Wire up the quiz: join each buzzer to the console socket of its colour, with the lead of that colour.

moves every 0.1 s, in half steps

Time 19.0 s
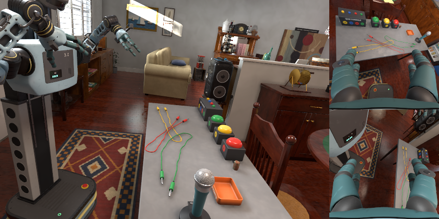C521 R413532456517564575588457518112t519434631i519566631m481566631r481434631e368554381 L461530559569562462478467408112t519566631i519434631m481434631r481566631e375535630

R498502504 L497504506t500499500i500501500m500501500r500499500
Lt500488500i500512500m500512500r500488500
L497502508
L495502510t500489500i500511500m500511500r500489500
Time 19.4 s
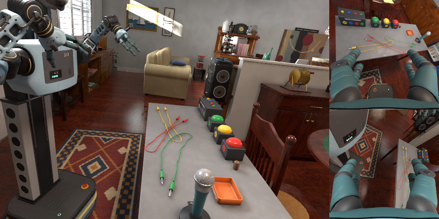C521 R413532456517564575588457518112t519434631i519566631m481566631r481434631e367554381 L461530559569562462478468408095t519555631i519444631m481444631r481556631e375535629

Lt500489500i500511500m500511500r500489500
Lt500489500i500511500m500511500r500489500
Lt500489500i500511500m500511500r500489500
Lt500489500i500511500m500511500r500489500
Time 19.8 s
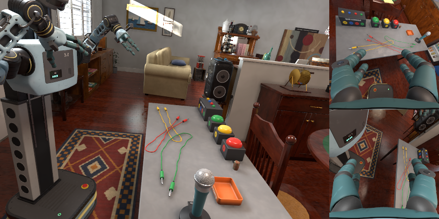C521 R413532456517564575588457518112t519434631i519566631m481566631r481434631e367554381 L461529559569562462478468408070t519542631i519456631m481456631r481544631e375535630

Lt500489500i500511500m500511500r500489500
Lt500489500i500511500m500511500r500489500
Lt500488500i500511500m500511500r500489500
L497506508t500488500i500512500m500512500r500488500
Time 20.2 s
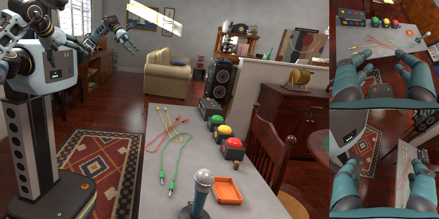C521 R413532456517564575588457518112t519434631i519566631m481566631r481434631e367554381 L461529559569562462478468408044t519528632i519468632m481468632r481532632e375535630

L495508510t500494500i500511500m500511500r500489500
Lt500496499i500506499m500506499r500494499
Lt500497499
Lt500492498i500509497m500509497r500491497
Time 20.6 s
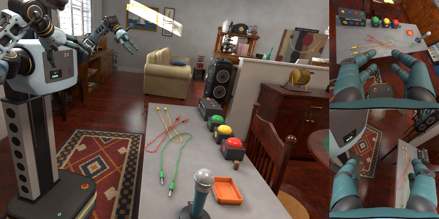C521 R413532456517564575588457518112t519434631i519566631m481566631r481434631e367554381 L461530559569562462478468408030t519522631i519476631m481476631r481524631e374535630

Lt500499500i500503500m500503500r500497500
Lt500494498i500511497m500511497r500489497
L495504507t500503501i500498501m500498501r500502501
R498494504e500496500 L495498507t500503501e527486503
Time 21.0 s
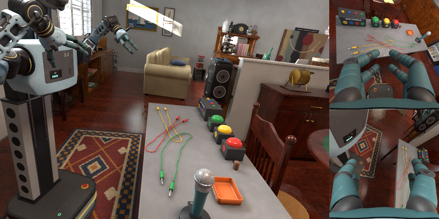C521 R413532456517564575588457518112t519434631i519566631m481566631r481434631e367554381 L461530559569562462478468408020t519519630i519482630m481482630r481518630e374535630

R498480504e500482500 L495484507e527472503
R498462504e500464500 L497466508e528456501
R498446504e507454502 L497450508e537448502
R497442503e508452500 L497448506e538444503
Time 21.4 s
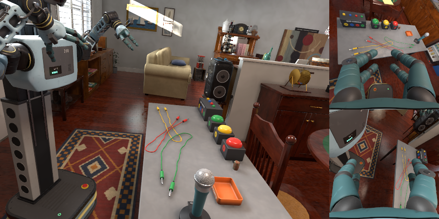C521 R413525456517564575588457518112t519434631i519566631m481566631r481434631e368549381 L460523560569562462478468408027t519522631i519478631m481478631r481522631e375530630

R498448504e504454502 L497452506e534444502
R498454504e500458500 L497458506e530446503
R498454504e499456501 L495458507e528446501
R498456504e494456500 L495460507e524444503
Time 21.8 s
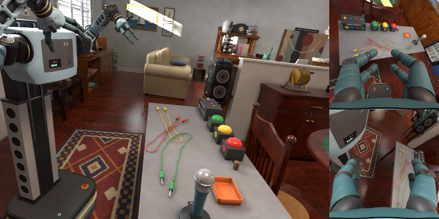C521 R413517456517564575588457518112t519434631i519566631m481566631r481434631e369541382 L460514559569562462478468408027t519522631i519478631m481478631r481522631e376522630

R498468504e487462498 L495472507e517448501
hold
hold
hold
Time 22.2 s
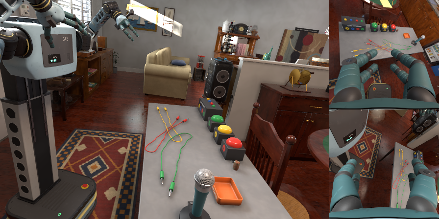C521 R413514456517564575588457518112t519434631i519566631m481566631r481434631e367535381 L460511559569562462478468408027t519522631i519478631m481478631r481522631e374516630

hold
hold
B504500498
B511499495
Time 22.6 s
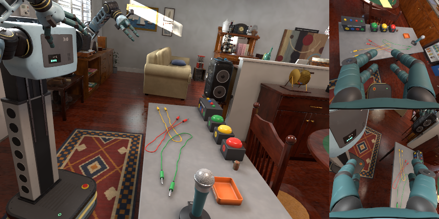C521 R413514456517564575588456517112t519434631i519566631m481566631r481434631e368536381 L461511559569562462478468408027t519522631i519478631m481478631r481522631e375517629

B520499490
B529498486
B537496482
L499506511 B543495479
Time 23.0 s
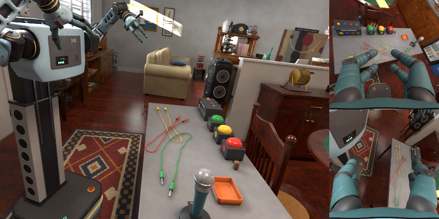C521 R425514448520564574589457513112t519434631i519566631m481566631r481434631e375535377 L477511549567562459474468409027t519522631i519478631m481478631r481522631e390517625

B548495476
B553495474
B557495473
L497508508 B559495472
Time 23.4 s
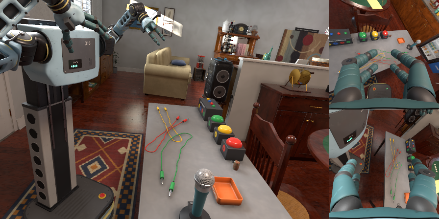C521 R439514437525564572590457507112t519434631i519566631m481566631r481434631e385535368 L498511534564562454468468411027t519522631i519478631m481478631r481522631e420517613

L498508510 B559495472
B558495472
B557495473
B554495474
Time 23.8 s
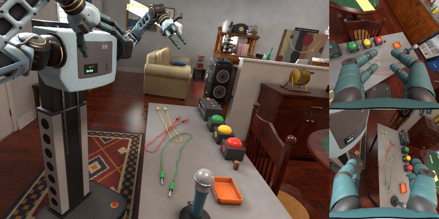C521 R459514418532564569590457499112t519434631i519566631m481566631r481434631e397535356 L527511509559562448459468415027t519522631i519478631m481478631r481522631e452517598

B549496476
B543498477
B537498481
R522496518 B530498486
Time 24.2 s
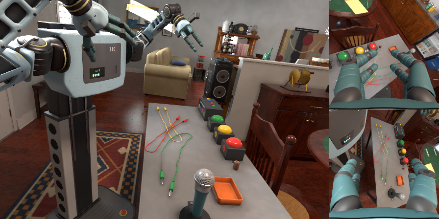C521 R469514405537565567590456493112t519434631i519566631m481566631r481434631e409535347 L544511492556562444454467417027t519522631i519478631m481478631r481522631e477517584

R515494511 B523499490
R504494504 B514499494
R501494504 B506499497
hold
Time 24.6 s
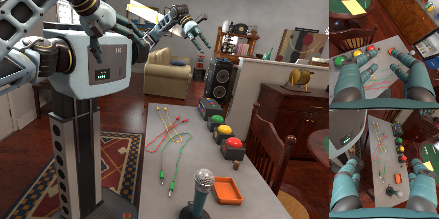C521 R473514402538565567590456492112t519434631i519566631m481566631r481434631e413535343 L549511487555562444453468418027t519522631i519478631m481478631r481522631e485517579

hold
R511496506
hold
hold
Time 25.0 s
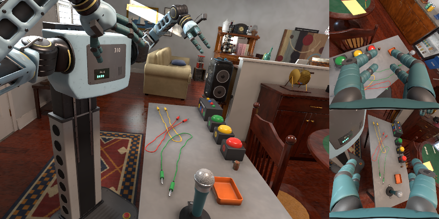C521 R473514402538565566590457492112t519434631i519566631m481566631r481434631e414535343 L549511487555562444453467418027t519522631i519478631m481478631r481522631e485517579

hold
hold
R503496506
hold
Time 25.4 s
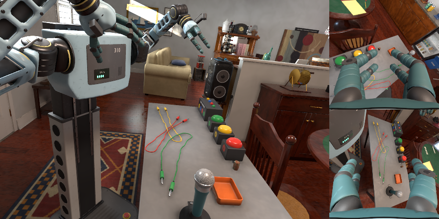C521 R473514402538565566590456492112t519434631i519566631m481566631r481434631e414535343 L548511487555562444453468418027t519522631i519478631m481478631r481522631e485517579

L501508507
hold
hold
hold
L500510506506504497500
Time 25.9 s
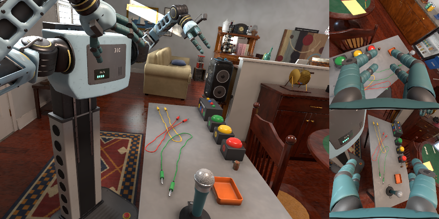C521 R473514402538565566590456492112t519434631i519566631m481566631r481434631e414535343 L549511487555562444453468418027t519522631i519478631m481478631r481522631e486517579

L504516499512510495500
L506526489520518490500e557480486
L509536481528526486500e569478481
L510546472536536481500e581478476
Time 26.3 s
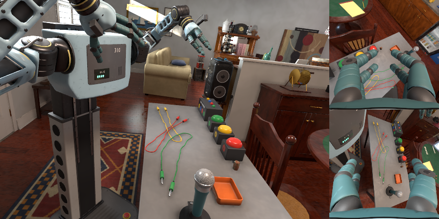C521 R473514402538565566590456492112t519434631i519566631m481566631r481434631e414535343 L550513485554564445446476419027t519522631i519478631m481478631r481522631e489515579

L510556467542546478500e595486471
L509564462544554474500e604498466
L509572459545560473500e612512460
L506580459545566470500e613526458
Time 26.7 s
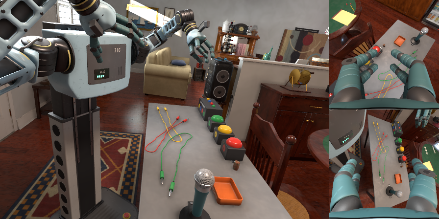C521 R473514402538565566590456491112t519434631i519566631m481566631r481434631e414535343 L552522477548570448424503435027t519522631i519478631m481478631r481522631e500513575

L506588462541570468500e606540456
L505594466538572468500e600558456
L499602469531574472500e580552463
L485596465521572478500e565540468
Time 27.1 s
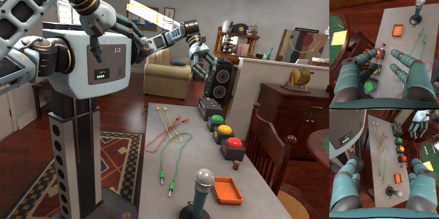C521 R473514402538565566590456491112t519434631i519566631m481566631r481434631e414535343 L554535467541575448409532474027t519522631i519478631m481478631r481522631e511515571

L501584480523574463500e573616458
L535584517525556450500e560704456
L548622565526536463500e508746458
L535652590521520481500e443710473
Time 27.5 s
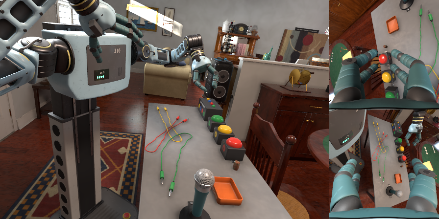C521 R473514401538565566590457491112t519434631i519566631m481566631r481434631e414535343 L559553464537575446418554518027t519522631i519478631m481478631r481522631e519547564

L515654591526518487500e421622490
L506644599533516486500e418572501
L502640619542512489500e410546511
L493638638548510494500e403530515
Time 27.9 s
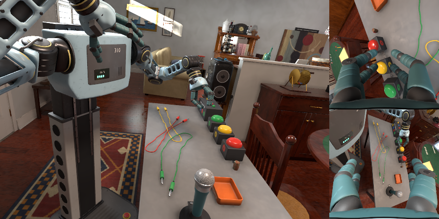C521 R473514402538565566590456491112t519434631i519566631m481566631r481434631e414535343 L561579482539581457424555535027t519522631i519478631m481478631r481522631e498568564

L481630655552508498500e399516516
L465618664555506504500e399502516
Re466512504 L452602665555504507500e403490515
L444584656553504511500e413482514
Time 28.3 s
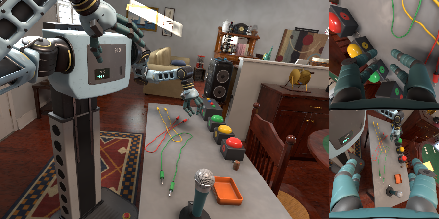C521 R473514402538565566590457492112t519434631i519566631m481566631r481434631e414535343 L556600510537591482426541553027t519522631i519478631m481478631r481522631e477570566

L443564640547504514500e424476512
L446548619540504515500e437476508
L454534595532504512500e452478503
L467522568522502510500
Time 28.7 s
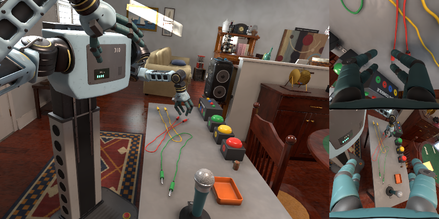C521 R473514402538565566590456492112t519434631i519566631m481566631r481434631e414535343 L546609533530595505424520562027t519522631i519478631m481478631r481522631e463567567

L481514539514502506500
L493508517
hold
hold
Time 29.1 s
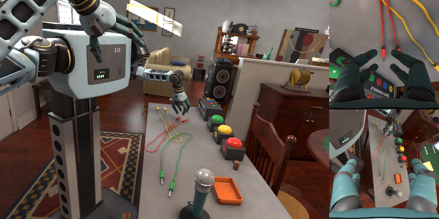C521 R473514402538565566590456492112t519434631i519566631m481566631r481434631e414535343 L543610538528596511424515564027t519522631i519478631m481478631r481522631e461565567

hold
hold
hold
L501504499
hold
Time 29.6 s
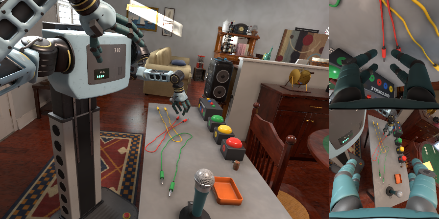C521 R473514402538565566590456492112t519434631i519566631m481566631r481434631e414535343 L543610537527596511424515564027t519522631i519478631m481478631r481522631e462565567

hold
hold
L512522508497500511500
L524538511492500521500
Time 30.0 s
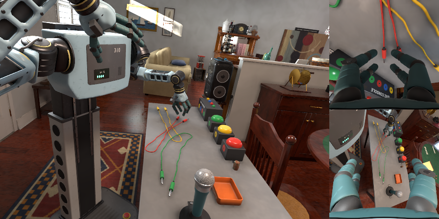C521 R473514402538565566590456492112t519434631i519566631m481566631r481434631e414535343 L544612537524597510424513564027t519522631i519478631m481478631r481522631e463565568

L529550514489500529500
L528554513488500532500
L521554511488500532500
L512552508490500528500
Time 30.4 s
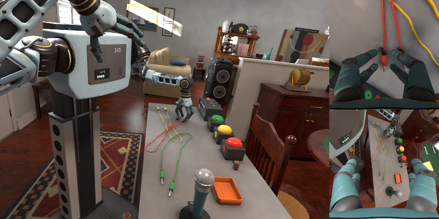C521 R473514402538565566590456491112t519434631i519566631m481566631r481434631e414535343 L548621539506600503422503563027t519522631i519478631m481478631r481522631e475567568

L508542506492500518500t500495498i500507498m500507498r500493498
L504532504t500495500i500504500m500504500r500496500
L503520503i500504500m500504500r500496500
L501512501t500496499i500507498m500507498r500493498
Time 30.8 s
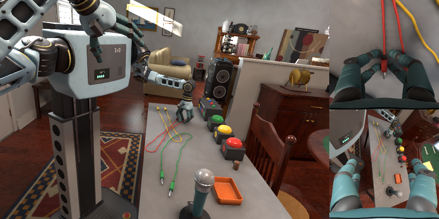C521 R473514402538565566590456491112t519434631i519566631m481566631r481434631e414535343 L549626539500600500422500563018t519517631i519483630m481483630r481517630e479568568

Lt500497501i500503501m500503501r500497501
Lt500496501i500503501m500503501r500497501
Lt500497501i500502501m500497501r500503501
Lt500496500i500504501
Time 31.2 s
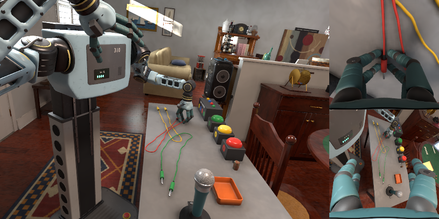C521 R473514402538565566590456492112t519434631i519566631m481566631r481434631e414535343 L548626539500600500422500563011t519514631i519487631m481484631r481516631e479568568

Lt500494498i500508497m500509497r500491497
Lt500488495i500517492m500521492r500479492
Lt500484492i500523487m500527487r500473487
hold
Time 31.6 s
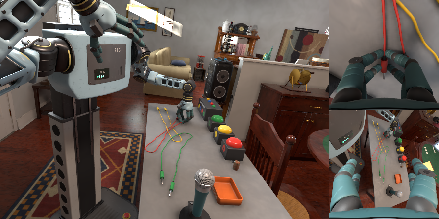C521 R473514402538565566590456492112t519434631i519566631m481566631r481434631e414535343 L549626539500600500422500563001t519509630i519492629m481488630r481513630e479568568

hold
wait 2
L501498504
L501486504
L500466503503500494500
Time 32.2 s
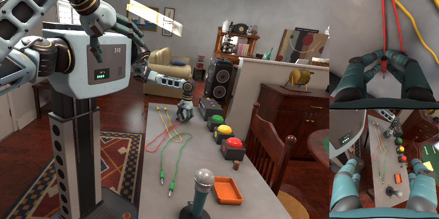C521 R473514402538565566590457492112t519434631i519566631m481566631r481434631e414535343 L549624539500600500422500563001t519509630i519492629m481488630r481512630e479568568

L499448501507500481500
L499440501512500468500
L497444500516500461500
L499458501513500467500
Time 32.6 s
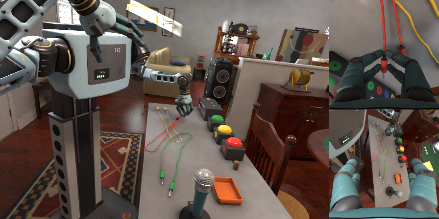C521 R473514402538565566590457492112t519434631i519566631m481566631r481434631e414535343 L548614539519598508423510563001t519509630i519492629m481488630r481512630e472567568

L500476503508500479500
hold
hold
hold
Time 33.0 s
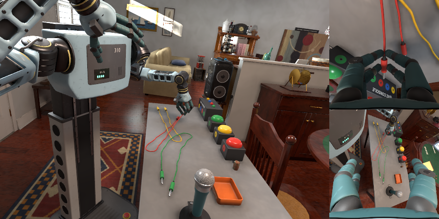C521 R473514402538565566590457492112t519434631i519566631m481566631r481434631e414535343 L549611539525596510424513564001t519509630i519492629m481488630r481512630e468566568

hold
hold
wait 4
L504496480501508499500
L508490452504518499500
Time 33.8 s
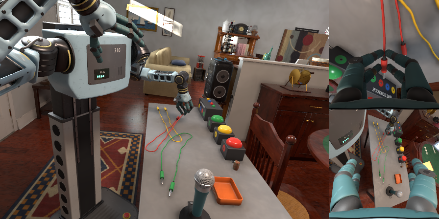C521 R473514402538565566590456492112t519434631i519566631m481566631r481434631e414535343 L549611538525596510425513564001t519509630i519492629m481488630r481512630e468566568

L513484419503526497500
L515482395502530496500
L515486382496532493500
L512490379492532491500
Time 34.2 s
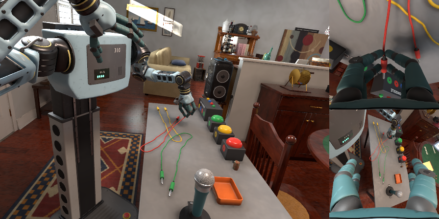C521 R473514402538565566590456491112t519434631i519566631m481566631r481434631e414535343 L551608521529595508436513576001t519509630i519492629m481488630r481512630e479566569

L510494377488532489500
L510496377486530488500
L512502379487530482500
L512506382487530477500
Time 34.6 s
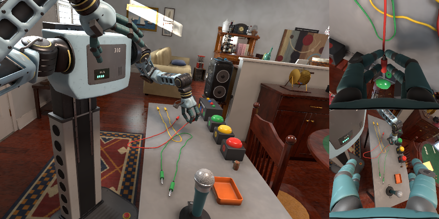C521 R473514402538565566590456492112t519434631i519566631m481566631r481434631e414535343 L553607502535594498450521584001t519509630i519492629m481488630r481512630e492567567

L511508387486530475500
L513510392486528478500
L515514395492528494500
L521518398501528510500
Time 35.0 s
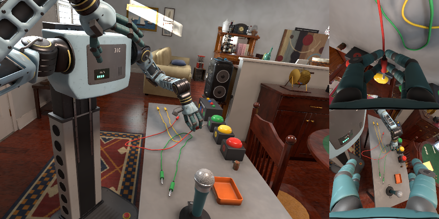C521 R473514402538565566590456492112t519434631i519566631m481566631r481434631e414535343 L556608479546588484470532590001t519509630i519492629m481488630r481512630e501570560

L522518408509526525500
L522518420515524532500
L522516435520522534500
L521518446522522534500
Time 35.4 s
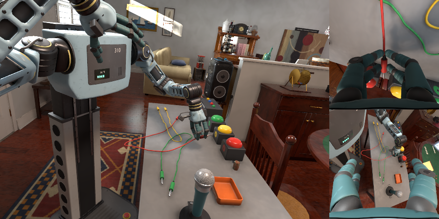C521 R473514402538565566590457492112t519434631i519566631m481566631r481434631e414535343 L560612464528595487478520596001t519509630i519492629m481488630r481512630e514577543

L523522457522522534500
L526524463521522532500
L527528473517520525500
L525528483513520518500
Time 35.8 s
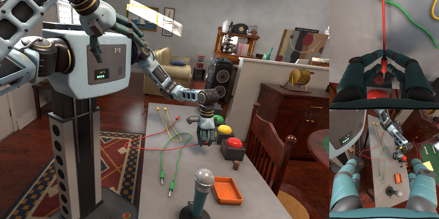C521 R473514402538565566590456491112t519434631i519566631m481566631r481434631e414535343 L564616457509600497489504599001t519509630i519492629m481488630r481512630e523577527

L517522492507514510500
hold
hold
hold
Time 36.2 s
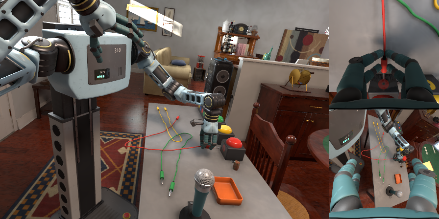C521 R473514402538565566590456492112t519434631i519566631m481566631r481434631e414535343 L566618455504600500495500600001t519509630i519492629m481488630r481512630e525576523

hold
L514502504
L525502504
L532502503501500501500
L531502504
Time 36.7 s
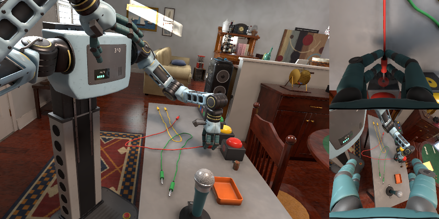C521 R473514402538565566590456491112t519434631i519566631m481566631r481434631e414535343 L570618456504600500495500600001t519509630i519492629m481488630r481512630e526575522

L530502503
L530502503
L532502503
L535504506
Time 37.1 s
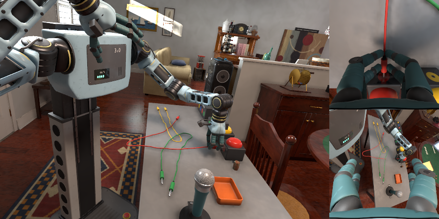C521 R473514402538565566590456491112t519434631i519566631m481566631r481434631e414535343 L574618456503600501495499600001t519509630i519492629m481488630r481512630e528573519

L538504506
L538504506
L534502505
hold
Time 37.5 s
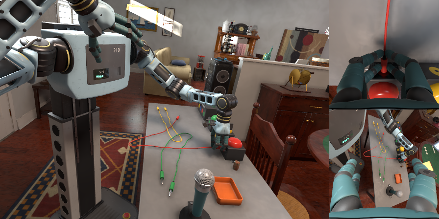C521 R473514402538565566590456491112t519434631i519566631m481566631r481434631e415535343 L580618456503600501495499600001t519509630i519492629m481488630r481512630e530572517

hold
hold
hold
L504504504
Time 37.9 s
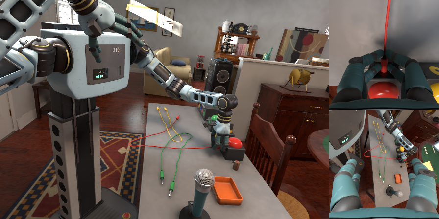C521 R472514402538565566590456492112t519434631i519566631m481566631r481434631e415535343 L580618456503600501495499600001t519509630i519492629m481488630r481512630e530571516

L498504504
L496504504
hold
hold
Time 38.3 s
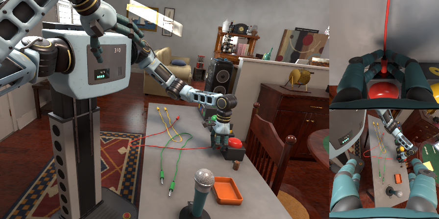C521 R473514402538565566590457492112t519434631i519566631m481566631r481434631e415535343 L579618456503600501495500600001t519509630i519492629m481488630r481512630e530572517

hold
L501504504i500520489m500524488r500476488
Lt500492496i500513493m500517492r500483492
Lt500502500i500500499m500504498r500496498
Lt500509502i500490502m500495501r500506501
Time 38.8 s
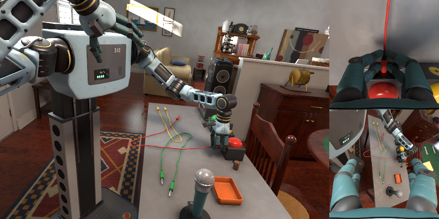C521 R473514402538565566590456492112t519434631i519566631m481566631r481434631e414535343 L579618456504600501495499600002t519510630i519491629m481486630r481513630e530572517

Lt500511502i500489502m500494501r500507501
Li500489502m500494501r500507501
Lt500503500i500495501r500504501
Lm500498500r500501500
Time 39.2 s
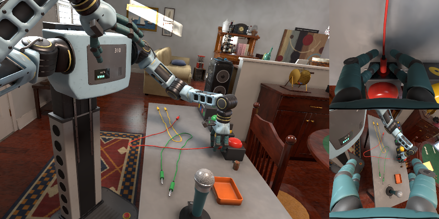C521 R473514402538565566590456492112t519434631i519566631m481566631r481434631e414535343 L580618456503600501495499600022t519519631i519481631m481481631r481519631e530572517

hold
hold
L499502501m500501500
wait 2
L496480501t500503500i500497500m500497500r500503500
L490460504497498500500
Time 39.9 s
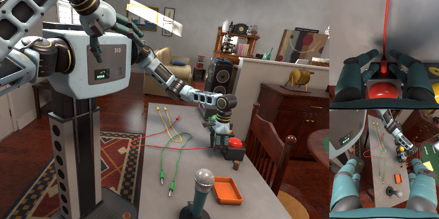C521 R473514402538565566590456492112t519434631i519566631m481566631r481434631e414535343 L579618456503600501495499600022t519519631i519481631m481481631r481519631e530572517

L481454517493488493500
L473462533489476485500
L468474545486472478500
L468480551482472474500
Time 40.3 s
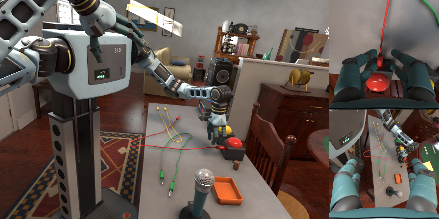C521 R473514402538565566590457492112t519434631i519566631m481566631r481434631e414535343 L575609460512599496484506599028t519522631i519478631m481478631r481522631e527573526

L468486554479474471500
L467490556479476468500
L466494563479476468500
L463496569479476468500e434498582
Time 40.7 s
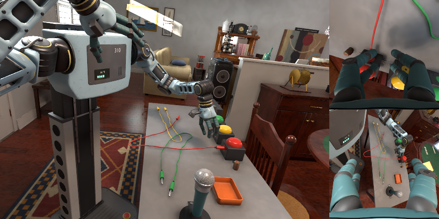C521 R473514402538565567590457492112t519434631i519566631m481566631r481434631e414535343 L570606469532594488472522594028t519522631i519478631m481478631r481522631e517574544

L456496583482474471500e423488585
L453498597486470475500e418480582
L449498605492468488500e423476570
L449500608498468504500
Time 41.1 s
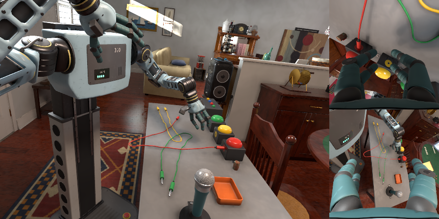C521 R473514402538564567590456492112t519434631i519566631m481566631r481434631e414535343 L564605481548587485463535586028t519522631i519478631m481478631r481522631e501569561

L455504603505470520500
L460506598507470532500
L461508597507470537500
L458508603507470537500
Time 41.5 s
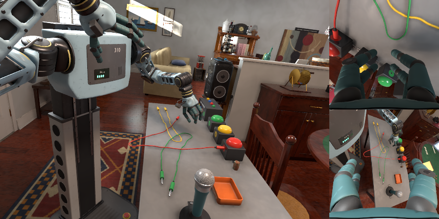C521 R473514402538565566590456491112t519434631i519566631m481566631r481434631e414535343 L556604498541591494445530578028t519522631i519478631m481478631r481522631e490567567

L453510609507468534500
L452512616506464530500
L450516621506460524500
L448520622505458517500
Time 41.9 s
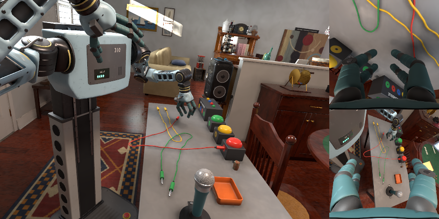C521 R473514402538565566590456492112t519434631i519566631m481566631r481434631e414535343 L548605516524597502427516566028t519522631i519478631m481478631r481522631e478568568

L447522621504458510500
L449524616501456504500
L457524598500460500500
L465522575499466501500
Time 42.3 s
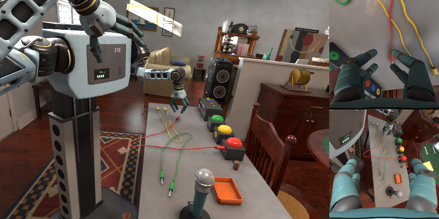C521 R473514402538565566590457492112t519434631i519566631m481566631r481434631e414535343 L539607536518598508412513546028t519522631i519478631m481478631r481522631e460567565

L478518544499480501500
hold
hold
hold
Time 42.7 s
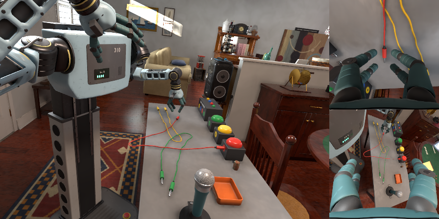C521 R473514402538565566590456492112t519434631i519566631m481566631r481434631e414535343 L535610544517598509407513535028t519522631i519478631m481478631r481522631e456567564

hold
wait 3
L504506504
hold
hold
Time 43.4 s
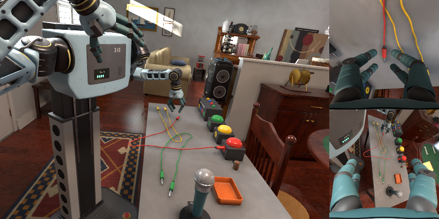C521 R473514402538565566590456492112t519434631i519566631m481566631r481434631e414535343 L536610544517598509407513535028t519522631i519478631m481478631r481522631e456567564

hold
hold
L510532508495498510500
L518560511489498521500
L519580512486498526500
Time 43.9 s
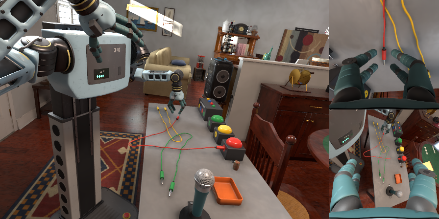C521 R473514402538565566590456491112t519434631i519566631m481566631r481434631e414535343 L537614544512599507406509534028t519522631i519478631m481478631r481522631e459569564

L516580512486500526500t500499500i500501500m500501500
L510562508489500518500t500495499i500508498m500508498r500493498
L504540504t500495500i500506500m500505500r500495500
L501520501t500496500i500504500
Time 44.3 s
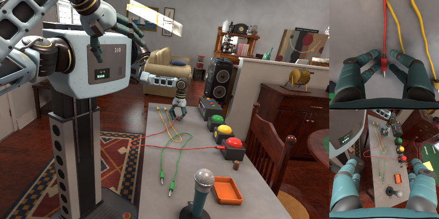C521 R473514402538565566590456492112t519434631i519566631m481566631r481434631e414535343 L539624545500600500406500533022t519519631i519481631m481481631r481519630e466571564

L500512503t500494499i500509498m500508498r500492498
Lt500496500i500504500m500504500r500497500
Lt500496500i500504500m500504500r500497500
Lt500497501i500502501m500498501r500503501
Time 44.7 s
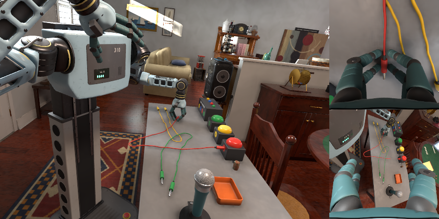C521 R473514402538565566590456491112t519434631i519566631m481566631r481434631e414535343 L538626545500600500406500533010t519514631i519487631m481486631r481515630e466571564

Lt500497499i500505498m500505498r500495498
Lt500492496i500514494m500515494r500485494
Lt500487493i500521488m500523488r500477489
Lt500487493i500520489m500524488r500476488
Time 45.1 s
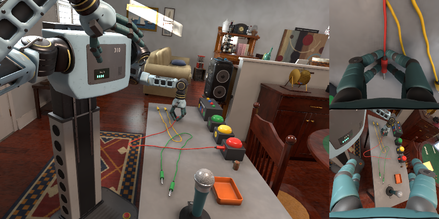C521 R473514402538565566590456492112t519434631i519566631m481566631r481434631e414535343 L538626545500600500406500533001t519510629i519492629m481488630r481513630e466571564

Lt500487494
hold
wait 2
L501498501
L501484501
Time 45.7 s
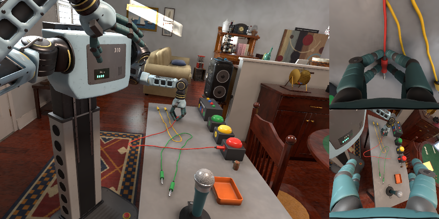C521 R473514402538565566590456492112t519434631i519566631m481566631r481434631e414535343 L538626545500600500406500533001t519510629i519493629m481488630r481513630e466571564

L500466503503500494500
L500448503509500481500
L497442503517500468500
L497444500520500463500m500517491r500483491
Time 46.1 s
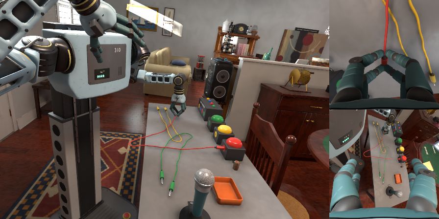C521 R473514402538565566590457492112t519434631i519566631m481566631r481434631e414535343 L538616545512599507406509533001t519510629i519493629m481495627r481506627e461569564

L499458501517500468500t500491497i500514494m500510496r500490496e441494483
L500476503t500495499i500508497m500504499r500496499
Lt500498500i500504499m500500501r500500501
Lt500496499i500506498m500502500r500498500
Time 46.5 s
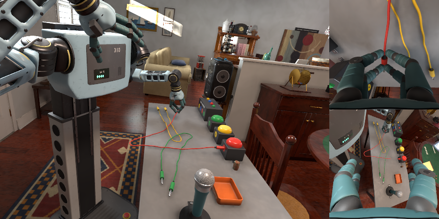C521 R473514402538565566590456492112t519434631i519566631m481566631r481434631e414535343 L538611545523596513408518534001t519510630i519492630m481494629r481507629e455569562

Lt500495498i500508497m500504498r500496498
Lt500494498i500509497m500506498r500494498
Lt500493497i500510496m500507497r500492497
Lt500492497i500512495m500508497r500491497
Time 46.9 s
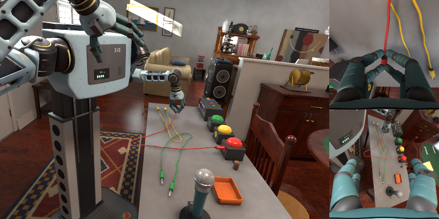C521 R473514402538565566590456492112t519434631i519566631m481566631r481434631e414535343 L538611545523596513408518534001t519510630i519492630m481494629r481507629e455569562

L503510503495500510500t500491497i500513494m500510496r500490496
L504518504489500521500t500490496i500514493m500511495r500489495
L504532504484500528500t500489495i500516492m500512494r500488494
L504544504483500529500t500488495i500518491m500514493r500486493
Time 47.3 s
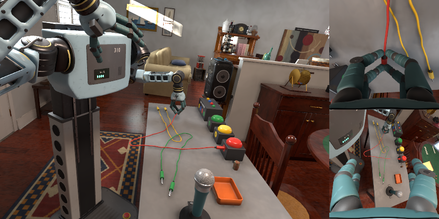C521 R473514402538565566590456491112t519434631i519566631m481566631r481434631e414535343 L538614545514599508406511533001t519510630i519492630m481495629r481506629e459570563

L504552504486500526500t500487494i500519490m500515492r500485492
L503550503489500521500
L501536504494500514500t500493496i500511494m500508495r500492495
L500520503t500504499i500497499m500494500r500505500
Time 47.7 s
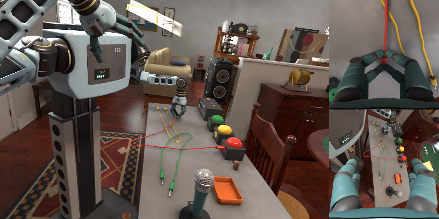C521 R473514402538565566590456491112t519434631i519566631m481566631r481434631e414535343 L538622545500600501406500533001t519510630i519492630m481494629r481506629e466571564

Lt500511501i500487501m500485502r500515502
Lt500513501i500484501m500484502r500515502
Lm500488502r500512502
Lt500504500i500494501
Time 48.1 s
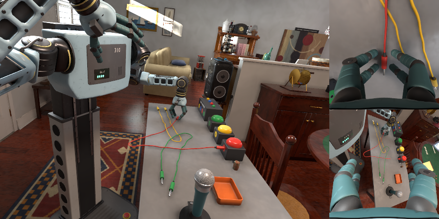C521 R473514402538565566590456492112t519434631i519566631m481566631r481434631e414535343 L538622545500600500405500533026t519522631i519479631m481480631r481520631e466571564

hold
hold
hold
L500492503503502494500
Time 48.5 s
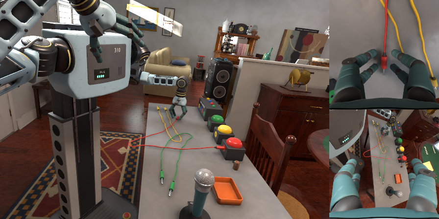C521 R473514402538565566590456492112t519434631i519566631m481566631r481434631e414535343 L538622545500600500406500533029t519522631i519477631m481479631r481522631e466571564

L499478501505502488500
L497470500509500481500
L496470501513500475500
L494468500514500474500
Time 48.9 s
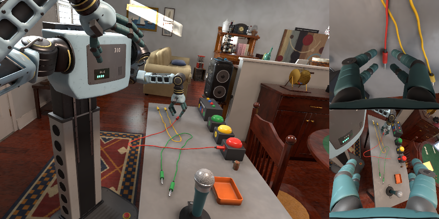C521 R473514402538565566590457492112t519434631i519566631m481566631r481434631e414535343 L538617545512599507406509533029t519522631i519478631m481479631r481522631e461570563

L492466500513500475500e443498479
L489468497506500489500e460514474
L488472495500500500500e484516479
L492484497497500506500
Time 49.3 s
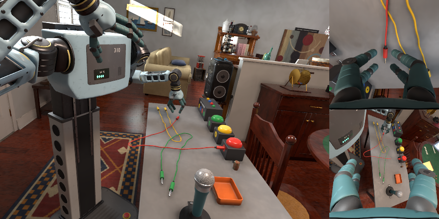C521 R473514402538565566590456492112t519434631i519566631m481566631r481434631e414535343 L536611544519598510407515534029t519522631i519478631m481479631r481522631e455572560

hold
hold
L500504503
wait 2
L510532508494502511500
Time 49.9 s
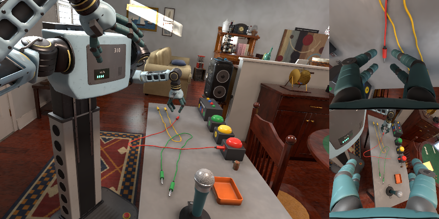C521 R473514402538565566590456492112t519434631i519566631m481566631r481434631e414535343 L536610544517598509407513534029t519522631i519478631m481479631r481522631e455572560

L518560514489502521500
L521580514487504528500
L516580512486504526500t500497500i500503500m500502500r500497500
L510562508491502519500t500496499i500508498m500507498r500493498
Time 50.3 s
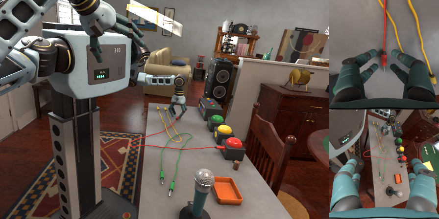C521 R473514402538565566590456492112t519434631i519566631m481566631r481434631e415535343 L538621545504600502406503535028t519522631i519478631m481479631r481522631e463574561

L504540504t500496500i500505500m500504500r500496500
L500522503t500490500i500505500m500504500r500494500
Li500504501m500503501r500497501
L500508503t500496500i500505500m500504500r500496500
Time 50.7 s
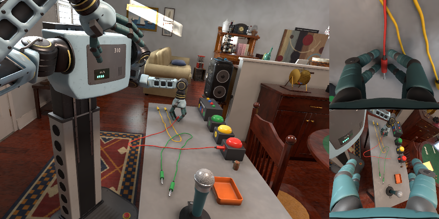C521 R473514402538565566590456491112t519434631i519566631m481566631r481434631e414535343 L538626545500600500406500535013t519513631i519484631m481484631r481515631e465575561

Lt500498500i500505500m500504500r500496500
Lt500501500i500503499r500498500
Lt500495498i500508497m500508497r500492497
Lt500489495i500516492m500517492r500483492
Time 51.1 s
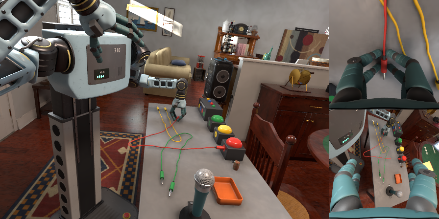C521 R473514402538565566590456492112t519434631i519566631m481566631r481434631e414535343 L538626545500600500406500535006t519511630i519488630m481486631r481514631e465575561

Lt500484492i500523487m500524487r500476487
Lt500487494i500519490m500523489r500477489
Li500520489m500523488r500477488
L501498504t500487494
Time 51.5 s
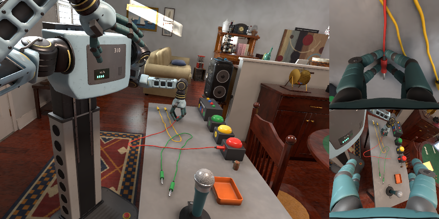C521 R473514402538565566590456492112t519434631i519566631m481566631r481434631e415535343 L538626545500600500406500535000t519508629i519491629m481487630r481512630e465575561

L501484504r500477488
L500466503503500492500
L499448501509500481500
L497442500516500470500
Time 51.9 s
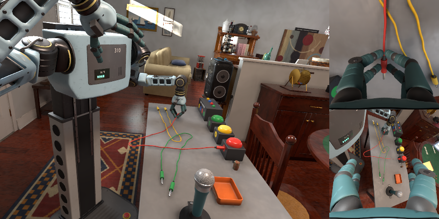C521 R473514402538565566590457492112t519434631i519566631m481566631r481434631e414535343 L538619545507600504406505535000t519508629i519491629m481487630r481512630e463574561

L499444501520500463500
L499458501517500468500
L500476503
hold
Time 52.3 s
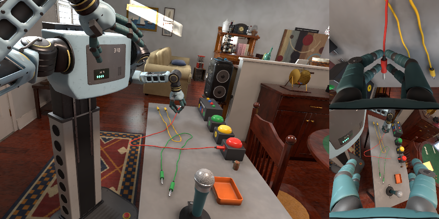C521 R473514402538565566590456492112t519434631i519566631m481566631r481434631e415535343 L538611545523597513408517536000t519508629i519491629m481487630r481512630e455572560

hold
L501504504500500500500
L500504503
L500504503500502500500
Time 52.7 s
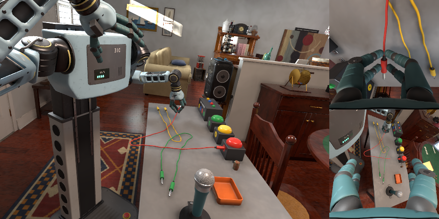C521 R473514402538565566590456492112t519434631i519566631m481566631r481434631e415535343 L538611545523596513408517536000t519508629i519491629m481487630r481512630e455572560

L505498509503510500500
L512492516504518502500
L518486526508530503500
L524484532510536505500e512486516
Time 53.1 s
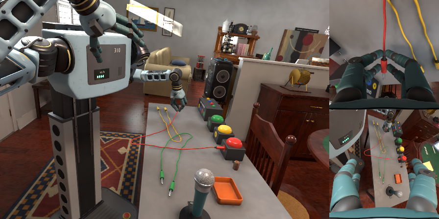C521 R473514402538565566590456492112t519434631i519566631m481566631r481434631e415535343 L540609548524596513413515547000t519508629i519491629m481487630r481512630e456570562

L526484538512540505500e514494509
L528488542514542506500e515492511
L530492545514542506500e516486518
L532498547514542506500e516488515
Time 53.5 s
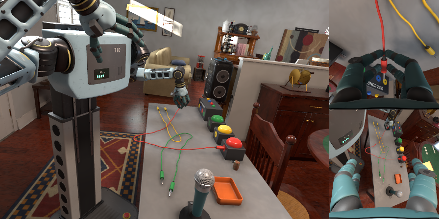C521 R473514402538565566590456491112t519434631i519566631m481566631r481434631e414535343 L544607554524596514425508566000t519508629i519491629m481487630r481512630e460568564

L533502548514542506500e515496508
L533508548512542508500e517494509
L533512548511544509500e518486514
L533516546509542510500e521490511
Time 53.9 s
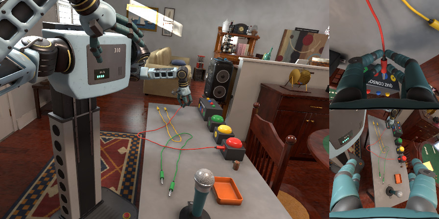C521 R473514402538565566590456491112t519434631i519566631m481566631r481434631e414535343 L550608563522596515447499585000t519508629i519491629m481487630r481512630e465567567

L533518543503540516500e531498507
L534522537498538518500e536498508
L531526531493538522500
L530528527489536524500
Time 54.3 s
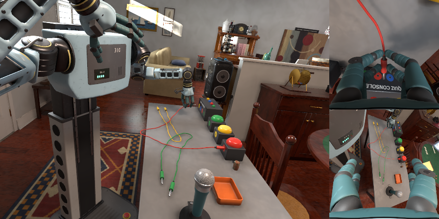C521 R473514402538565566590456491112t519434631i519566631m481566631r481434631e414535343 L556611569514599509469495595000t519508629i519491629m481487630r481512630e473566569

L530530524488536522500
L532534520488536519500
L528534516492534515500
L524530511495530510500
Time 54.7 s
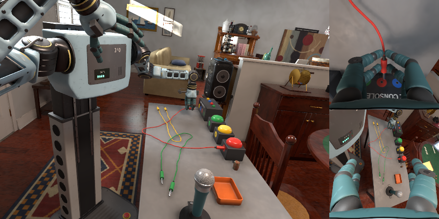C521 R473514402538565566590456491112t519434631i519566631m481566631r481434631e414535343 L560616571504600502487499599000t519508629i519491629m481487630r481512630e483563571

L517522507
L508512503499510501500
hold
hold
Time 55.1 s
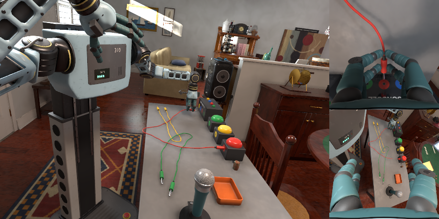C521 R473514402538565566590456491112t519434631i519566631m481566631r481434631e414535343 L561618571502600500496500600000t519508629i519491629m481487630r481512630e486562571

hold
hold
L517506504
L530506503499498501500
L535506503
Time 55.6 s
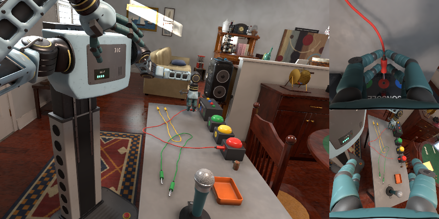C521 R473514402538565566590456491112t519434631i519566631m481566631r481434631e414535343 L563618572502600500496500600000t519508629i519491629m481487630r481512630e488561571

L535506503
L534506505
L535504503
L538504503
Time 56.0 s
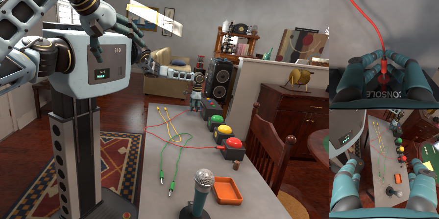C521 R473514402538565566590456491112t519434631i519566631m481566631r481434631e414535343 L569618572502600500495500600000t519508629i519491629m481487630r481512630e494560570

L539506505
L545506505
L544508504
L539506505
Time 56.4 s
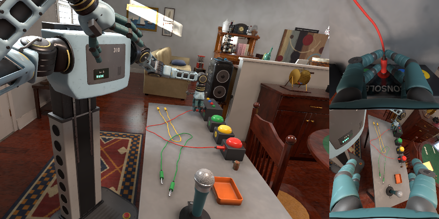C521 R472514402538564566590456492112t519434631i519566631m481566631r481434631e414535343 L573618572502600500495500600000t519508629i519491629m481487630r481512630e500558569

hold
hold
hold
hold
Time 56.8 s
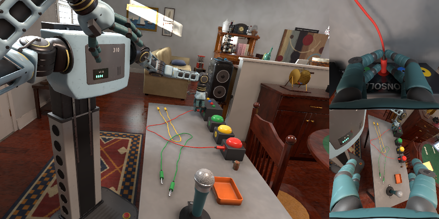C521 R472514402538565566590456492112t519434631i519566631m481566631r481434631e415535343 L575618572501600500495500600000t519508629i519491629m481487630r481512630e502558569

hold
L510506502
L501506501
hold
hold
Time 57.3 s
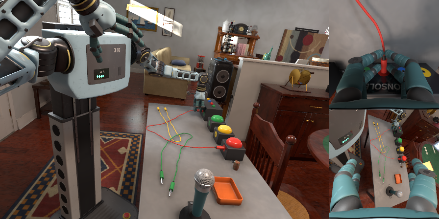C521 R473514402538565566590456492112t519434631i519566631m481566631r481434631e415535343 L574618572502600500495500600000t519508629i519491629m481487630r481512630e500558569

L504506502
hold
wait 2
Lt500493496i500513493m500517492r500484492
L506506503t500503500i500500499m500504498r500497498
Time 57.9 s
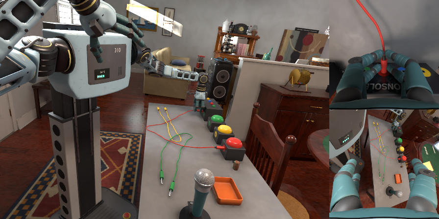C521 R473514402538565566590456491112t519434631i519566631m481566631r481434631e414535343 L574618572502600500495500600000t519508629i519491629m481487630r481512630e500558569

Lt500510502i500491502m500495501r500506501
Lt500511502i500489502m500493501r500507501
Lt500509502i500489502m500493501r500507501
Li500495501m500496501r500504501
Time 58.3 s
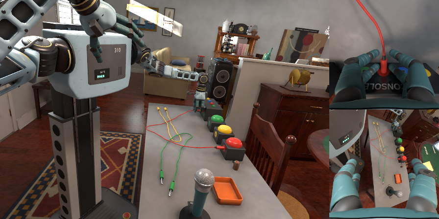C521 R473514402538565566590457491112t519434631i519566631m481566631r481434631e414535343 L574618572502600500495500600019t519518631i519483631m481482631r481518631e500558569

Lt500501500m500499500r500501500
L501494501t500503500i500497500m500497500r500502500
L499474501m500498500r500502500
L491462502500492497500
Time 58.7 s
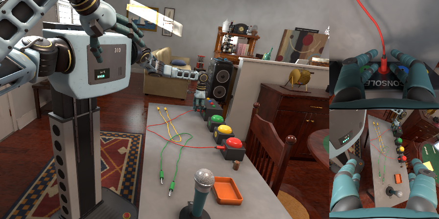C521 R473514402538565566590457491112t519434631i519566631m481566631r481434631e414535343 L574615572502600500495500600027t519522631i519479631m481479631r481521631e499558570

L480462502503478494500
L470472503505466490500
L466478504508460485500
L466484504510460478500
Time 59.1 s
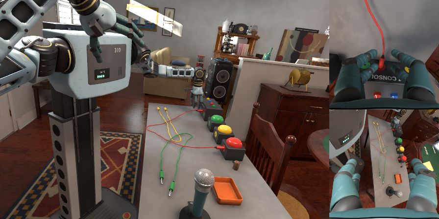C521 R473514402538565566590457492112t519434631i519566631m481566631r481434631e414535343 L569609572509599505476497597028t519522631i519478631m481478631r481522631e491561571

L463486504511462474500
L462490502511462474500
L459492502510462472500
L457494503510462472500
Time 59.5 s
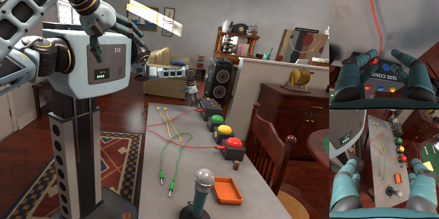C521 R473514402538565566590457492112t519434631i519566631m481566631r481434631e414535343 L562606572523596516453497588028t519522631i519478631m481478631r481522631e478566569

L455496503508462474500
L449498503504460478500
L445498504498458483500
L440500505494456487500
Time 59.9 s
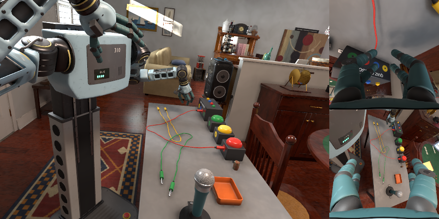C521 R473514402538565566590457492112t519434631i519566631m481566631r481434631e414535343 L552605572531592525433502574028t519522631i519478631m481478631r481522631e464571564

L439502507491456490500
L437506505489454491500
L437508505489454491500
L437510505490454492500
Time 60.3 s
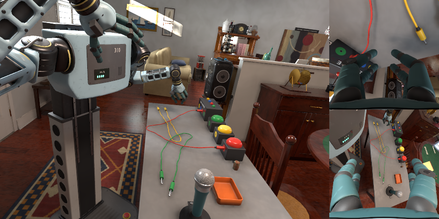C521 R473514402538565566590457492112t519434631i519566631m481566631r481434631e414535343 L543605573530591527418510556028t519522631i519478631m481478631r481522631e455575557

L440510505490454492500
L442512507490454495500
L443514506490454495500
L446518506489454497500
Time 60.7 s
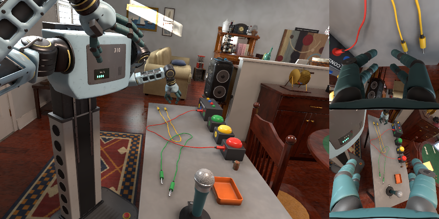C521 R473514402538565566590456492112t519434631i519566631m481566631r481434631e414535343 L530606573525592530405517527028t519522631i519478631m481478631r481522631e447577549

L447518504489454494500
L452520506489454494500
L454520506488454492500
L462520505489458491500
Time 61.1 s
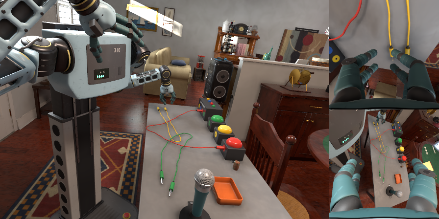C521 R473514402538565566590456492112t519434631i519566631m481566631r481434631e414535343 L523609574521593530402522502028t519522631i519478631m481478631r481522631e443580541

L469518504492464491500
L479514503495474494500
hold
hold
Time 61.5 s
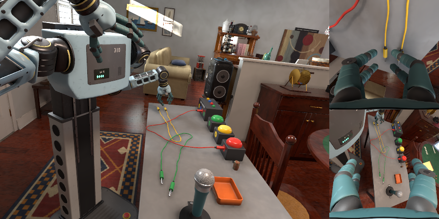C521 R473514402538565566590456492112t519434631i519566631m481566631r481434631e414535343 L518610574520593530405526483028t519522631i519478631m481478631r481522631e441581535

hold
hold
L506522516488502508500
L514540528477502516500
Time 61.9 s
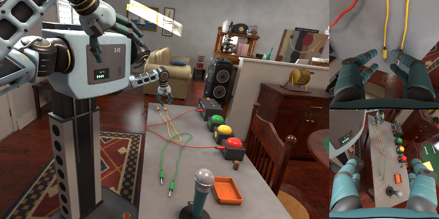C521 R473514402538565566590456492112t519434631i519566631m481566631r481434631e414535343 L518611574519594529405525483028t519522631i519478631m481478631r481522631e442581536

L518552532468502521500
L518554529465502524500
L514554522468502524500
L509552516469502523500t500499500m500501500r500499500
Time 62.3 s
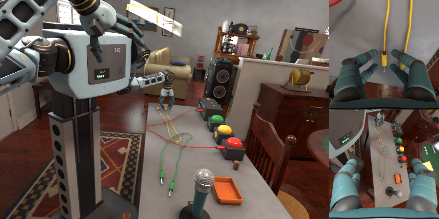C521 R473514402538565566590456492112t519434631i519566631m481566631r481434631e414535343 L521621579505600507402506481028t519522631i519478631m481478631r481522631e452582545

L507544510479500516500t500495498i500507498m500508498r500492498
L504532507t500495500i500504500m500505500r500495500
L503520503t500496500i500504500m500503500r500497500
Lt500495499i500508498m500508498r500492498
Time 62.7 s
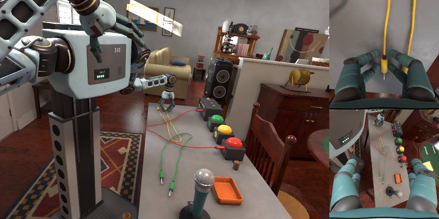C521 R473514402538565566590456491112t519434631i519566631m481566631r481434631e414535343 L521626579499600500402499481018t519517631i519482630m481483631r481517631e457583548

L500508503t500496500i500503500m500504500r500496500
Lt500496501i500503501r500496501
L501506504t500497501i500501502m500497501r500502501
Lt500497500i500503501
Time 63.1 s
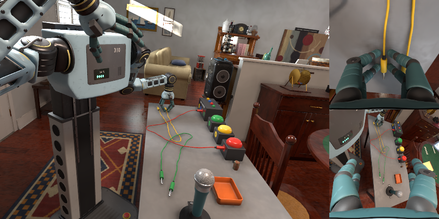C521 R473514402538565566590456492112t519434631i519566631m481566631r481434631e414535343 L521626579500600500402500481010t519513631i519486631m481485631r481514631e457583548

Li500504498m500505498r500495498
Lt500491496i500513494m500516494r500483494
Lt500486493i500521489m500525489r500475488
Lt500486493i500520489m500525488r500474487
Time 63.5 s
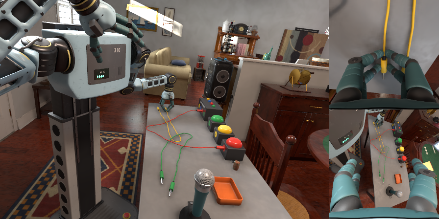C521 R473514402538565566590456492112t519434631i519566631m481566631r481434631e414535343 L521626579500600500402500481001t519509630i519492629m481487630r481512630e457583548

hold
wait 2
L501500504
L501486504e473490497
L501466504506500495500e457478506
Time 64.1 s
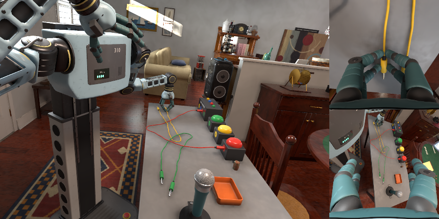C521 R473514402538565566590456492112t519434631i519566631m481566631r481434631e414535343 L521625579499600500402500481000t519509629i519492629m481487630r481512631e456582548

L500448503518500487500e439474496
L500442500528500480500
L499444499532500476500
L500458500529502479500
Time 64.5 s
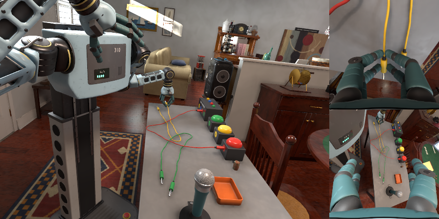C521 R473514402538565566590456492112t519434631i519566631m481566631r481434631e414535343 L521615579509599514402512481000t519509629i519492629m481487630r481512631e449579548

hold
L501494504
hold
hold
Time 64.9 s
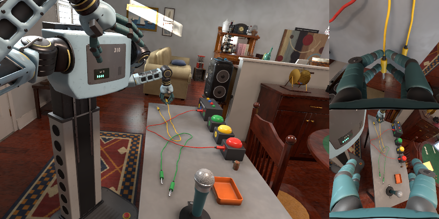C521 R473514402538565566590456492112t519434631i519566631m481566631r481434631e414535343 L521611579515596522403519483000t519509629i519492629m481487630r481512631e446578546

hold
L508500506501508501500
L514494509503520503500
L523490514505532506500
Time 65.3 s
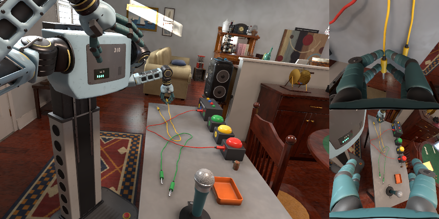C521 R473514402538565566590456492112t519434631i519566631m481566631r481434631e414535343 L522611579515596522402518488000t519509629i519492629m481487630r481512631e446578547

L530488519508540506500
L534490520511544506500
L539490522512544505500
L539492522512546505500
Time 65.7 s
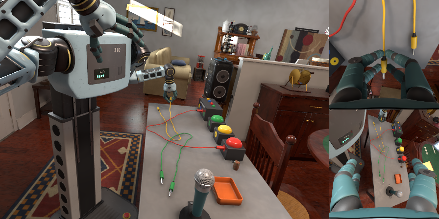C521 R473514402538565566590456492112t519434631i519566631m481566631r481434631e414535343 L528608582517596524402514513000t519509629i519492629m481487630r481512631e449574554

L540494523512546505500
L541496525511546506500
L544500525510546508500e512488519
L545502526511546509500e519500512
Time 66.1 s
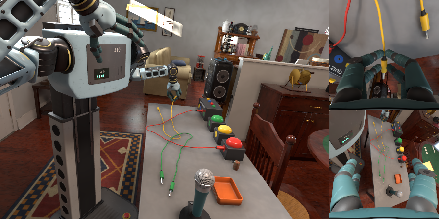C521 R473514402538565566590456491112t519434631i519566631m481566631r481434631e414535343 L534607586520595525409508541000t519509629i519492629m481487630r481512631e453571560

L545504526511546509500e519498512
L545506526509546510500
L545510526509546510500
L546514524507546510500e520482519
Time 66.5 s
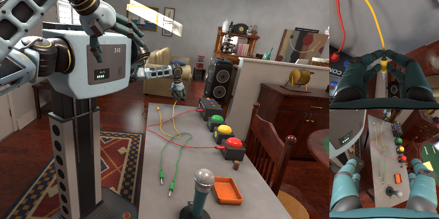C521 R473514402538565566590456491112t519434631i519566631m481566631r481434631e414535343 L542607590521594525424500565000t519508629i519492629m481487630r481512631e459569564

L544514525504544513500e526496511
L543516523498544515500e533496510
L541518522495542518500
L540520520491542519500
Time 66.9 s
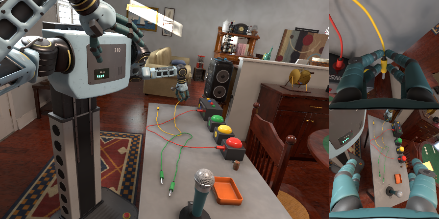C521 R473514402538565566590456491112t519434631i519566631m481566631r481434631e414535343 L549609593518596520444494582000t519508629i519492629m481487630r481512631e468568567

L539522519488542519500
L537522517485540519500
L536526516485540519500
L535528515486542518500
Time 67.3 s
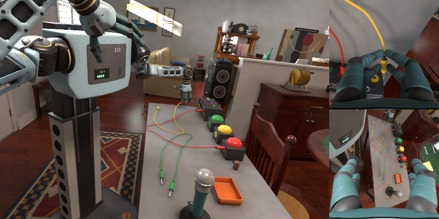C521 R473514402538565566590456491112t519434631i519566631m481566631r481434631e414535343 L555613596510599508466496594000t519508629i519492629m481487630r481512631e480563571

L535532512486542515500
L529532509491538511500
L525528507494532505500
L517520507497522503500
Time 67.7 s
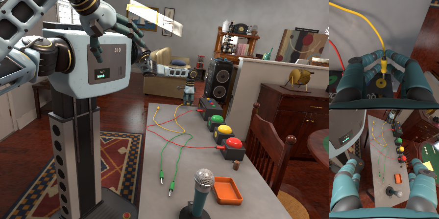C521 R473514402538565566590456491112t519434631i519566631m481566631r481434631e414535343 L560617597503600501489500599000t519508629i519492629m481487630r481512631e490559572

hold
hold
hold
hold
L518508502
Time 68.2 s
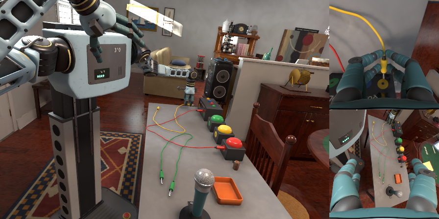C521 R473514402538565566590456491112t519434631i519566631m481566631r481434631e414535343 L560618597503600500494500600000t519508629i519492629m481487630r481512631e491559572

L531508502
L540508502
L538508503
L538508503
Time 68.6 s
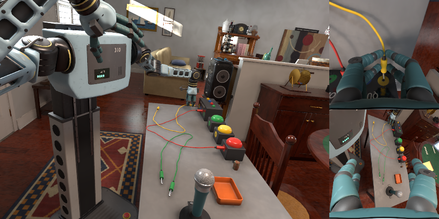C521 R473514402538565566590456491112t519434631i519566631m481566631r481434631e414535343 L565618597503600500494500600000t519508629i519492629m481487630r481512631e496558571

L537510505
L541508506
L544510506
L548510505
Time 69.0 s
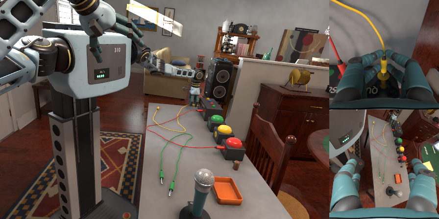C521 R473514402538565566590456491112t519434631i519566631m481566631r481434631e414535343 L570618597503600500494500600000t519508629i519492629m481487630r481512631e502556570

L548512505
L542510505500500497500
L532512506m500525487
hold
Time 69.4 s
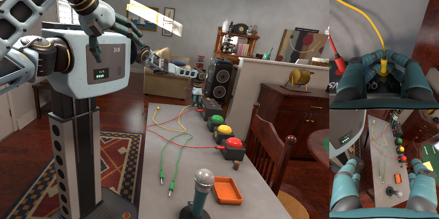C521 R473514402538565566590456492112t519434631i519566631m481566631r481434631e414535343 L573618597503600501493500600000t519508629i519492629m481487630r481512631e507554568

hold
hold
L515512505
L507510505
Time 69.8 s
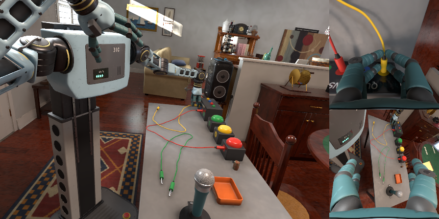C521 R472514402538565566590456492112t519434631i519566631m481566631r481434631e414535343 L573618597504600501494500600000t519508629i519492629m481487630r481512631e507554568

L507510505
L508510503499502501500
hold
hold
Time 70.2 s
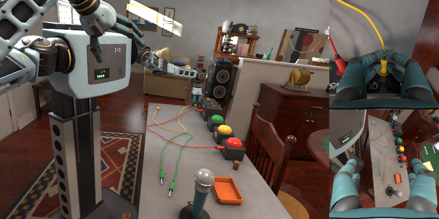C521 R473514402538565566590456491112t519434631i519566631m481566631r481434631e414535343 L573618597504600501494499600000t519508629i519492629m481487630r481512631e505555569

hold
Lt500489494i500516491m500522489r500477488
L511510503t500497498i500506497m500511495r500489495
Lt500507501i500494501m500498499r500502499
Lt500510502i500489503m500494501r500507501
Lt500511502i500487503m500493501r500507500
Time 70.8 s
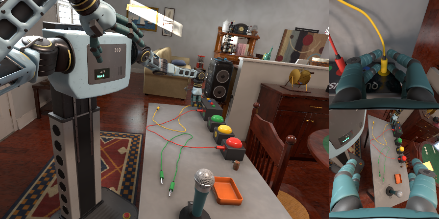C521 R473514402538565566590456491112t519434631i519566631m481566631r481434631e414535343 L573618597504600501494500600013t519516631i519486630m481484631r481516631e505555569

Lt500506501i500492502r500506500
Lt500502500m500498500r500502500
hold
hold
L507490505t500503500i500497500m500497500r500502500
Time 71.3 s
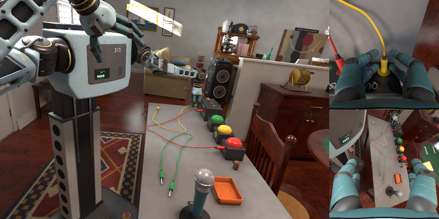C521 R473514402538565566590456491112t519434631i519566631m481566631r481434631e414535343 L573618597504600501494500600022t519519631i519481631m481481631r481519631e505555569

L500470503499498501500
L487462501500486497500
L476468497505472493500
L466476495509462486500r500501500
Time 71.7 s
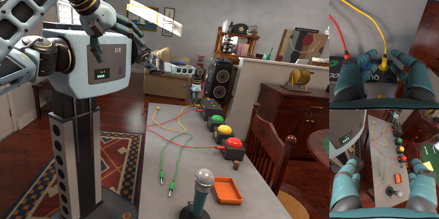C521 R473514402538565566590457492112t519434631i519566631m481566631r481434631e414535343 L570611596506600503484498599028t519522631i519478631m481478631r481521631e499555571

L462482494515460481500
L459486494517462477500
L459488491518466473500
L457492488517466471500
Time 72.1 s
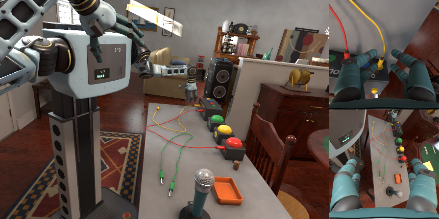C521 R473514402538565566590457492112t519434631i519566631m481566631r481434631e414535343 L563607594518597516462492592028t519522631i519478631m481478631r481522631e484562571

L455492486517466471500
L451494485514466471500
L448496485513466472500
L443498482508464474500
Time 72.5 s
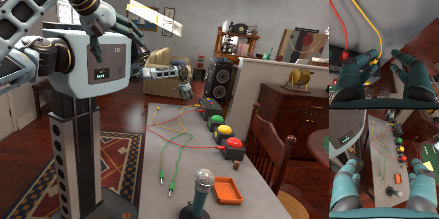C521 R473514402538565566590457492112t519434631i519566631m481566631r481434631e414535343 L554605591530590530442492581028t519522631i519478631m481478631r481522631e468569566

L439500480503462476500
L432500478495458480500
L428502476491458484500
L425504476488456487500
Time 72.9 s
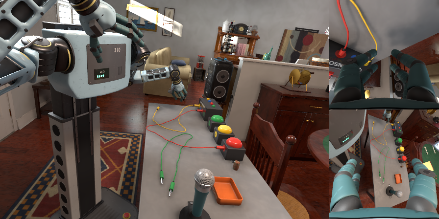C521 R473514402538565566590457492112t519434631i519566631m481566631r481434631e414535343 L542604587533587537424501564028t519522631i519478631m481478631r481522631e454574557

L425508474486456488500
L426510475486456491500
L428510476483458493500
L435512478480458499500
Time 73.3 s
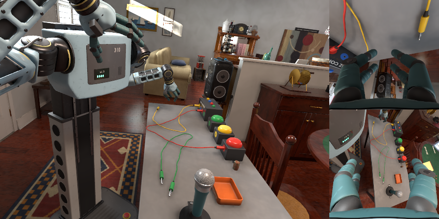C521 R473514402538565566590456492112t519434631i519566631m481566631r481434631e414535343 L530605582529588538411510545028t519522631i519478631m481478631r481522631e445577547

L440512481476462506500
L447514483471464510500
L450514486470464511500
L451516485471464510500
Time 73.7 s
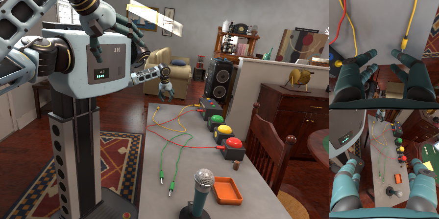C521 R473514402538565566590456492112t519434631i519566631m481566631r481434631e414535343 L519606578517594528403512518028t519522631i519478631m481478631r481522631e443579542

L451516485474462507500
L451518485479458503500
L453518486484456501500
L460518488490460498500
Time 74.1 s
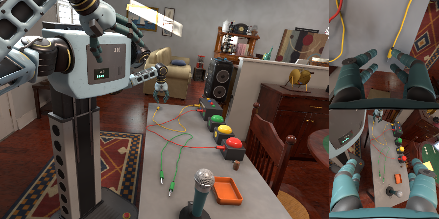C521 R473514402538565566590456492112t519434631i519566631m481566631r481434631e414535343 L510609575510597520401512492028t519522631i519478631m481478631r481522631e442581537

L468514491494468497500e460494450
L483510496497480497500e462488464
L493508501
hold
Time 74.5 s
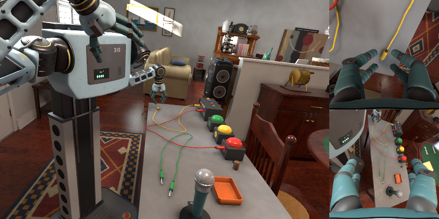C521 R473514402538565566590456492112t519434631i519566631m481566631r481434631e414535343 L507610573510598520403514480028t519522631i519478631m481478631r481522631e439581533

hold
hold
L499518511494512503500
L499530520490522507500
L500540524485530511500
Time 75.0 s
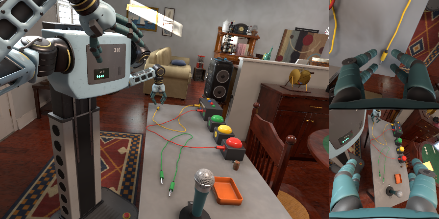C521 R473514402538565566590456492112t519434631i519566631m481566631r481434631e414535343 L506612574509598517402511486028t519522631i519478631m481478631r481522631e439580535

L500544524484532512500
L502544520484534512500
L501544516485534511500
L501544513485532511500
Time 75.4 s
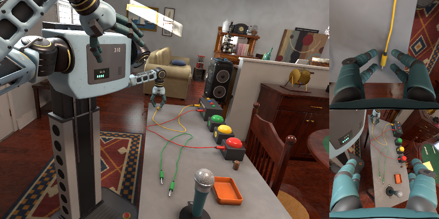C521 R473514402538565566590456492112t519434631i519566631m481566631r481434631e414535343 L506619577504600506400504505028t519522631i519478631m481478631r481522631e441578541

L501544510487530509500t500499500i500501500
L501538507493520507500t500495499i500508498m500507498r500493498
L501530504t500495500i500505500m500505500r500495500
L501520504t500495500
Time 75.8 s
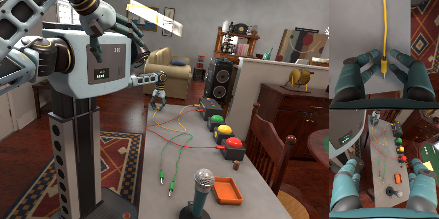C521 R473514402538565566590456492112t519434631i519566631m481566631r481434631e414535343 L506625578500600500402500518020t519519631i519482630m481482630r481518630e443577544

Lt500495499i500508498m500508498r500492498
L500508503t500496500i500504500m500503500r500497500
Lt500496501i500504501m500504501r500496501
Lt500497501i500502501m500497501r500503501
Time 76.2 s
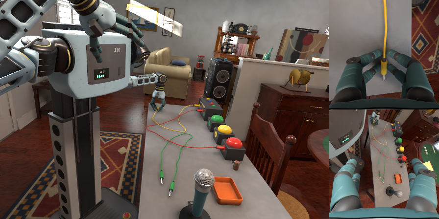C521 R473514402538565566590456492112t519434631i519566631m481566631r481434631e414535343 L506626578500600500402500518011t519514631i519487631m481485631r481514630e443578544

Lt500499500i500501500m500501500r500499500
Lt500494496i500511495m500511495r500489495
Lt500486494i500521490m500523490r500477490
Lt500484492i500523487m500526487r500474487
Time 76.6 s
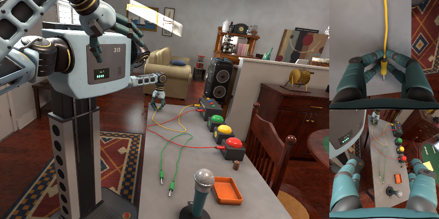C521 R473514402538565566590456492112t519434631i519566631m481566631r481434631e414535343 L506626578500600500402500518001t519510629i519492629m481487630r481513630e443578544

Lt500487494i500520489
Lt500487494m500524488r500476488
hold
hold
L501498504
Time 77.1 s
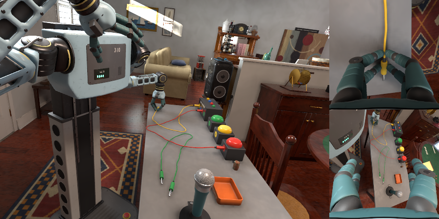C521 R473514402538565566590456492112t519434631i519566631m481566631r481434631e414535343 L506626578500600500402500518000t519509629i519492629m481488630r481512630e443578544

L501484504
L503466503506500497500
L501450501519500491500
L500444500530500486500
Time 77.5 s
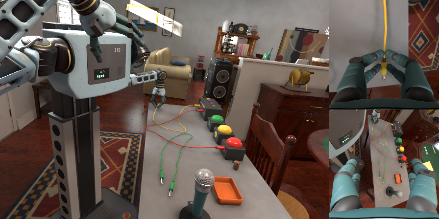C521 R473514402538565566590456492112t519434631i519566631m481566631r481434631e414535343 L506619578503600507402502518000t519509629i519492629m481488630r481512630e441577544

L499444499538502482500
L500458500532500485500
L501478501
L501494504507500496500
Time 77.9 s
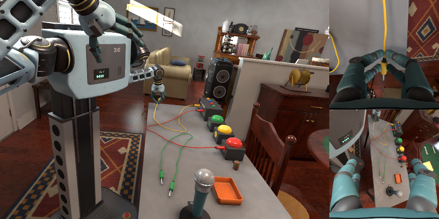C521 R473514402538565566590456492112t519434631i519566631m481566631r481434631e414535343 L506611578511597524402506519000t519509629i519492629m481488630r481512630e435575538

hold
hold
hold
L516498491501510501500
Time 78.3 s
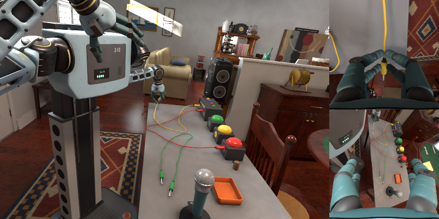C521 R473514402538565566590456492112t519434631i519566631m481566631r481434631e414535343 L506611578511596524402506519000t519509629i519492629m481488630r481512630e434575538

L537492478501520504500
L567486461501532504500
L588486445501540504500
L598488430499542501500
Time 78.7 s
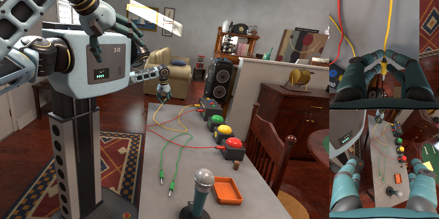C521 R473514402538565566590456492112t519434631i519566631m481566631r481434631e414535343 L518608570513596523407504538000t519509629i519492629m481488630r481512630e440575544

L599490419496540498500e557522527
L595492409493538495500
L589494401492536494500
L580498395492536494500
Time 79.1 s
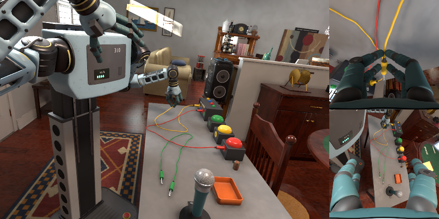C521 R473514402538565566590456491112t519434631i519566631m481566631r481434631e414535343 L534607554520597516418507558000t519509629i519492629m481488630r481512630e452580549

L571500387490534495500
L561504383490532495500
L552504378493532495500
L542506373493534495500
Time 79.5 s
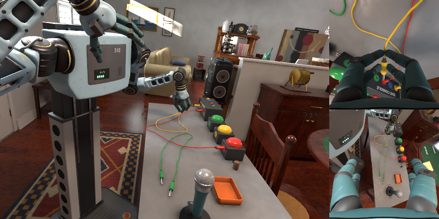C521 R473514402538565566590456492112t519434631i519566631m481566631r481434631e414535343 L544607535524597509430510570000t519509629i519492629m481488630r481512630e464583551

L532508371494536497500
L519512369494540500500
L512516373496542501500
L519520381496544501500
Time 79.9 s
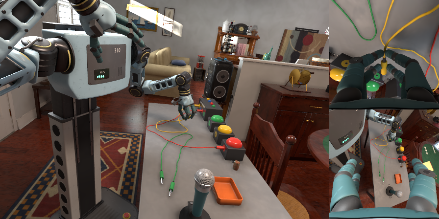C521 R473514402538565566590456492112t519434631i519566631m481566631r481434631e414535343 L549608509526597501450512586000t519509629i519493629m481488630r481512630e475585550

L530524392498544504500e584514470
L541528411501544510500e598512460
L549528429505540517500e610504455
L551528446509538525500e618488464
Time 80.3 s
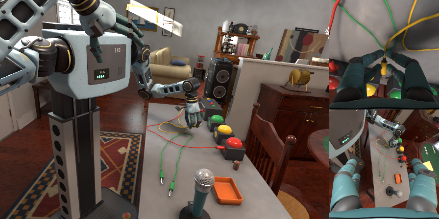C521 R473514402538565566590456491112t519434631i519566631m481566631r481434631e414535343 L556613494518598497472508596000t519509629i519493629m481488630r481512630e490586546

L550528460509536527500e619472473
L544528477507532523500e600466485
L534526490505528517500e570474485
L521520497e540486485
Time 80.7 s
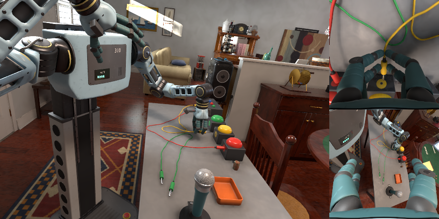C521 R473514402538565566590456491112t519434631i519566631m481566631r481434631e414535343 L563617489505600500490500600000t519509629i519493629m481488630r481512630e507581544

Le519496485
hold
hold
hold
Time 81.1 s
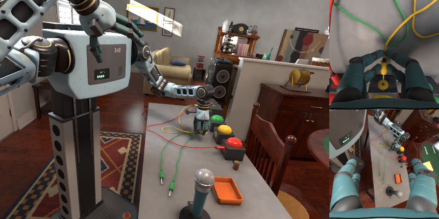C521 R473514402538565566590456491112t519434631i519566631m481566631r481434631e414535343 L563618489504600500492500600000t519509629i519493629m481488630r481512630e509580544

L514504504499502501500
L525504504
L534504505
L531504504
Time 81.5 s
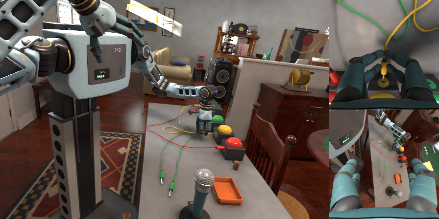C521 R473514402538565566590456491112t519434631i519566631m481566631r481434631e414535343 L568618489503600500493501600000t519509629i519493629m481488630r481512630e511579543

L531502504500502500500
L531502504
L532502503
L535502503
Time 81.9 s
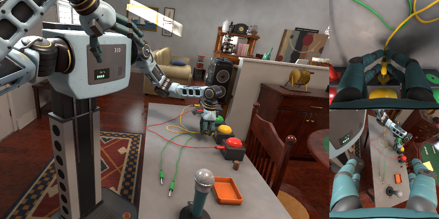C521 R473514402538565566590456492112t519434631i519566631m481566631r481434631e414535343 L573618489503600500494500600000t519509629i519493629m481488630r481512630e514578541

L539502505
L539504505
L535502503
L524504503
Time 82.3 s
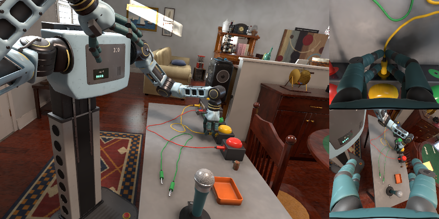C521 R473514402538565566590456492112t519434631i519566631m481566631r481434631e414535343 L577618489502600500494500600000t519509629i519493629m481488630r481513630e517577538

hold
hold
hold
hold
hold
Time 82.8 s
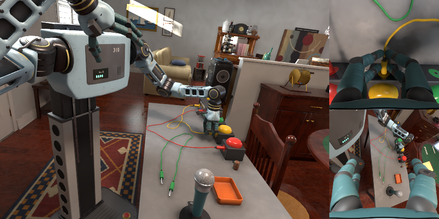C521 R472514402538565566590456492112t519434631i519566631m481566631r481434631e415535343 L577618489503600500494500600000t519509629i519493629m481488630r481513630e517577538

L506504503
L497504503
L497504503
hold
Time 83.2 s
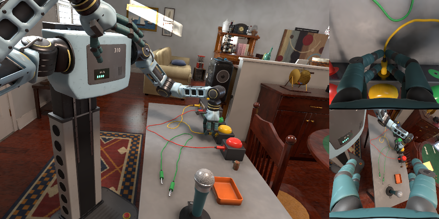C521 R473514402538565566590457492112t519434631i519566631m481566631r481434631e415535343 L577618489503600500494501600000t519509629i519493629m481488630r481512630e517577539

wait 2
Lt500489495i500517490m500521489r500478489
L501504501t500497498i500506496m500511495r500489495
Lt500507501i500493501m500498500r500502500
Lt500510502i500489502m500493501r500506501
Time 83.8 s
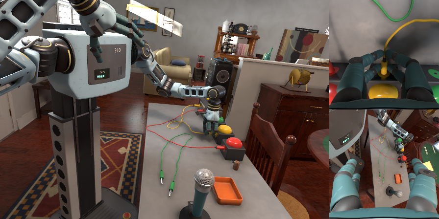C521 R473514402538565566590456492112t519434631i519566631m481566631r481434631e414535343 L576618489504600500494500600001t519509629i519492629m481487630r481513630e517577539

Lt500511503i500487503m500493501r500507501
Lt500506502i500492502m500494501
Lt500502500m500498500r500503500
Lr500501500
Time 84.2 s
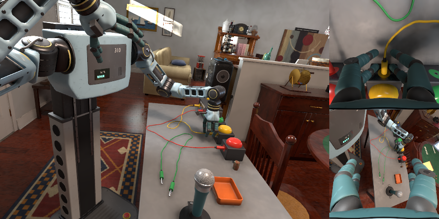C521 R473514402538565566590456492112t519434631i519566631m481566631r481434631e414535343 L577618489504600500494500600023t519520631i519481631m481481631r481520631e517577539

Lr500499500
Lt500499500r500499500
L500502503
hold
L498502504
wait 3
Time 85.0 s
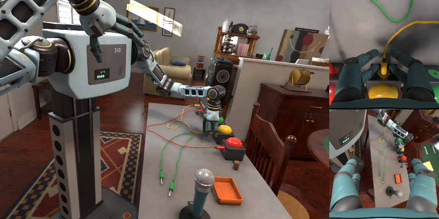C521 R473514402538565566590456492112t519434631i519566631m481566631r481434631e414535343 L576618489504600500494501600022t519519631i519481631m481481631r481519631e516577539

L497482503t500503500i500497500m500497500r500503500
L493462501500502500500e513492496
L485458492499514496500e517482509
L477466483499528490500e516474521
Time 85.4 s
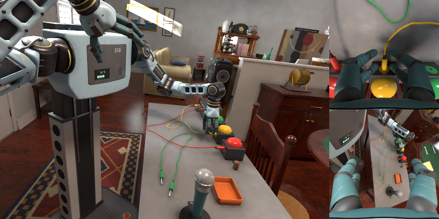C521 R473514402538565566590457492112t519434631i519566631m481566631r481434631e414535343 L576613489504600500495501600026t519521631i519479631m481479631r481521631e517576541

L471476477499536484500e509474527
L469484474497536479500e500482524
L468488470496534474500e493492519
L468490467493532471500
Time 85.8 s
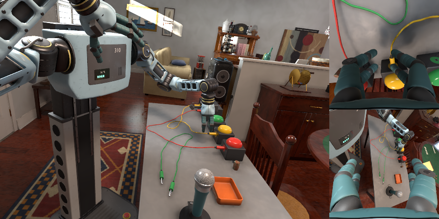C521 R473514402538565566590456492112t519434631i519566631m481566631r481434631e414535343 L570608484517599497517500599028t519522631i519478631m481478631r481522631e517571548

L466492466492532470500
L466494463492532470500
L465494461493532468500
L462496458493532468500
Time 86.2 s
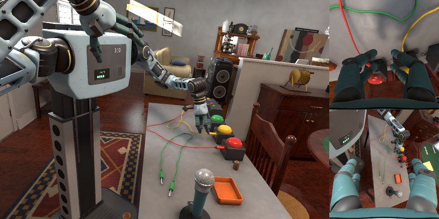C521 R473514402538565566590457492112t519434631i519566631m481566631r481434631e414535343 L565606476534593489536499593028t519522631i519478631m481478631r481522631e513570553

L460496453493534471500
L456498445493536474500
L452498438495538480500
L450498429498542486500
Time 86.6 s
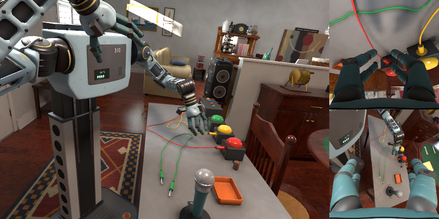C521 R473514402538565566590457492112t519434631i519566631m481566631r481434631e414535343 L558605466545586477554494584028t519522631i519478631m481478631r481522631e512570554

L447500424502544490500
L446502419503544494500
L445504415504544496500
L445506415504546496500
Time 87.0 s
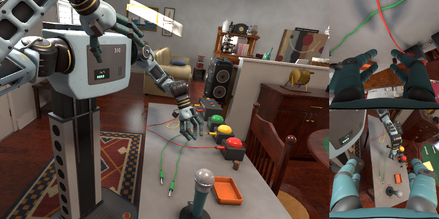C521 R473514402538565566590457492112t519434631i519566631m481566631r481434631e414535343 L549605451542585468573489567028t519522631i519478631m481478631r481522631e514574547

L445508415503546494500
L446508417502546496500e511540404
L448510418500546497500
L449512420500546497500
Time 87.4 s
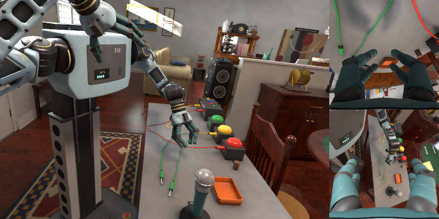C521 R473514402538565566590456492112t519434631i519566631m481566631r481434631e414535343 L539606435534585459589485544028t519522631i519478631m481478631r481522631e517579536

L450514421502546496500
L452514422503544494500
L453516427505544490500
L455518433506542486500
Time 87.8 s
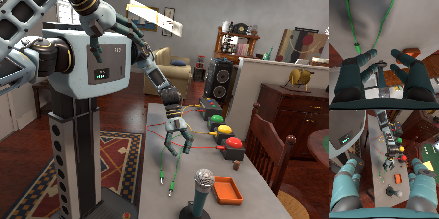C521 R473514402538565566590456492112t519434631i519566631m481566631r481434631e414535343 L531607422526584453596482522028t519522631i519478631m481478631r481522631e519581525

L461518439508542485500
L463518444509540483500
L471518456508534485500
L477514469506526486500
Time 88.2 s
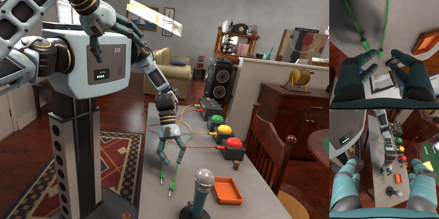C521 R473514402538565566590456492112t519434631i519566631m481566631r481434631e414535343 L524610410523585452596472496028t519522631i519478631m481478631r481522631e521581515

L488510484503516492500
hold
L499504501
hold
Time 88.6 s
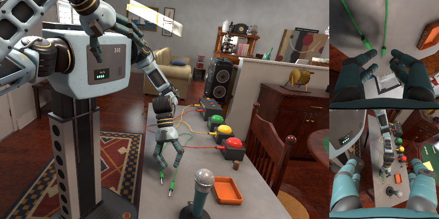C521 R473514402538565566590456492112t519434631i519566631m481566631r481434631e415535343 L522612407522585452594468486028t519522631i519478631m481478631r481522631e521581512

hold
hold
L509512489514500506500
L515522475528500513500
L517528465539500519500
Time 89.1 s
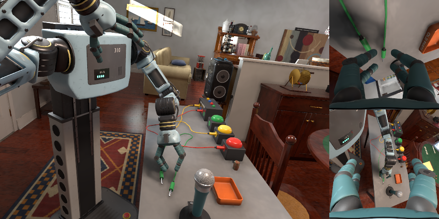C521 R473514402538565566590456492112t519434631i519566631m481566631r481434631e414535343 L523614404518590461595473484028t519522631i519478631m481478631r481522631e522580507

L516530467542500519500
L513532472542500519500
L509532481542500519500
L508536488542500519500
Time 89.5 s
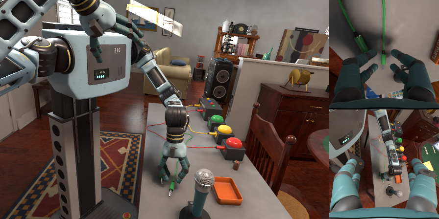C521 R473514402538565566590456492112t519434631i519566631m481566631r481434631e415535343 L526620399507599485597490479028t519522631i519478631m481478631r481522631e521576490

L506536492537500517500t500499500i500501500r500499500
L503532497525500513500t500495499i500508498m500507498r500492498
L499524501t500495500i500506500m500505500r500495500
L498516504504500502500i500504500r500497500
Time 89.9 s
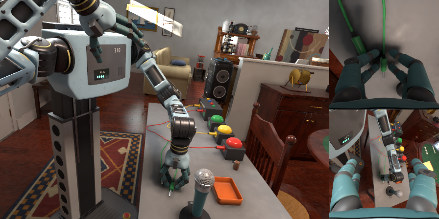C521 R473514402538565566590456492112t519434631i519566631m481566631r481434631e415535343 L526625398500600500598500478018t519518631i519483631m481482630r481517631e519571479

Lt500494498i500509497m500508498r500492497
Lt500496500i500504500m500503500r500496500
Lt500496501i500504501m500503501
Lt500498501i500502501m500497501r500503501
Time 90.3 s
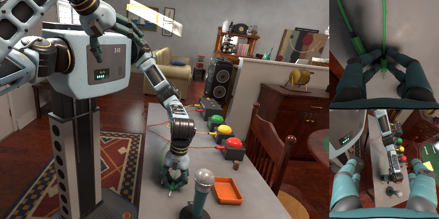C521 R473514402538565566590456492112t519434631i519566631m481566631r481434631e415535343 L526626398500600500598500478009t519513631i519488630m481485631r481514630e519571479

L500502506t500498499i500503499m500504499r500496499
Lt500492496i500512494m500514494r500486494
Lt500485492i500522488m500525488r500475488
Lt500486493i500522488m500525487r500475487
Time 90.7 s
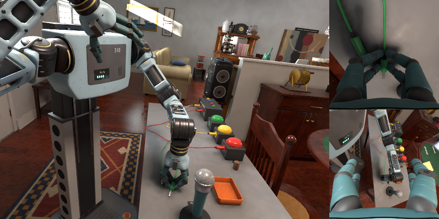C521 R473514402538565566590456492112t519434631i519566631m481566631r481434631e415535343 L526626398500600500598500478001t519509629i519492629m481487630r481512630e519571479

Li500521489r500476488
Lm500524488
L498500507
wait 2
L498500504
hold
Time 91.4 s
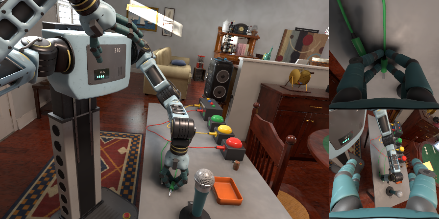C521 R473514402538565566590456492112t519434631i519566631m481566631r481434631e415535343 L526626399500600500598500478001t519509629i519492629m481488630r481512630e519572479

hold
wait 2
L498494504
L498480504
L498462504492500497500
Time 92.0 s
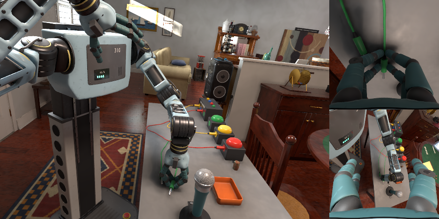C521 R473514402538565566590456492112t519434631i519566631m481566631r481434631e415535343 L526623399500600500598500478001t519509629i519492629m481488630r481512630e519571479

L500446506479500492500
L500440508468500486500
L500442508461500484500
L498456507465500485500
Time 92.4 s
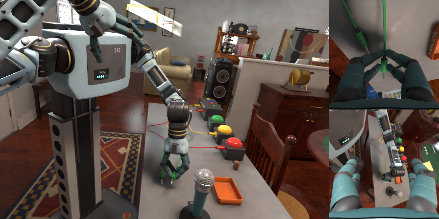C521 R473514402538565566590456492112t519434631i519566631m481566631r481434631e415535343 L526613399509598481597487479001t519509629i519492629m481488630r481512630e522573487

L498476507
hold
L500500503
hold
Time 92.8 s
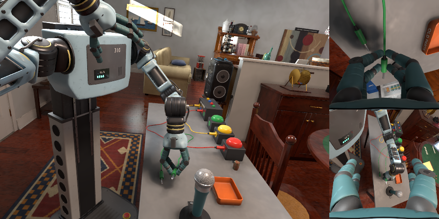C521 R473514402538565566590456491112t519434631i519566631m481566631r481434631e414535343 L526611399511596476597484480001t519509629i519492629m481488630r481512630e523575492

hold
hold
L505498523499490501500
L511494542496482504500e490510504
L516490566490472504500
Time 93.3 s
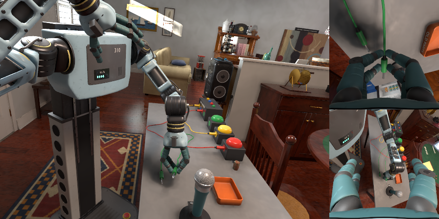C521 R473514402538565566590456492112t519434631i519566631m481566631r481434631e414535343 L526610401512596475598484484001t519509629i519492629m481488630r481512630e523576494

L521488583484464503500
L523488597480460502500
L524490605477460499500
L526494609478460496500
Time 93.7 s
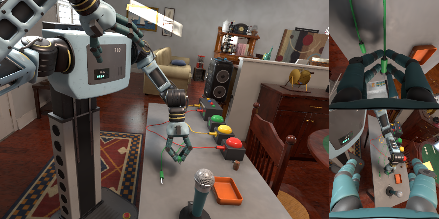C521 R473514402538565566590456492112t519434631i519566631m481566631r481434631e414535343 L530608416517593468598485508001t519509629i519492629m481488630r481512630e522580512

L525496615479460495500
L528498620482460495500
L528498626485460492500e471492596
L527500629489458494500
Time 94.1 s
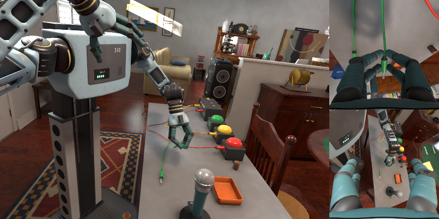C521 R473514402538564567590456491112t519434631i519566631m481566631r481434631e414535343 L535606436529588462593483533001t519509629i519492629m481488630r481512630e518578535

L530502629496458496500
L528504620505462506500
L528506612513464515500
L530508611517466522500
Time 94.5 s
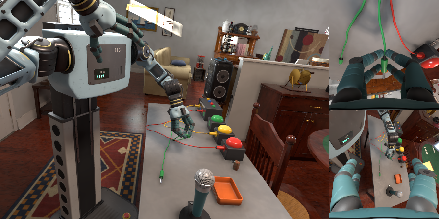C521 R473514402538565566590456492112t519434631i519566631m481566631r481434631e414535343 L539606456536589470583485553001t519509629i519492629m481488630r481512630e515569552

L531508615519464524500
L532510625516460521500e495464534
L531510633513458518500e489448545
L533512638509456513500e482436551
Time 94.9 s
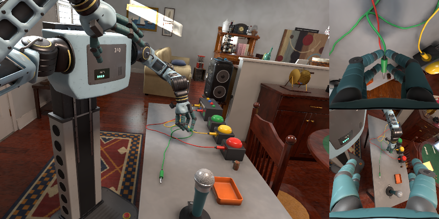C521 R473514402538564567590456492112t519434631i519566631m481566631r481434631e414535343 L544607476529595485571489569001t519509629i519492629m481488630r481512630e513557563

L532510630505456509500e466452546
L531512621503456506500e449488536
L531514618501456504500e434518525
L532518614500456506500
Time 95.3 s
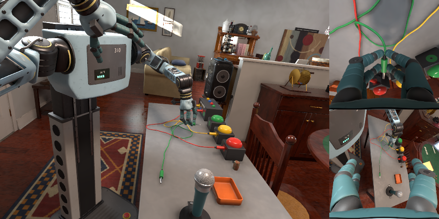C521 R473514402538565567590457491112t519434631i519566631m481566631r481434631e414535343 L550608496527596495551490585001t519509629i519492629m481488630r481512630e502552571

L534520607500456508500
L535520592501456513500
L534522580499458517500
L532522565498460521500
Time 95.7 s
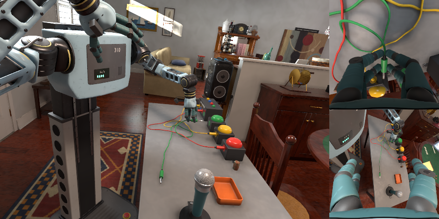C521 R473514402538565566590456491112t519434631i519566631m481566631r481434631e414535343 L556611513521598500528494596001t519509629i519492629m481488630r481512630e494556572

L531522555496464525500
L530522545496464525500
L531524537496464525500
L527524527498466518500
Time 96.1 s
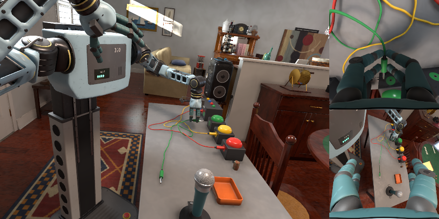C521 R473514402538565566590456491112t519434631i519566631m481566631r481434631e414535343 L560614520508600501509499600001t519509629i519492629m481488630r481512630e499557571

L523520517498470513500
L514514509498480504500
L508508506499490501500
hold
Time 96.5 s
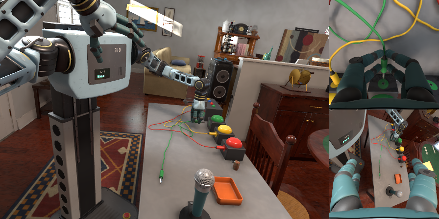C521 R473514402538565566590456491112t519434631i519566631m481566631r481434631e414535343 L563617523501600500493500600001t519509629i519492629m481488630r481512630e502557569

hold
L501504501
hold
hold
L514504504
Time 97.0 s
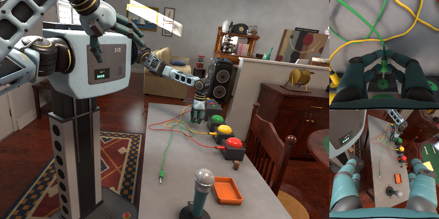C521 R473514402538565566590457491112t519434631i519566631m481566631r481434631e414535343 L564617523501600500492500600001t519509629i519492629m481488630r481512630e502557569

L527504503501502499500
L532504503
L532504503
L532504503
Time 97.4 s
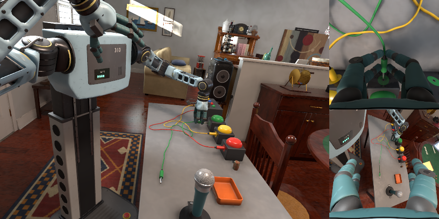C521 R473514402538565566590456491112t519434631i519566631m481566631r481434631e414535343 L569618523501600501493499600001t519509629i519492629m481488630r481512630e506556568

L532502503
L534502505
L537502505
L539502505
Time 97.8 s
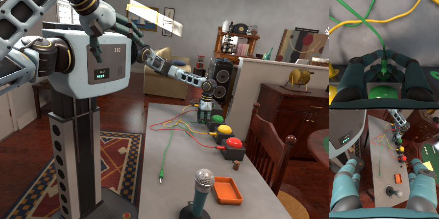C521 R473514402538565566590456491112t519434631i519566631m481566631r481434631e414535343 L573618523501600501493499600001t519509629i519492629m481488630r481512630e510555566

L539502505
L532502503499500499500
hold
hold
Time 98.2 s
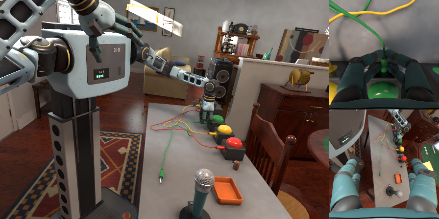C521 R473514402538565566590456492112t519434631i519566631m481566631r481434631e414535343 L577618523501600500493500600001t519509629i519492629m481488630r481512630e513556564

hold
hold
hold
hold
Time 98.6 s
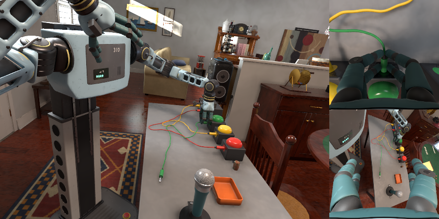C521 R472514402538565566590456492112t519434631i519566631m481566631r481434631e414535343 L577618523501600500493500600001t519509629i519492629m481488630r481512630e513556564

hold
hold
hold
L506502503
L497502503e497484511
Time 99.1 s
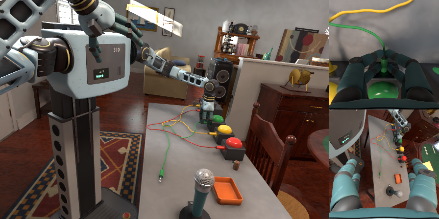C521 R473514402538565566590456492112t519434631i519566631m481566631r481434631e414535343 L577618523501600500493500600001t519509629i519492629m481488630r481512630e513555564

hold
L499502501
hold
hold
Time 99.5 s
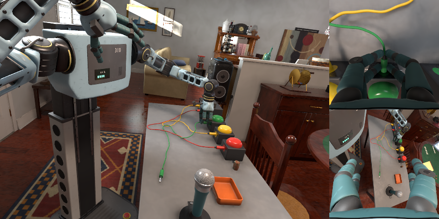C521 R473514402538565566590457491112t519434631i519566631m481566631r481434631e414535343 L577618523501600500493500600001t519509629i519492629m481488630r481512630e512554565

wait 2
Lt500489495i500518491m500521490r500478490
Lt500497498i500507496m500511495r500489495
Lt500506501i500494501m500498500r500502500
Lt500510502i500489502m500494501r500507501
Lt500510502i500487502m500493501r500507501
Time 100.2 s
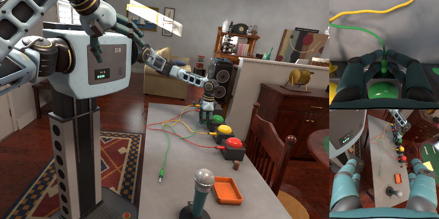C521 R473514402538565566590456491112t519434631i519566631m481566631r481434631e414535343 L576617523502600500493500600009t519514630i519489630m481485631r481515631e512554565

Lt500506501i500491501
L503504503t500502500i500496500m500497500r500502500
Lm500499500
Lt500499500i500501500
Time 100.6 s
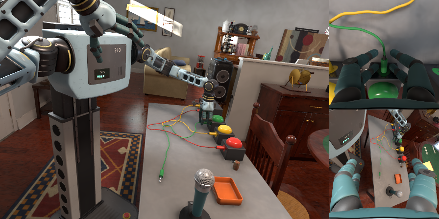C521 R473514402538565566590456491112t519434631i519566631m481566631r481434631e414535343 L576618523501600500493500600023t519520631i519480631m481480631r481519631e512554565

hold
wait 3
L504504502
hold
L504504502
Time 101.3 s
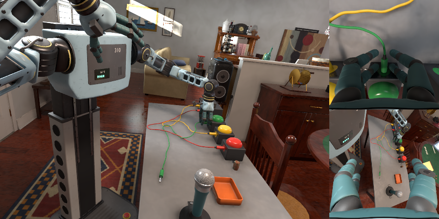C521 R473514402538565566590456491112t519434631i519566631m481566631r481434631e414535343 L577618523501600500493500600021t519519631i519481631m481480631r481519631e513554565

hold
hold
hold
L497482503t500503500i500497500m500498500r500503500
L492462500500502500500
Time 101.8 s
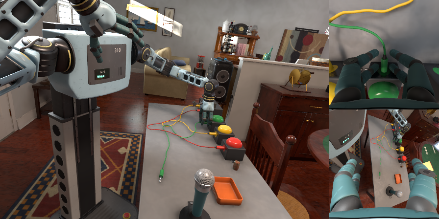C521 R473514402538565566590457491112t519434631i519566631m481566631r481434631e414535343 L577617523502600500493500600022t519519631i519481631m481480631r481520631e513554565

L482458489502514496500m500498500
L474466477502528490500
L468476467502536482500
L465482461503536476500
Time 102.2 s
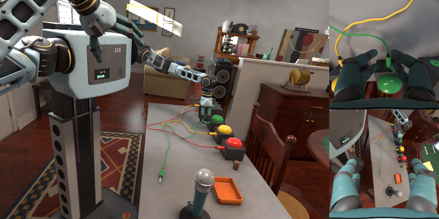C521 R473514402538565566590457492112t519434631i519566631m481566631r481434631e414535343 L574611520506600501503499600027t519522631i519478631m481478631r481522631e510551568

L462486458504534472500
L464490457504532469500
L463492453503530468500
L460492450502530469500
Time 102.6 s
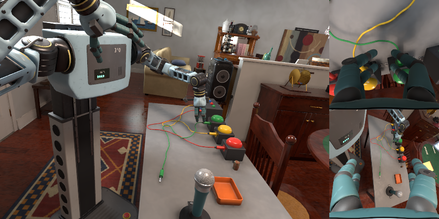C521 R473514402538565566590457492112t519434631i519566631m481566631r481434631e414535343 L567608511526597501525492597027t519522631i519478631m481478631r481522631e503554570

L455492441500532470500
L449492435500536476500
L444492424501540489500
L441494416501542501500e575464481
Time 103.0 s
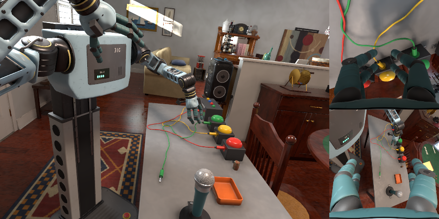C521 R473514402538565566590456492112t519434631i519566631m481566631r481434631e414535343 L559606499540592495543486589027t519522631i519478631m481478631r481522631e500554571

L439498418504540513500e590478465
L440502419505540517500e583512446
L438502413505542517500e566558427
L435502405504546513500
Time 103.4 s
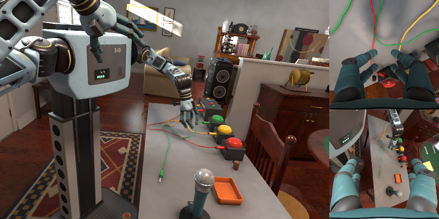C521 R473514402538565566590457492112t519434631i519566631m481566631r481434631e414535343 L549605482531595490564488576027t519522631i519478631m481478631r481522631e512552566

L433502396501546507500
L435504392496546501500
L437506398489544497500
L441508405483542493500
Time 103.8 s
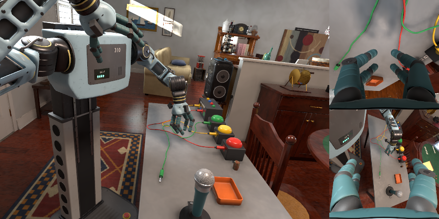C521 R473514402538565566590457492112t519434631i519566631m481566631r481434631e414535343 L537606463525595481582489556027t519522631i519478631m481478631r481522631e517567552

L444510414481540491500
L446512419476538489500
L449514422475538487500
L450516424477536486500
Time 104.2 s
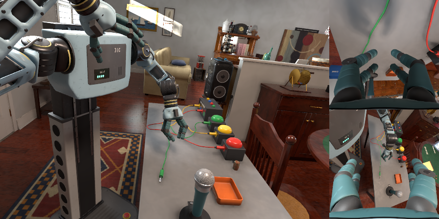C521 R473514402538565566590456492112t519434631i519566631m481566631r481434631e414535343 L527607446525590464592489537027t519522631i519478631m481478631r481522631e516573546

L449518422482538486500
L449520420491540487500
L449522420498542486500
L453522424502542485500
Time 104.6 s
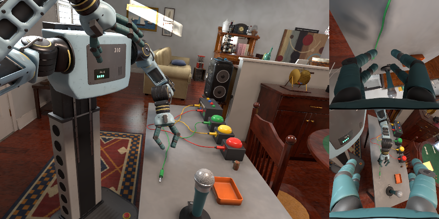C521 R473514402538565566590456492112t519434631i519566631m481566631r481434631e414535343 L519609433523585453597483518027t519522631i519478631m481478631r481522631e516579536

L462520440505536485500
L472516458505528488500
L483512478503518492500
hold
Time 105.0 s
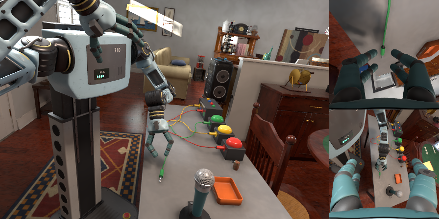C521 R473514402538565566590457492112t519434631i519566631m481566631r481434631e414535343 L513612422521585451597474497027t519522631i519478631m481478631r481522631e517582527

hold
hold
hold
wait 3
L503504506e491516463
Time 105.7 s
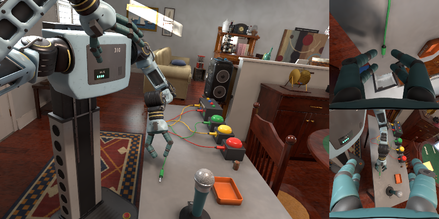C521 R473514402538565566590456492112t519434631i519566631m481566631r481434631e414535343 L512612421521585451596473495027t519522631i519478631m481478631r481522631e517582526

hold
hold
hold
L506512492514498506500
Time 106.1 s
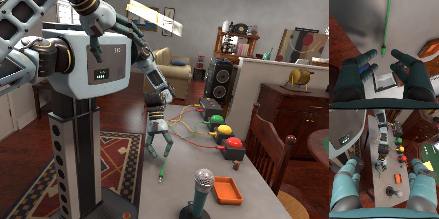C521 R473514402538565566590456492112t519434631i519566631m481566631r481434631e415535343 L512612422521585451596473495027t519522631i519478631m481478631r481522631e517582526

L514522479529498511500
L518530473540500518500
L516532472543500518500
L514532477544500519500
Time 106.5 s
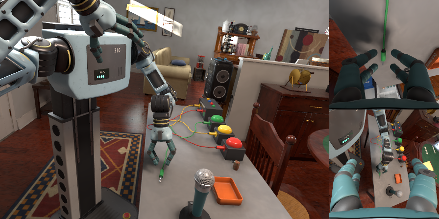C521 R473514402538565566590457492112t519434631i519566631m481566631r481434631e415535343 L515617418513594469598483491027t519522631i519478631m481478631r481522631e518583513

L511532482543500518500
L508536488542500519500
L503538492537500517500m500501500r500499500
L502532496526500511500t500495499i500507498m500508498r500492498
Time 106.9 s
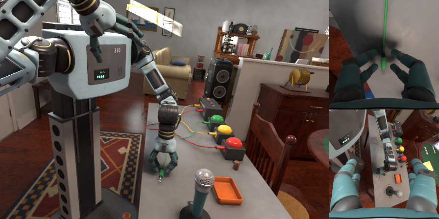C521 R473514402538565566590456492112t519434631i519566631m481566631r481434631e415535343 L516624415501600497599499488027t519522631i519478631m481479631r481522631e519581498

L501524501t500495500i500504500m500505500r500495500
L501516504i500504500m500503500
Lt500495498i500508498m500508497r500492497
L500506503t500496500i500503500m500504500r500496500
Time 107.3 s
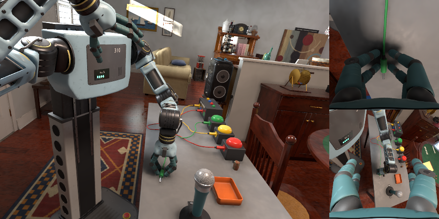C521 R473514402538565566590456492112t519434631i519566631m481566631r481434631e415535343 L516626415500600500599500488013t519515630i519485630m481486630r481515630e518580495

Lt500496501i500503501
Lm500497501r500503501
Lt500497501i500503501
Lt500497499i500503499m500504499r500496499
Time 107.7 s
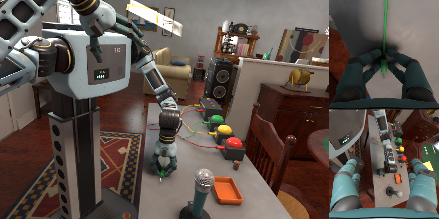C521 R473514402538565566590456492112t519434631i519566631m481566631r481434631e415535343 L516626415501600500599499488009t519513631i519487631m481484631r481516631e518580495

L498506504t500490495i500513494m500516494r500484494
Lt500485492i500521489m500525489r500475489
Lt500486493i500521489m500525488r500475488
hold
hold
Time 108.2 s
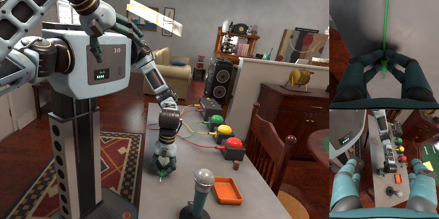C521 R473514402538565566590456492112t519434631i519566631m481566631r481434631e415535343 L516626414500600500599500488001t519509629i519492629m481488630r481513630e518581495

hold
L500496506
L500484506
L498464504493500498500
L498446504479500492500
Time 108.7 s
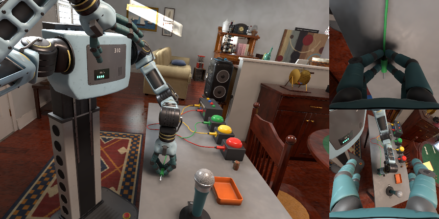C521 R473514402538565566590456492112t519434631i519566631m481566631r481434631e415535343 L516624415500600500599500488001t519509629i519492629m481488630r481513630e519580495

L498440507467500487500
L500444508461498484500
L501456507467500487500
L500476506479500492500
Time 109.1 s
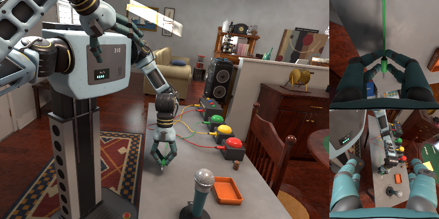C521 R473514402538565566590456492112t519434631i519566631m481566631r481434631e415535343 L516613415509597479599488490001t519509629i519492629m481488630r481513630e520581504

hold
L500500503
hold
hold
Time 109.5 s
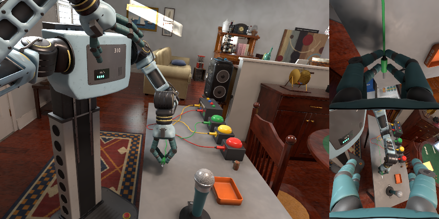C521 R473514402538565566590456492112t519434631i519566631m481566631r481434631e415535343 L516611415511596475599486490001t519509629i519492629m481488630r481513630e521581506

L501502504
hold
L505500514499494501500
L512496537497486503500
L519492569493476504500e490510533
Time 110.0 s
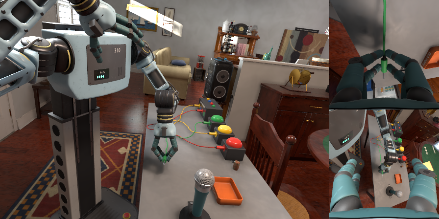C521 R473514402538565566590456492112t519434631i519566631m481566631r481434631e415535343 L517611417511596475599487493001t519509629i519492629m481488630r481513630e521581508

L526488600487466504500e485510570
L532488622486460502500e482504594
L534490633487458501500e483494604
L537494636497460503500e485484594
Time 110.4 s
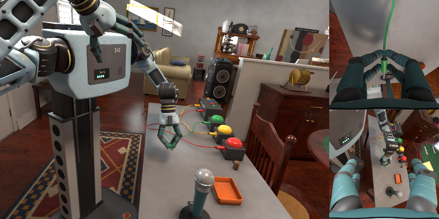C521 R473514402538565566590456492112t519434631i519566631m481566631r481434631e414535343 L522608438517594470598489518001t519509629i519492629m481488630r481513630e518581529

L537496636510460508500
L546498631517460509500
L560500623515460508500
L572502621513462502500
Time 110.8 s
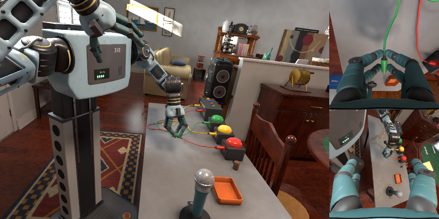C521 R473514402538564567590456491112t519434631i519566631m481566631r481434631e414535343 L529607457518596479592491537001t519509629i519492629m481488630r481513630e516573547

L577504624510462499500
L571504630510464496500e491440562
L564504636509466498500e487422566
L551504634509468498500e481418560
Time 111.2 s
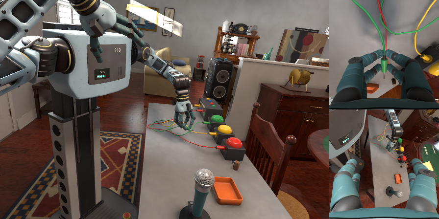C521 R473514402538564567590456492112t519434631i519566631m481566631r481434631e414535343 L543607481523597490581487558001t519509629i519492629m481488630r481513630e514557563

L538502619507474499500e475432550
L526502603504478499500
L520504606503476497500
L515506621503472497500
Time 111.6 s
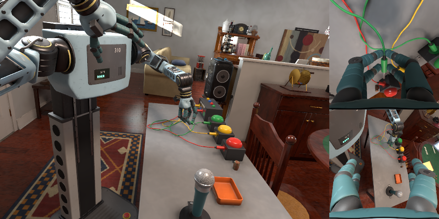C521 R473514402538564567590457491112t519434631i519566631m481566631r481434631e414535343 L548607499525597496571485569001t519509629i519492629m481488630r481513630e503551572

L507506633506468497500
L498508642507464499500e384542505
L496512641506462497500e379558485
L494516637506458497500e385562472
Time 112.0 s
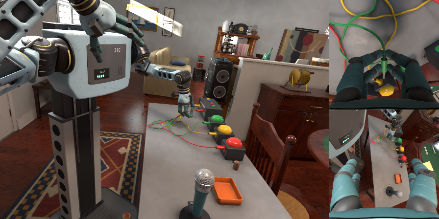C521 R473514402538565566590457492112t519434631i519566631m481566631r481434631e414535343 L549608522526596503555482582001t519509629i519492629m481488630r481513630e480559573

L505520633505456493500e404560460
L520522627505456490500e434544465
L530524613500458497500
L535524598494462511500
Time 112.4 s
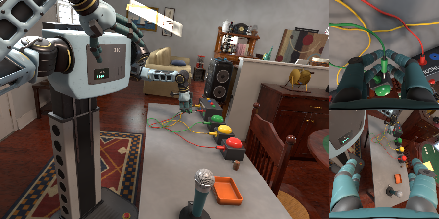C521 R473514402538565566590456492112t519434631i519566631m481566631r481434631e414535343 L551610541528595510535480592001t519509629i519492629m481488630r481513630e468567568

L536524581488464522500
L535524568482466527500
L537524559482466527500e561494507
L537524550482464525500e559490506
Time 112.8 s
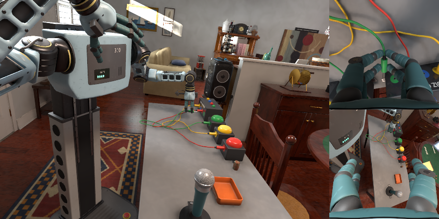C521 R473514402538565566590456491112t519434631i519566631m481566631r481434631e414535343 L557614554512599505516493598001t519509629i519492629m481488630r481513630e477568568

L534526537488464519500
L528524526492468512500
L519520515495478507500
L512512508499488501500
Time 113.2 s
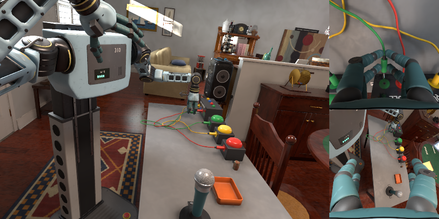C521 R473514402538565566590456491112t519434631i519566631m481566631r481434631e414535343 L562617559503600500497500600001t519509629i519492629m481488630r481513630e486567568

hold
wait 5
L501504501
hold
hold
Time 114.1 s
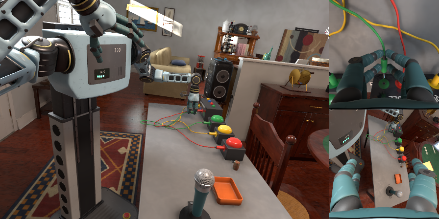C521 R473514402538565566590456492112t519434631i519566631m481566631r481434631e414535343 L562618559503600500495500600001t519509629i519492629m481488630r481513630e487567568

L515506502
L528506504
L535506503499500499500
L534504505
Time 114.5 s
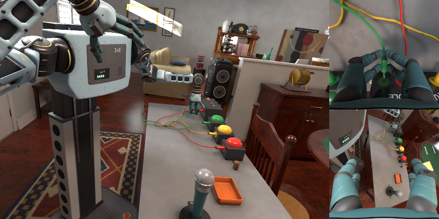C521 R473514402538565566590456491112t519434631i519566631m481566631r481434631e414535343 L566618559503600500495500600001t519509629i519492629m481488630r481513630e490566567

L534504505
L534504505
L535504503
L538504503
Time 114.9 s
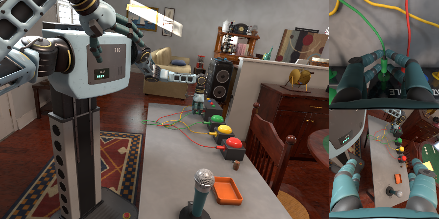C521 R473514402538565566590456491112t519434631i519566631m481566631r481434631e414535343 L571618559503600500495500600001t519509629i519492629m481488630r481513630e495565567

L542504505
L544504504
L537504505
L528506504
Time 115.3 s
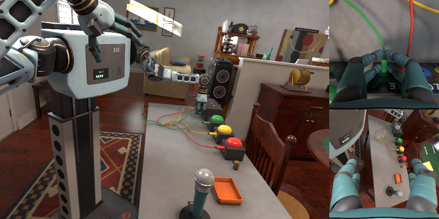C521 R472514402538565566590456492112t519434631i519566631m481566631r481434631e414535343 L575618560503600500495500600001t519509629i519492629m481488630r481512630e500564566

hold
hold
hold
hold
L507506502
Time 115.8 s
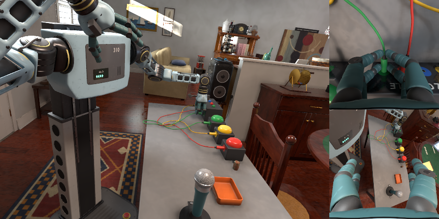C521 R472514402538565566590456492112t519434631i519566631m481566631r481434631e414535343 L575618560503600500495500600001t519509629i519492629m481488630r481512630e501564566

L500506500
L499506501
hold
hold
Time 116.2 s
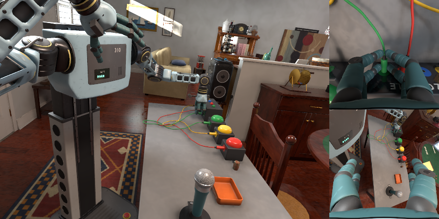C521 R473514402538565566590457492112t519434631i519566631m481566631r481434631e414535343 L575618559504600500495500600001t519509629i519492629m481488630r481513630e499564566

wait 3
Lt500489495i500517491m500521489r500478489
L504506502t500497498i500506497m500511495r500489495
Lt500507501i500494501m500498500r500502500
Lt500510502i500489502m500493501r500506501
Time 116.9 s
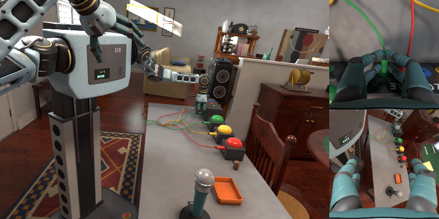C521 R473514402538565566590456491112t519434631i519566631m481566631r481434631e414535343 L575618559504600500495500600002t519510629i519492629m481487630r481514631e499564566

Lt500511502i500487502m500492500r500506500
Lt500506501i500492501m500494500r500505500
Lt500502500i500497501m500498500r500502500
hold
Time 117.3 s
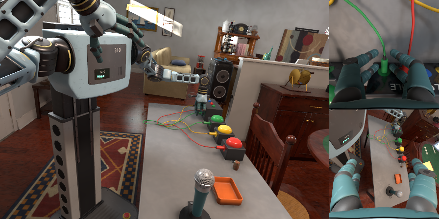C521 R473514402538565566590457492112t519434631i519566631m481566631r481434631e414535343 L575618559504600500495500600023t519520631i519480631m481480631r481520631e499564566

L500492503t500502500i500497500m500498500r500503500
L497472503
L490452501505500493500t500512500i500488500m500488500r500512500
L482440500512500481500t500515500i500486500m500485500r500514500
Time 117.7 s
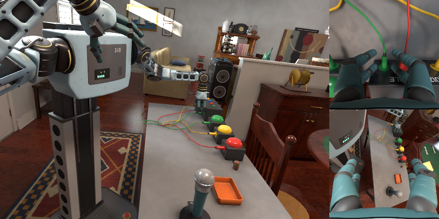C521 R473514402538565566590457492112t519434631i519566631m481566631r481434631e414535343 L574612559506600502495499600036t519527631i519474631m481475631r481526631e498564567

L470436500520500468500t500512500i500488500
L457436501523500463500
L443438500526500460500
L433444501526500460500
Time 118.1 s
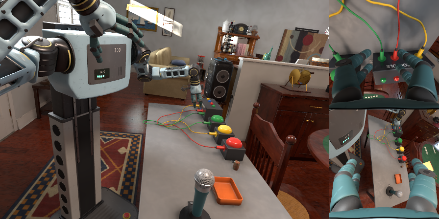C521 R473514402538565566590457492112t519434631i519566631m481566631r481434631e414535343 L568602559525596514494487599053t519535631i519465631m481465631r481535631e483566568

L429452499525498462500
L432462499520498468500
L448474502514500477500
L470488503508500488500
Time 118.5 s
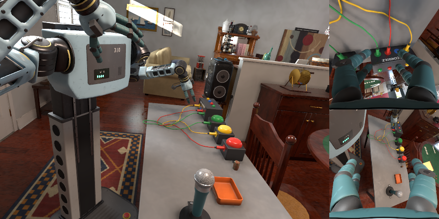C521 R473514402538565566590457492112t519434631i519566631m481566631r481434631e414535343 L556593558544586526490476596054t519535631i519465631m481465631r481535631e463568566

hold
hold
hold
hold
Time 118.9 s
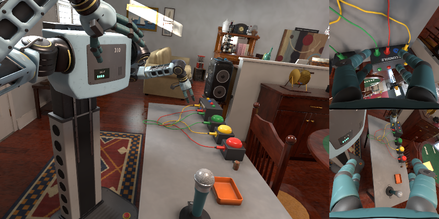C521 R473514402538565566590457492112t519434631i519566631m481566631r481434631e414535343 L555593559545585527489475596054t519535631i519465631m481465631r481535631e461568565

hold
hold
hold
hold
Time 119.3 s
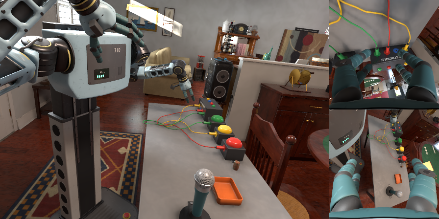C521 R473514402538565566590456492112t519434631i519566631m481566631r481434631e414535343 L555593558545585527489475596054t519535631i519465631m481465631r481535631e461568565

hold
hold
hold
hold
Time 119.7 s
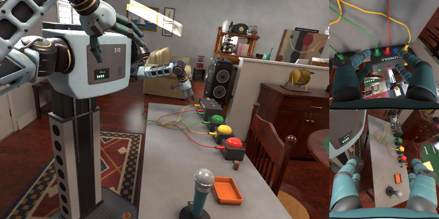C521 R473514402538565566590456492112t519434631i519566631m481566631r481434631e414535343 L555593558545585527489475596054t519535631i519465631m481465631r481535631e461568565

done
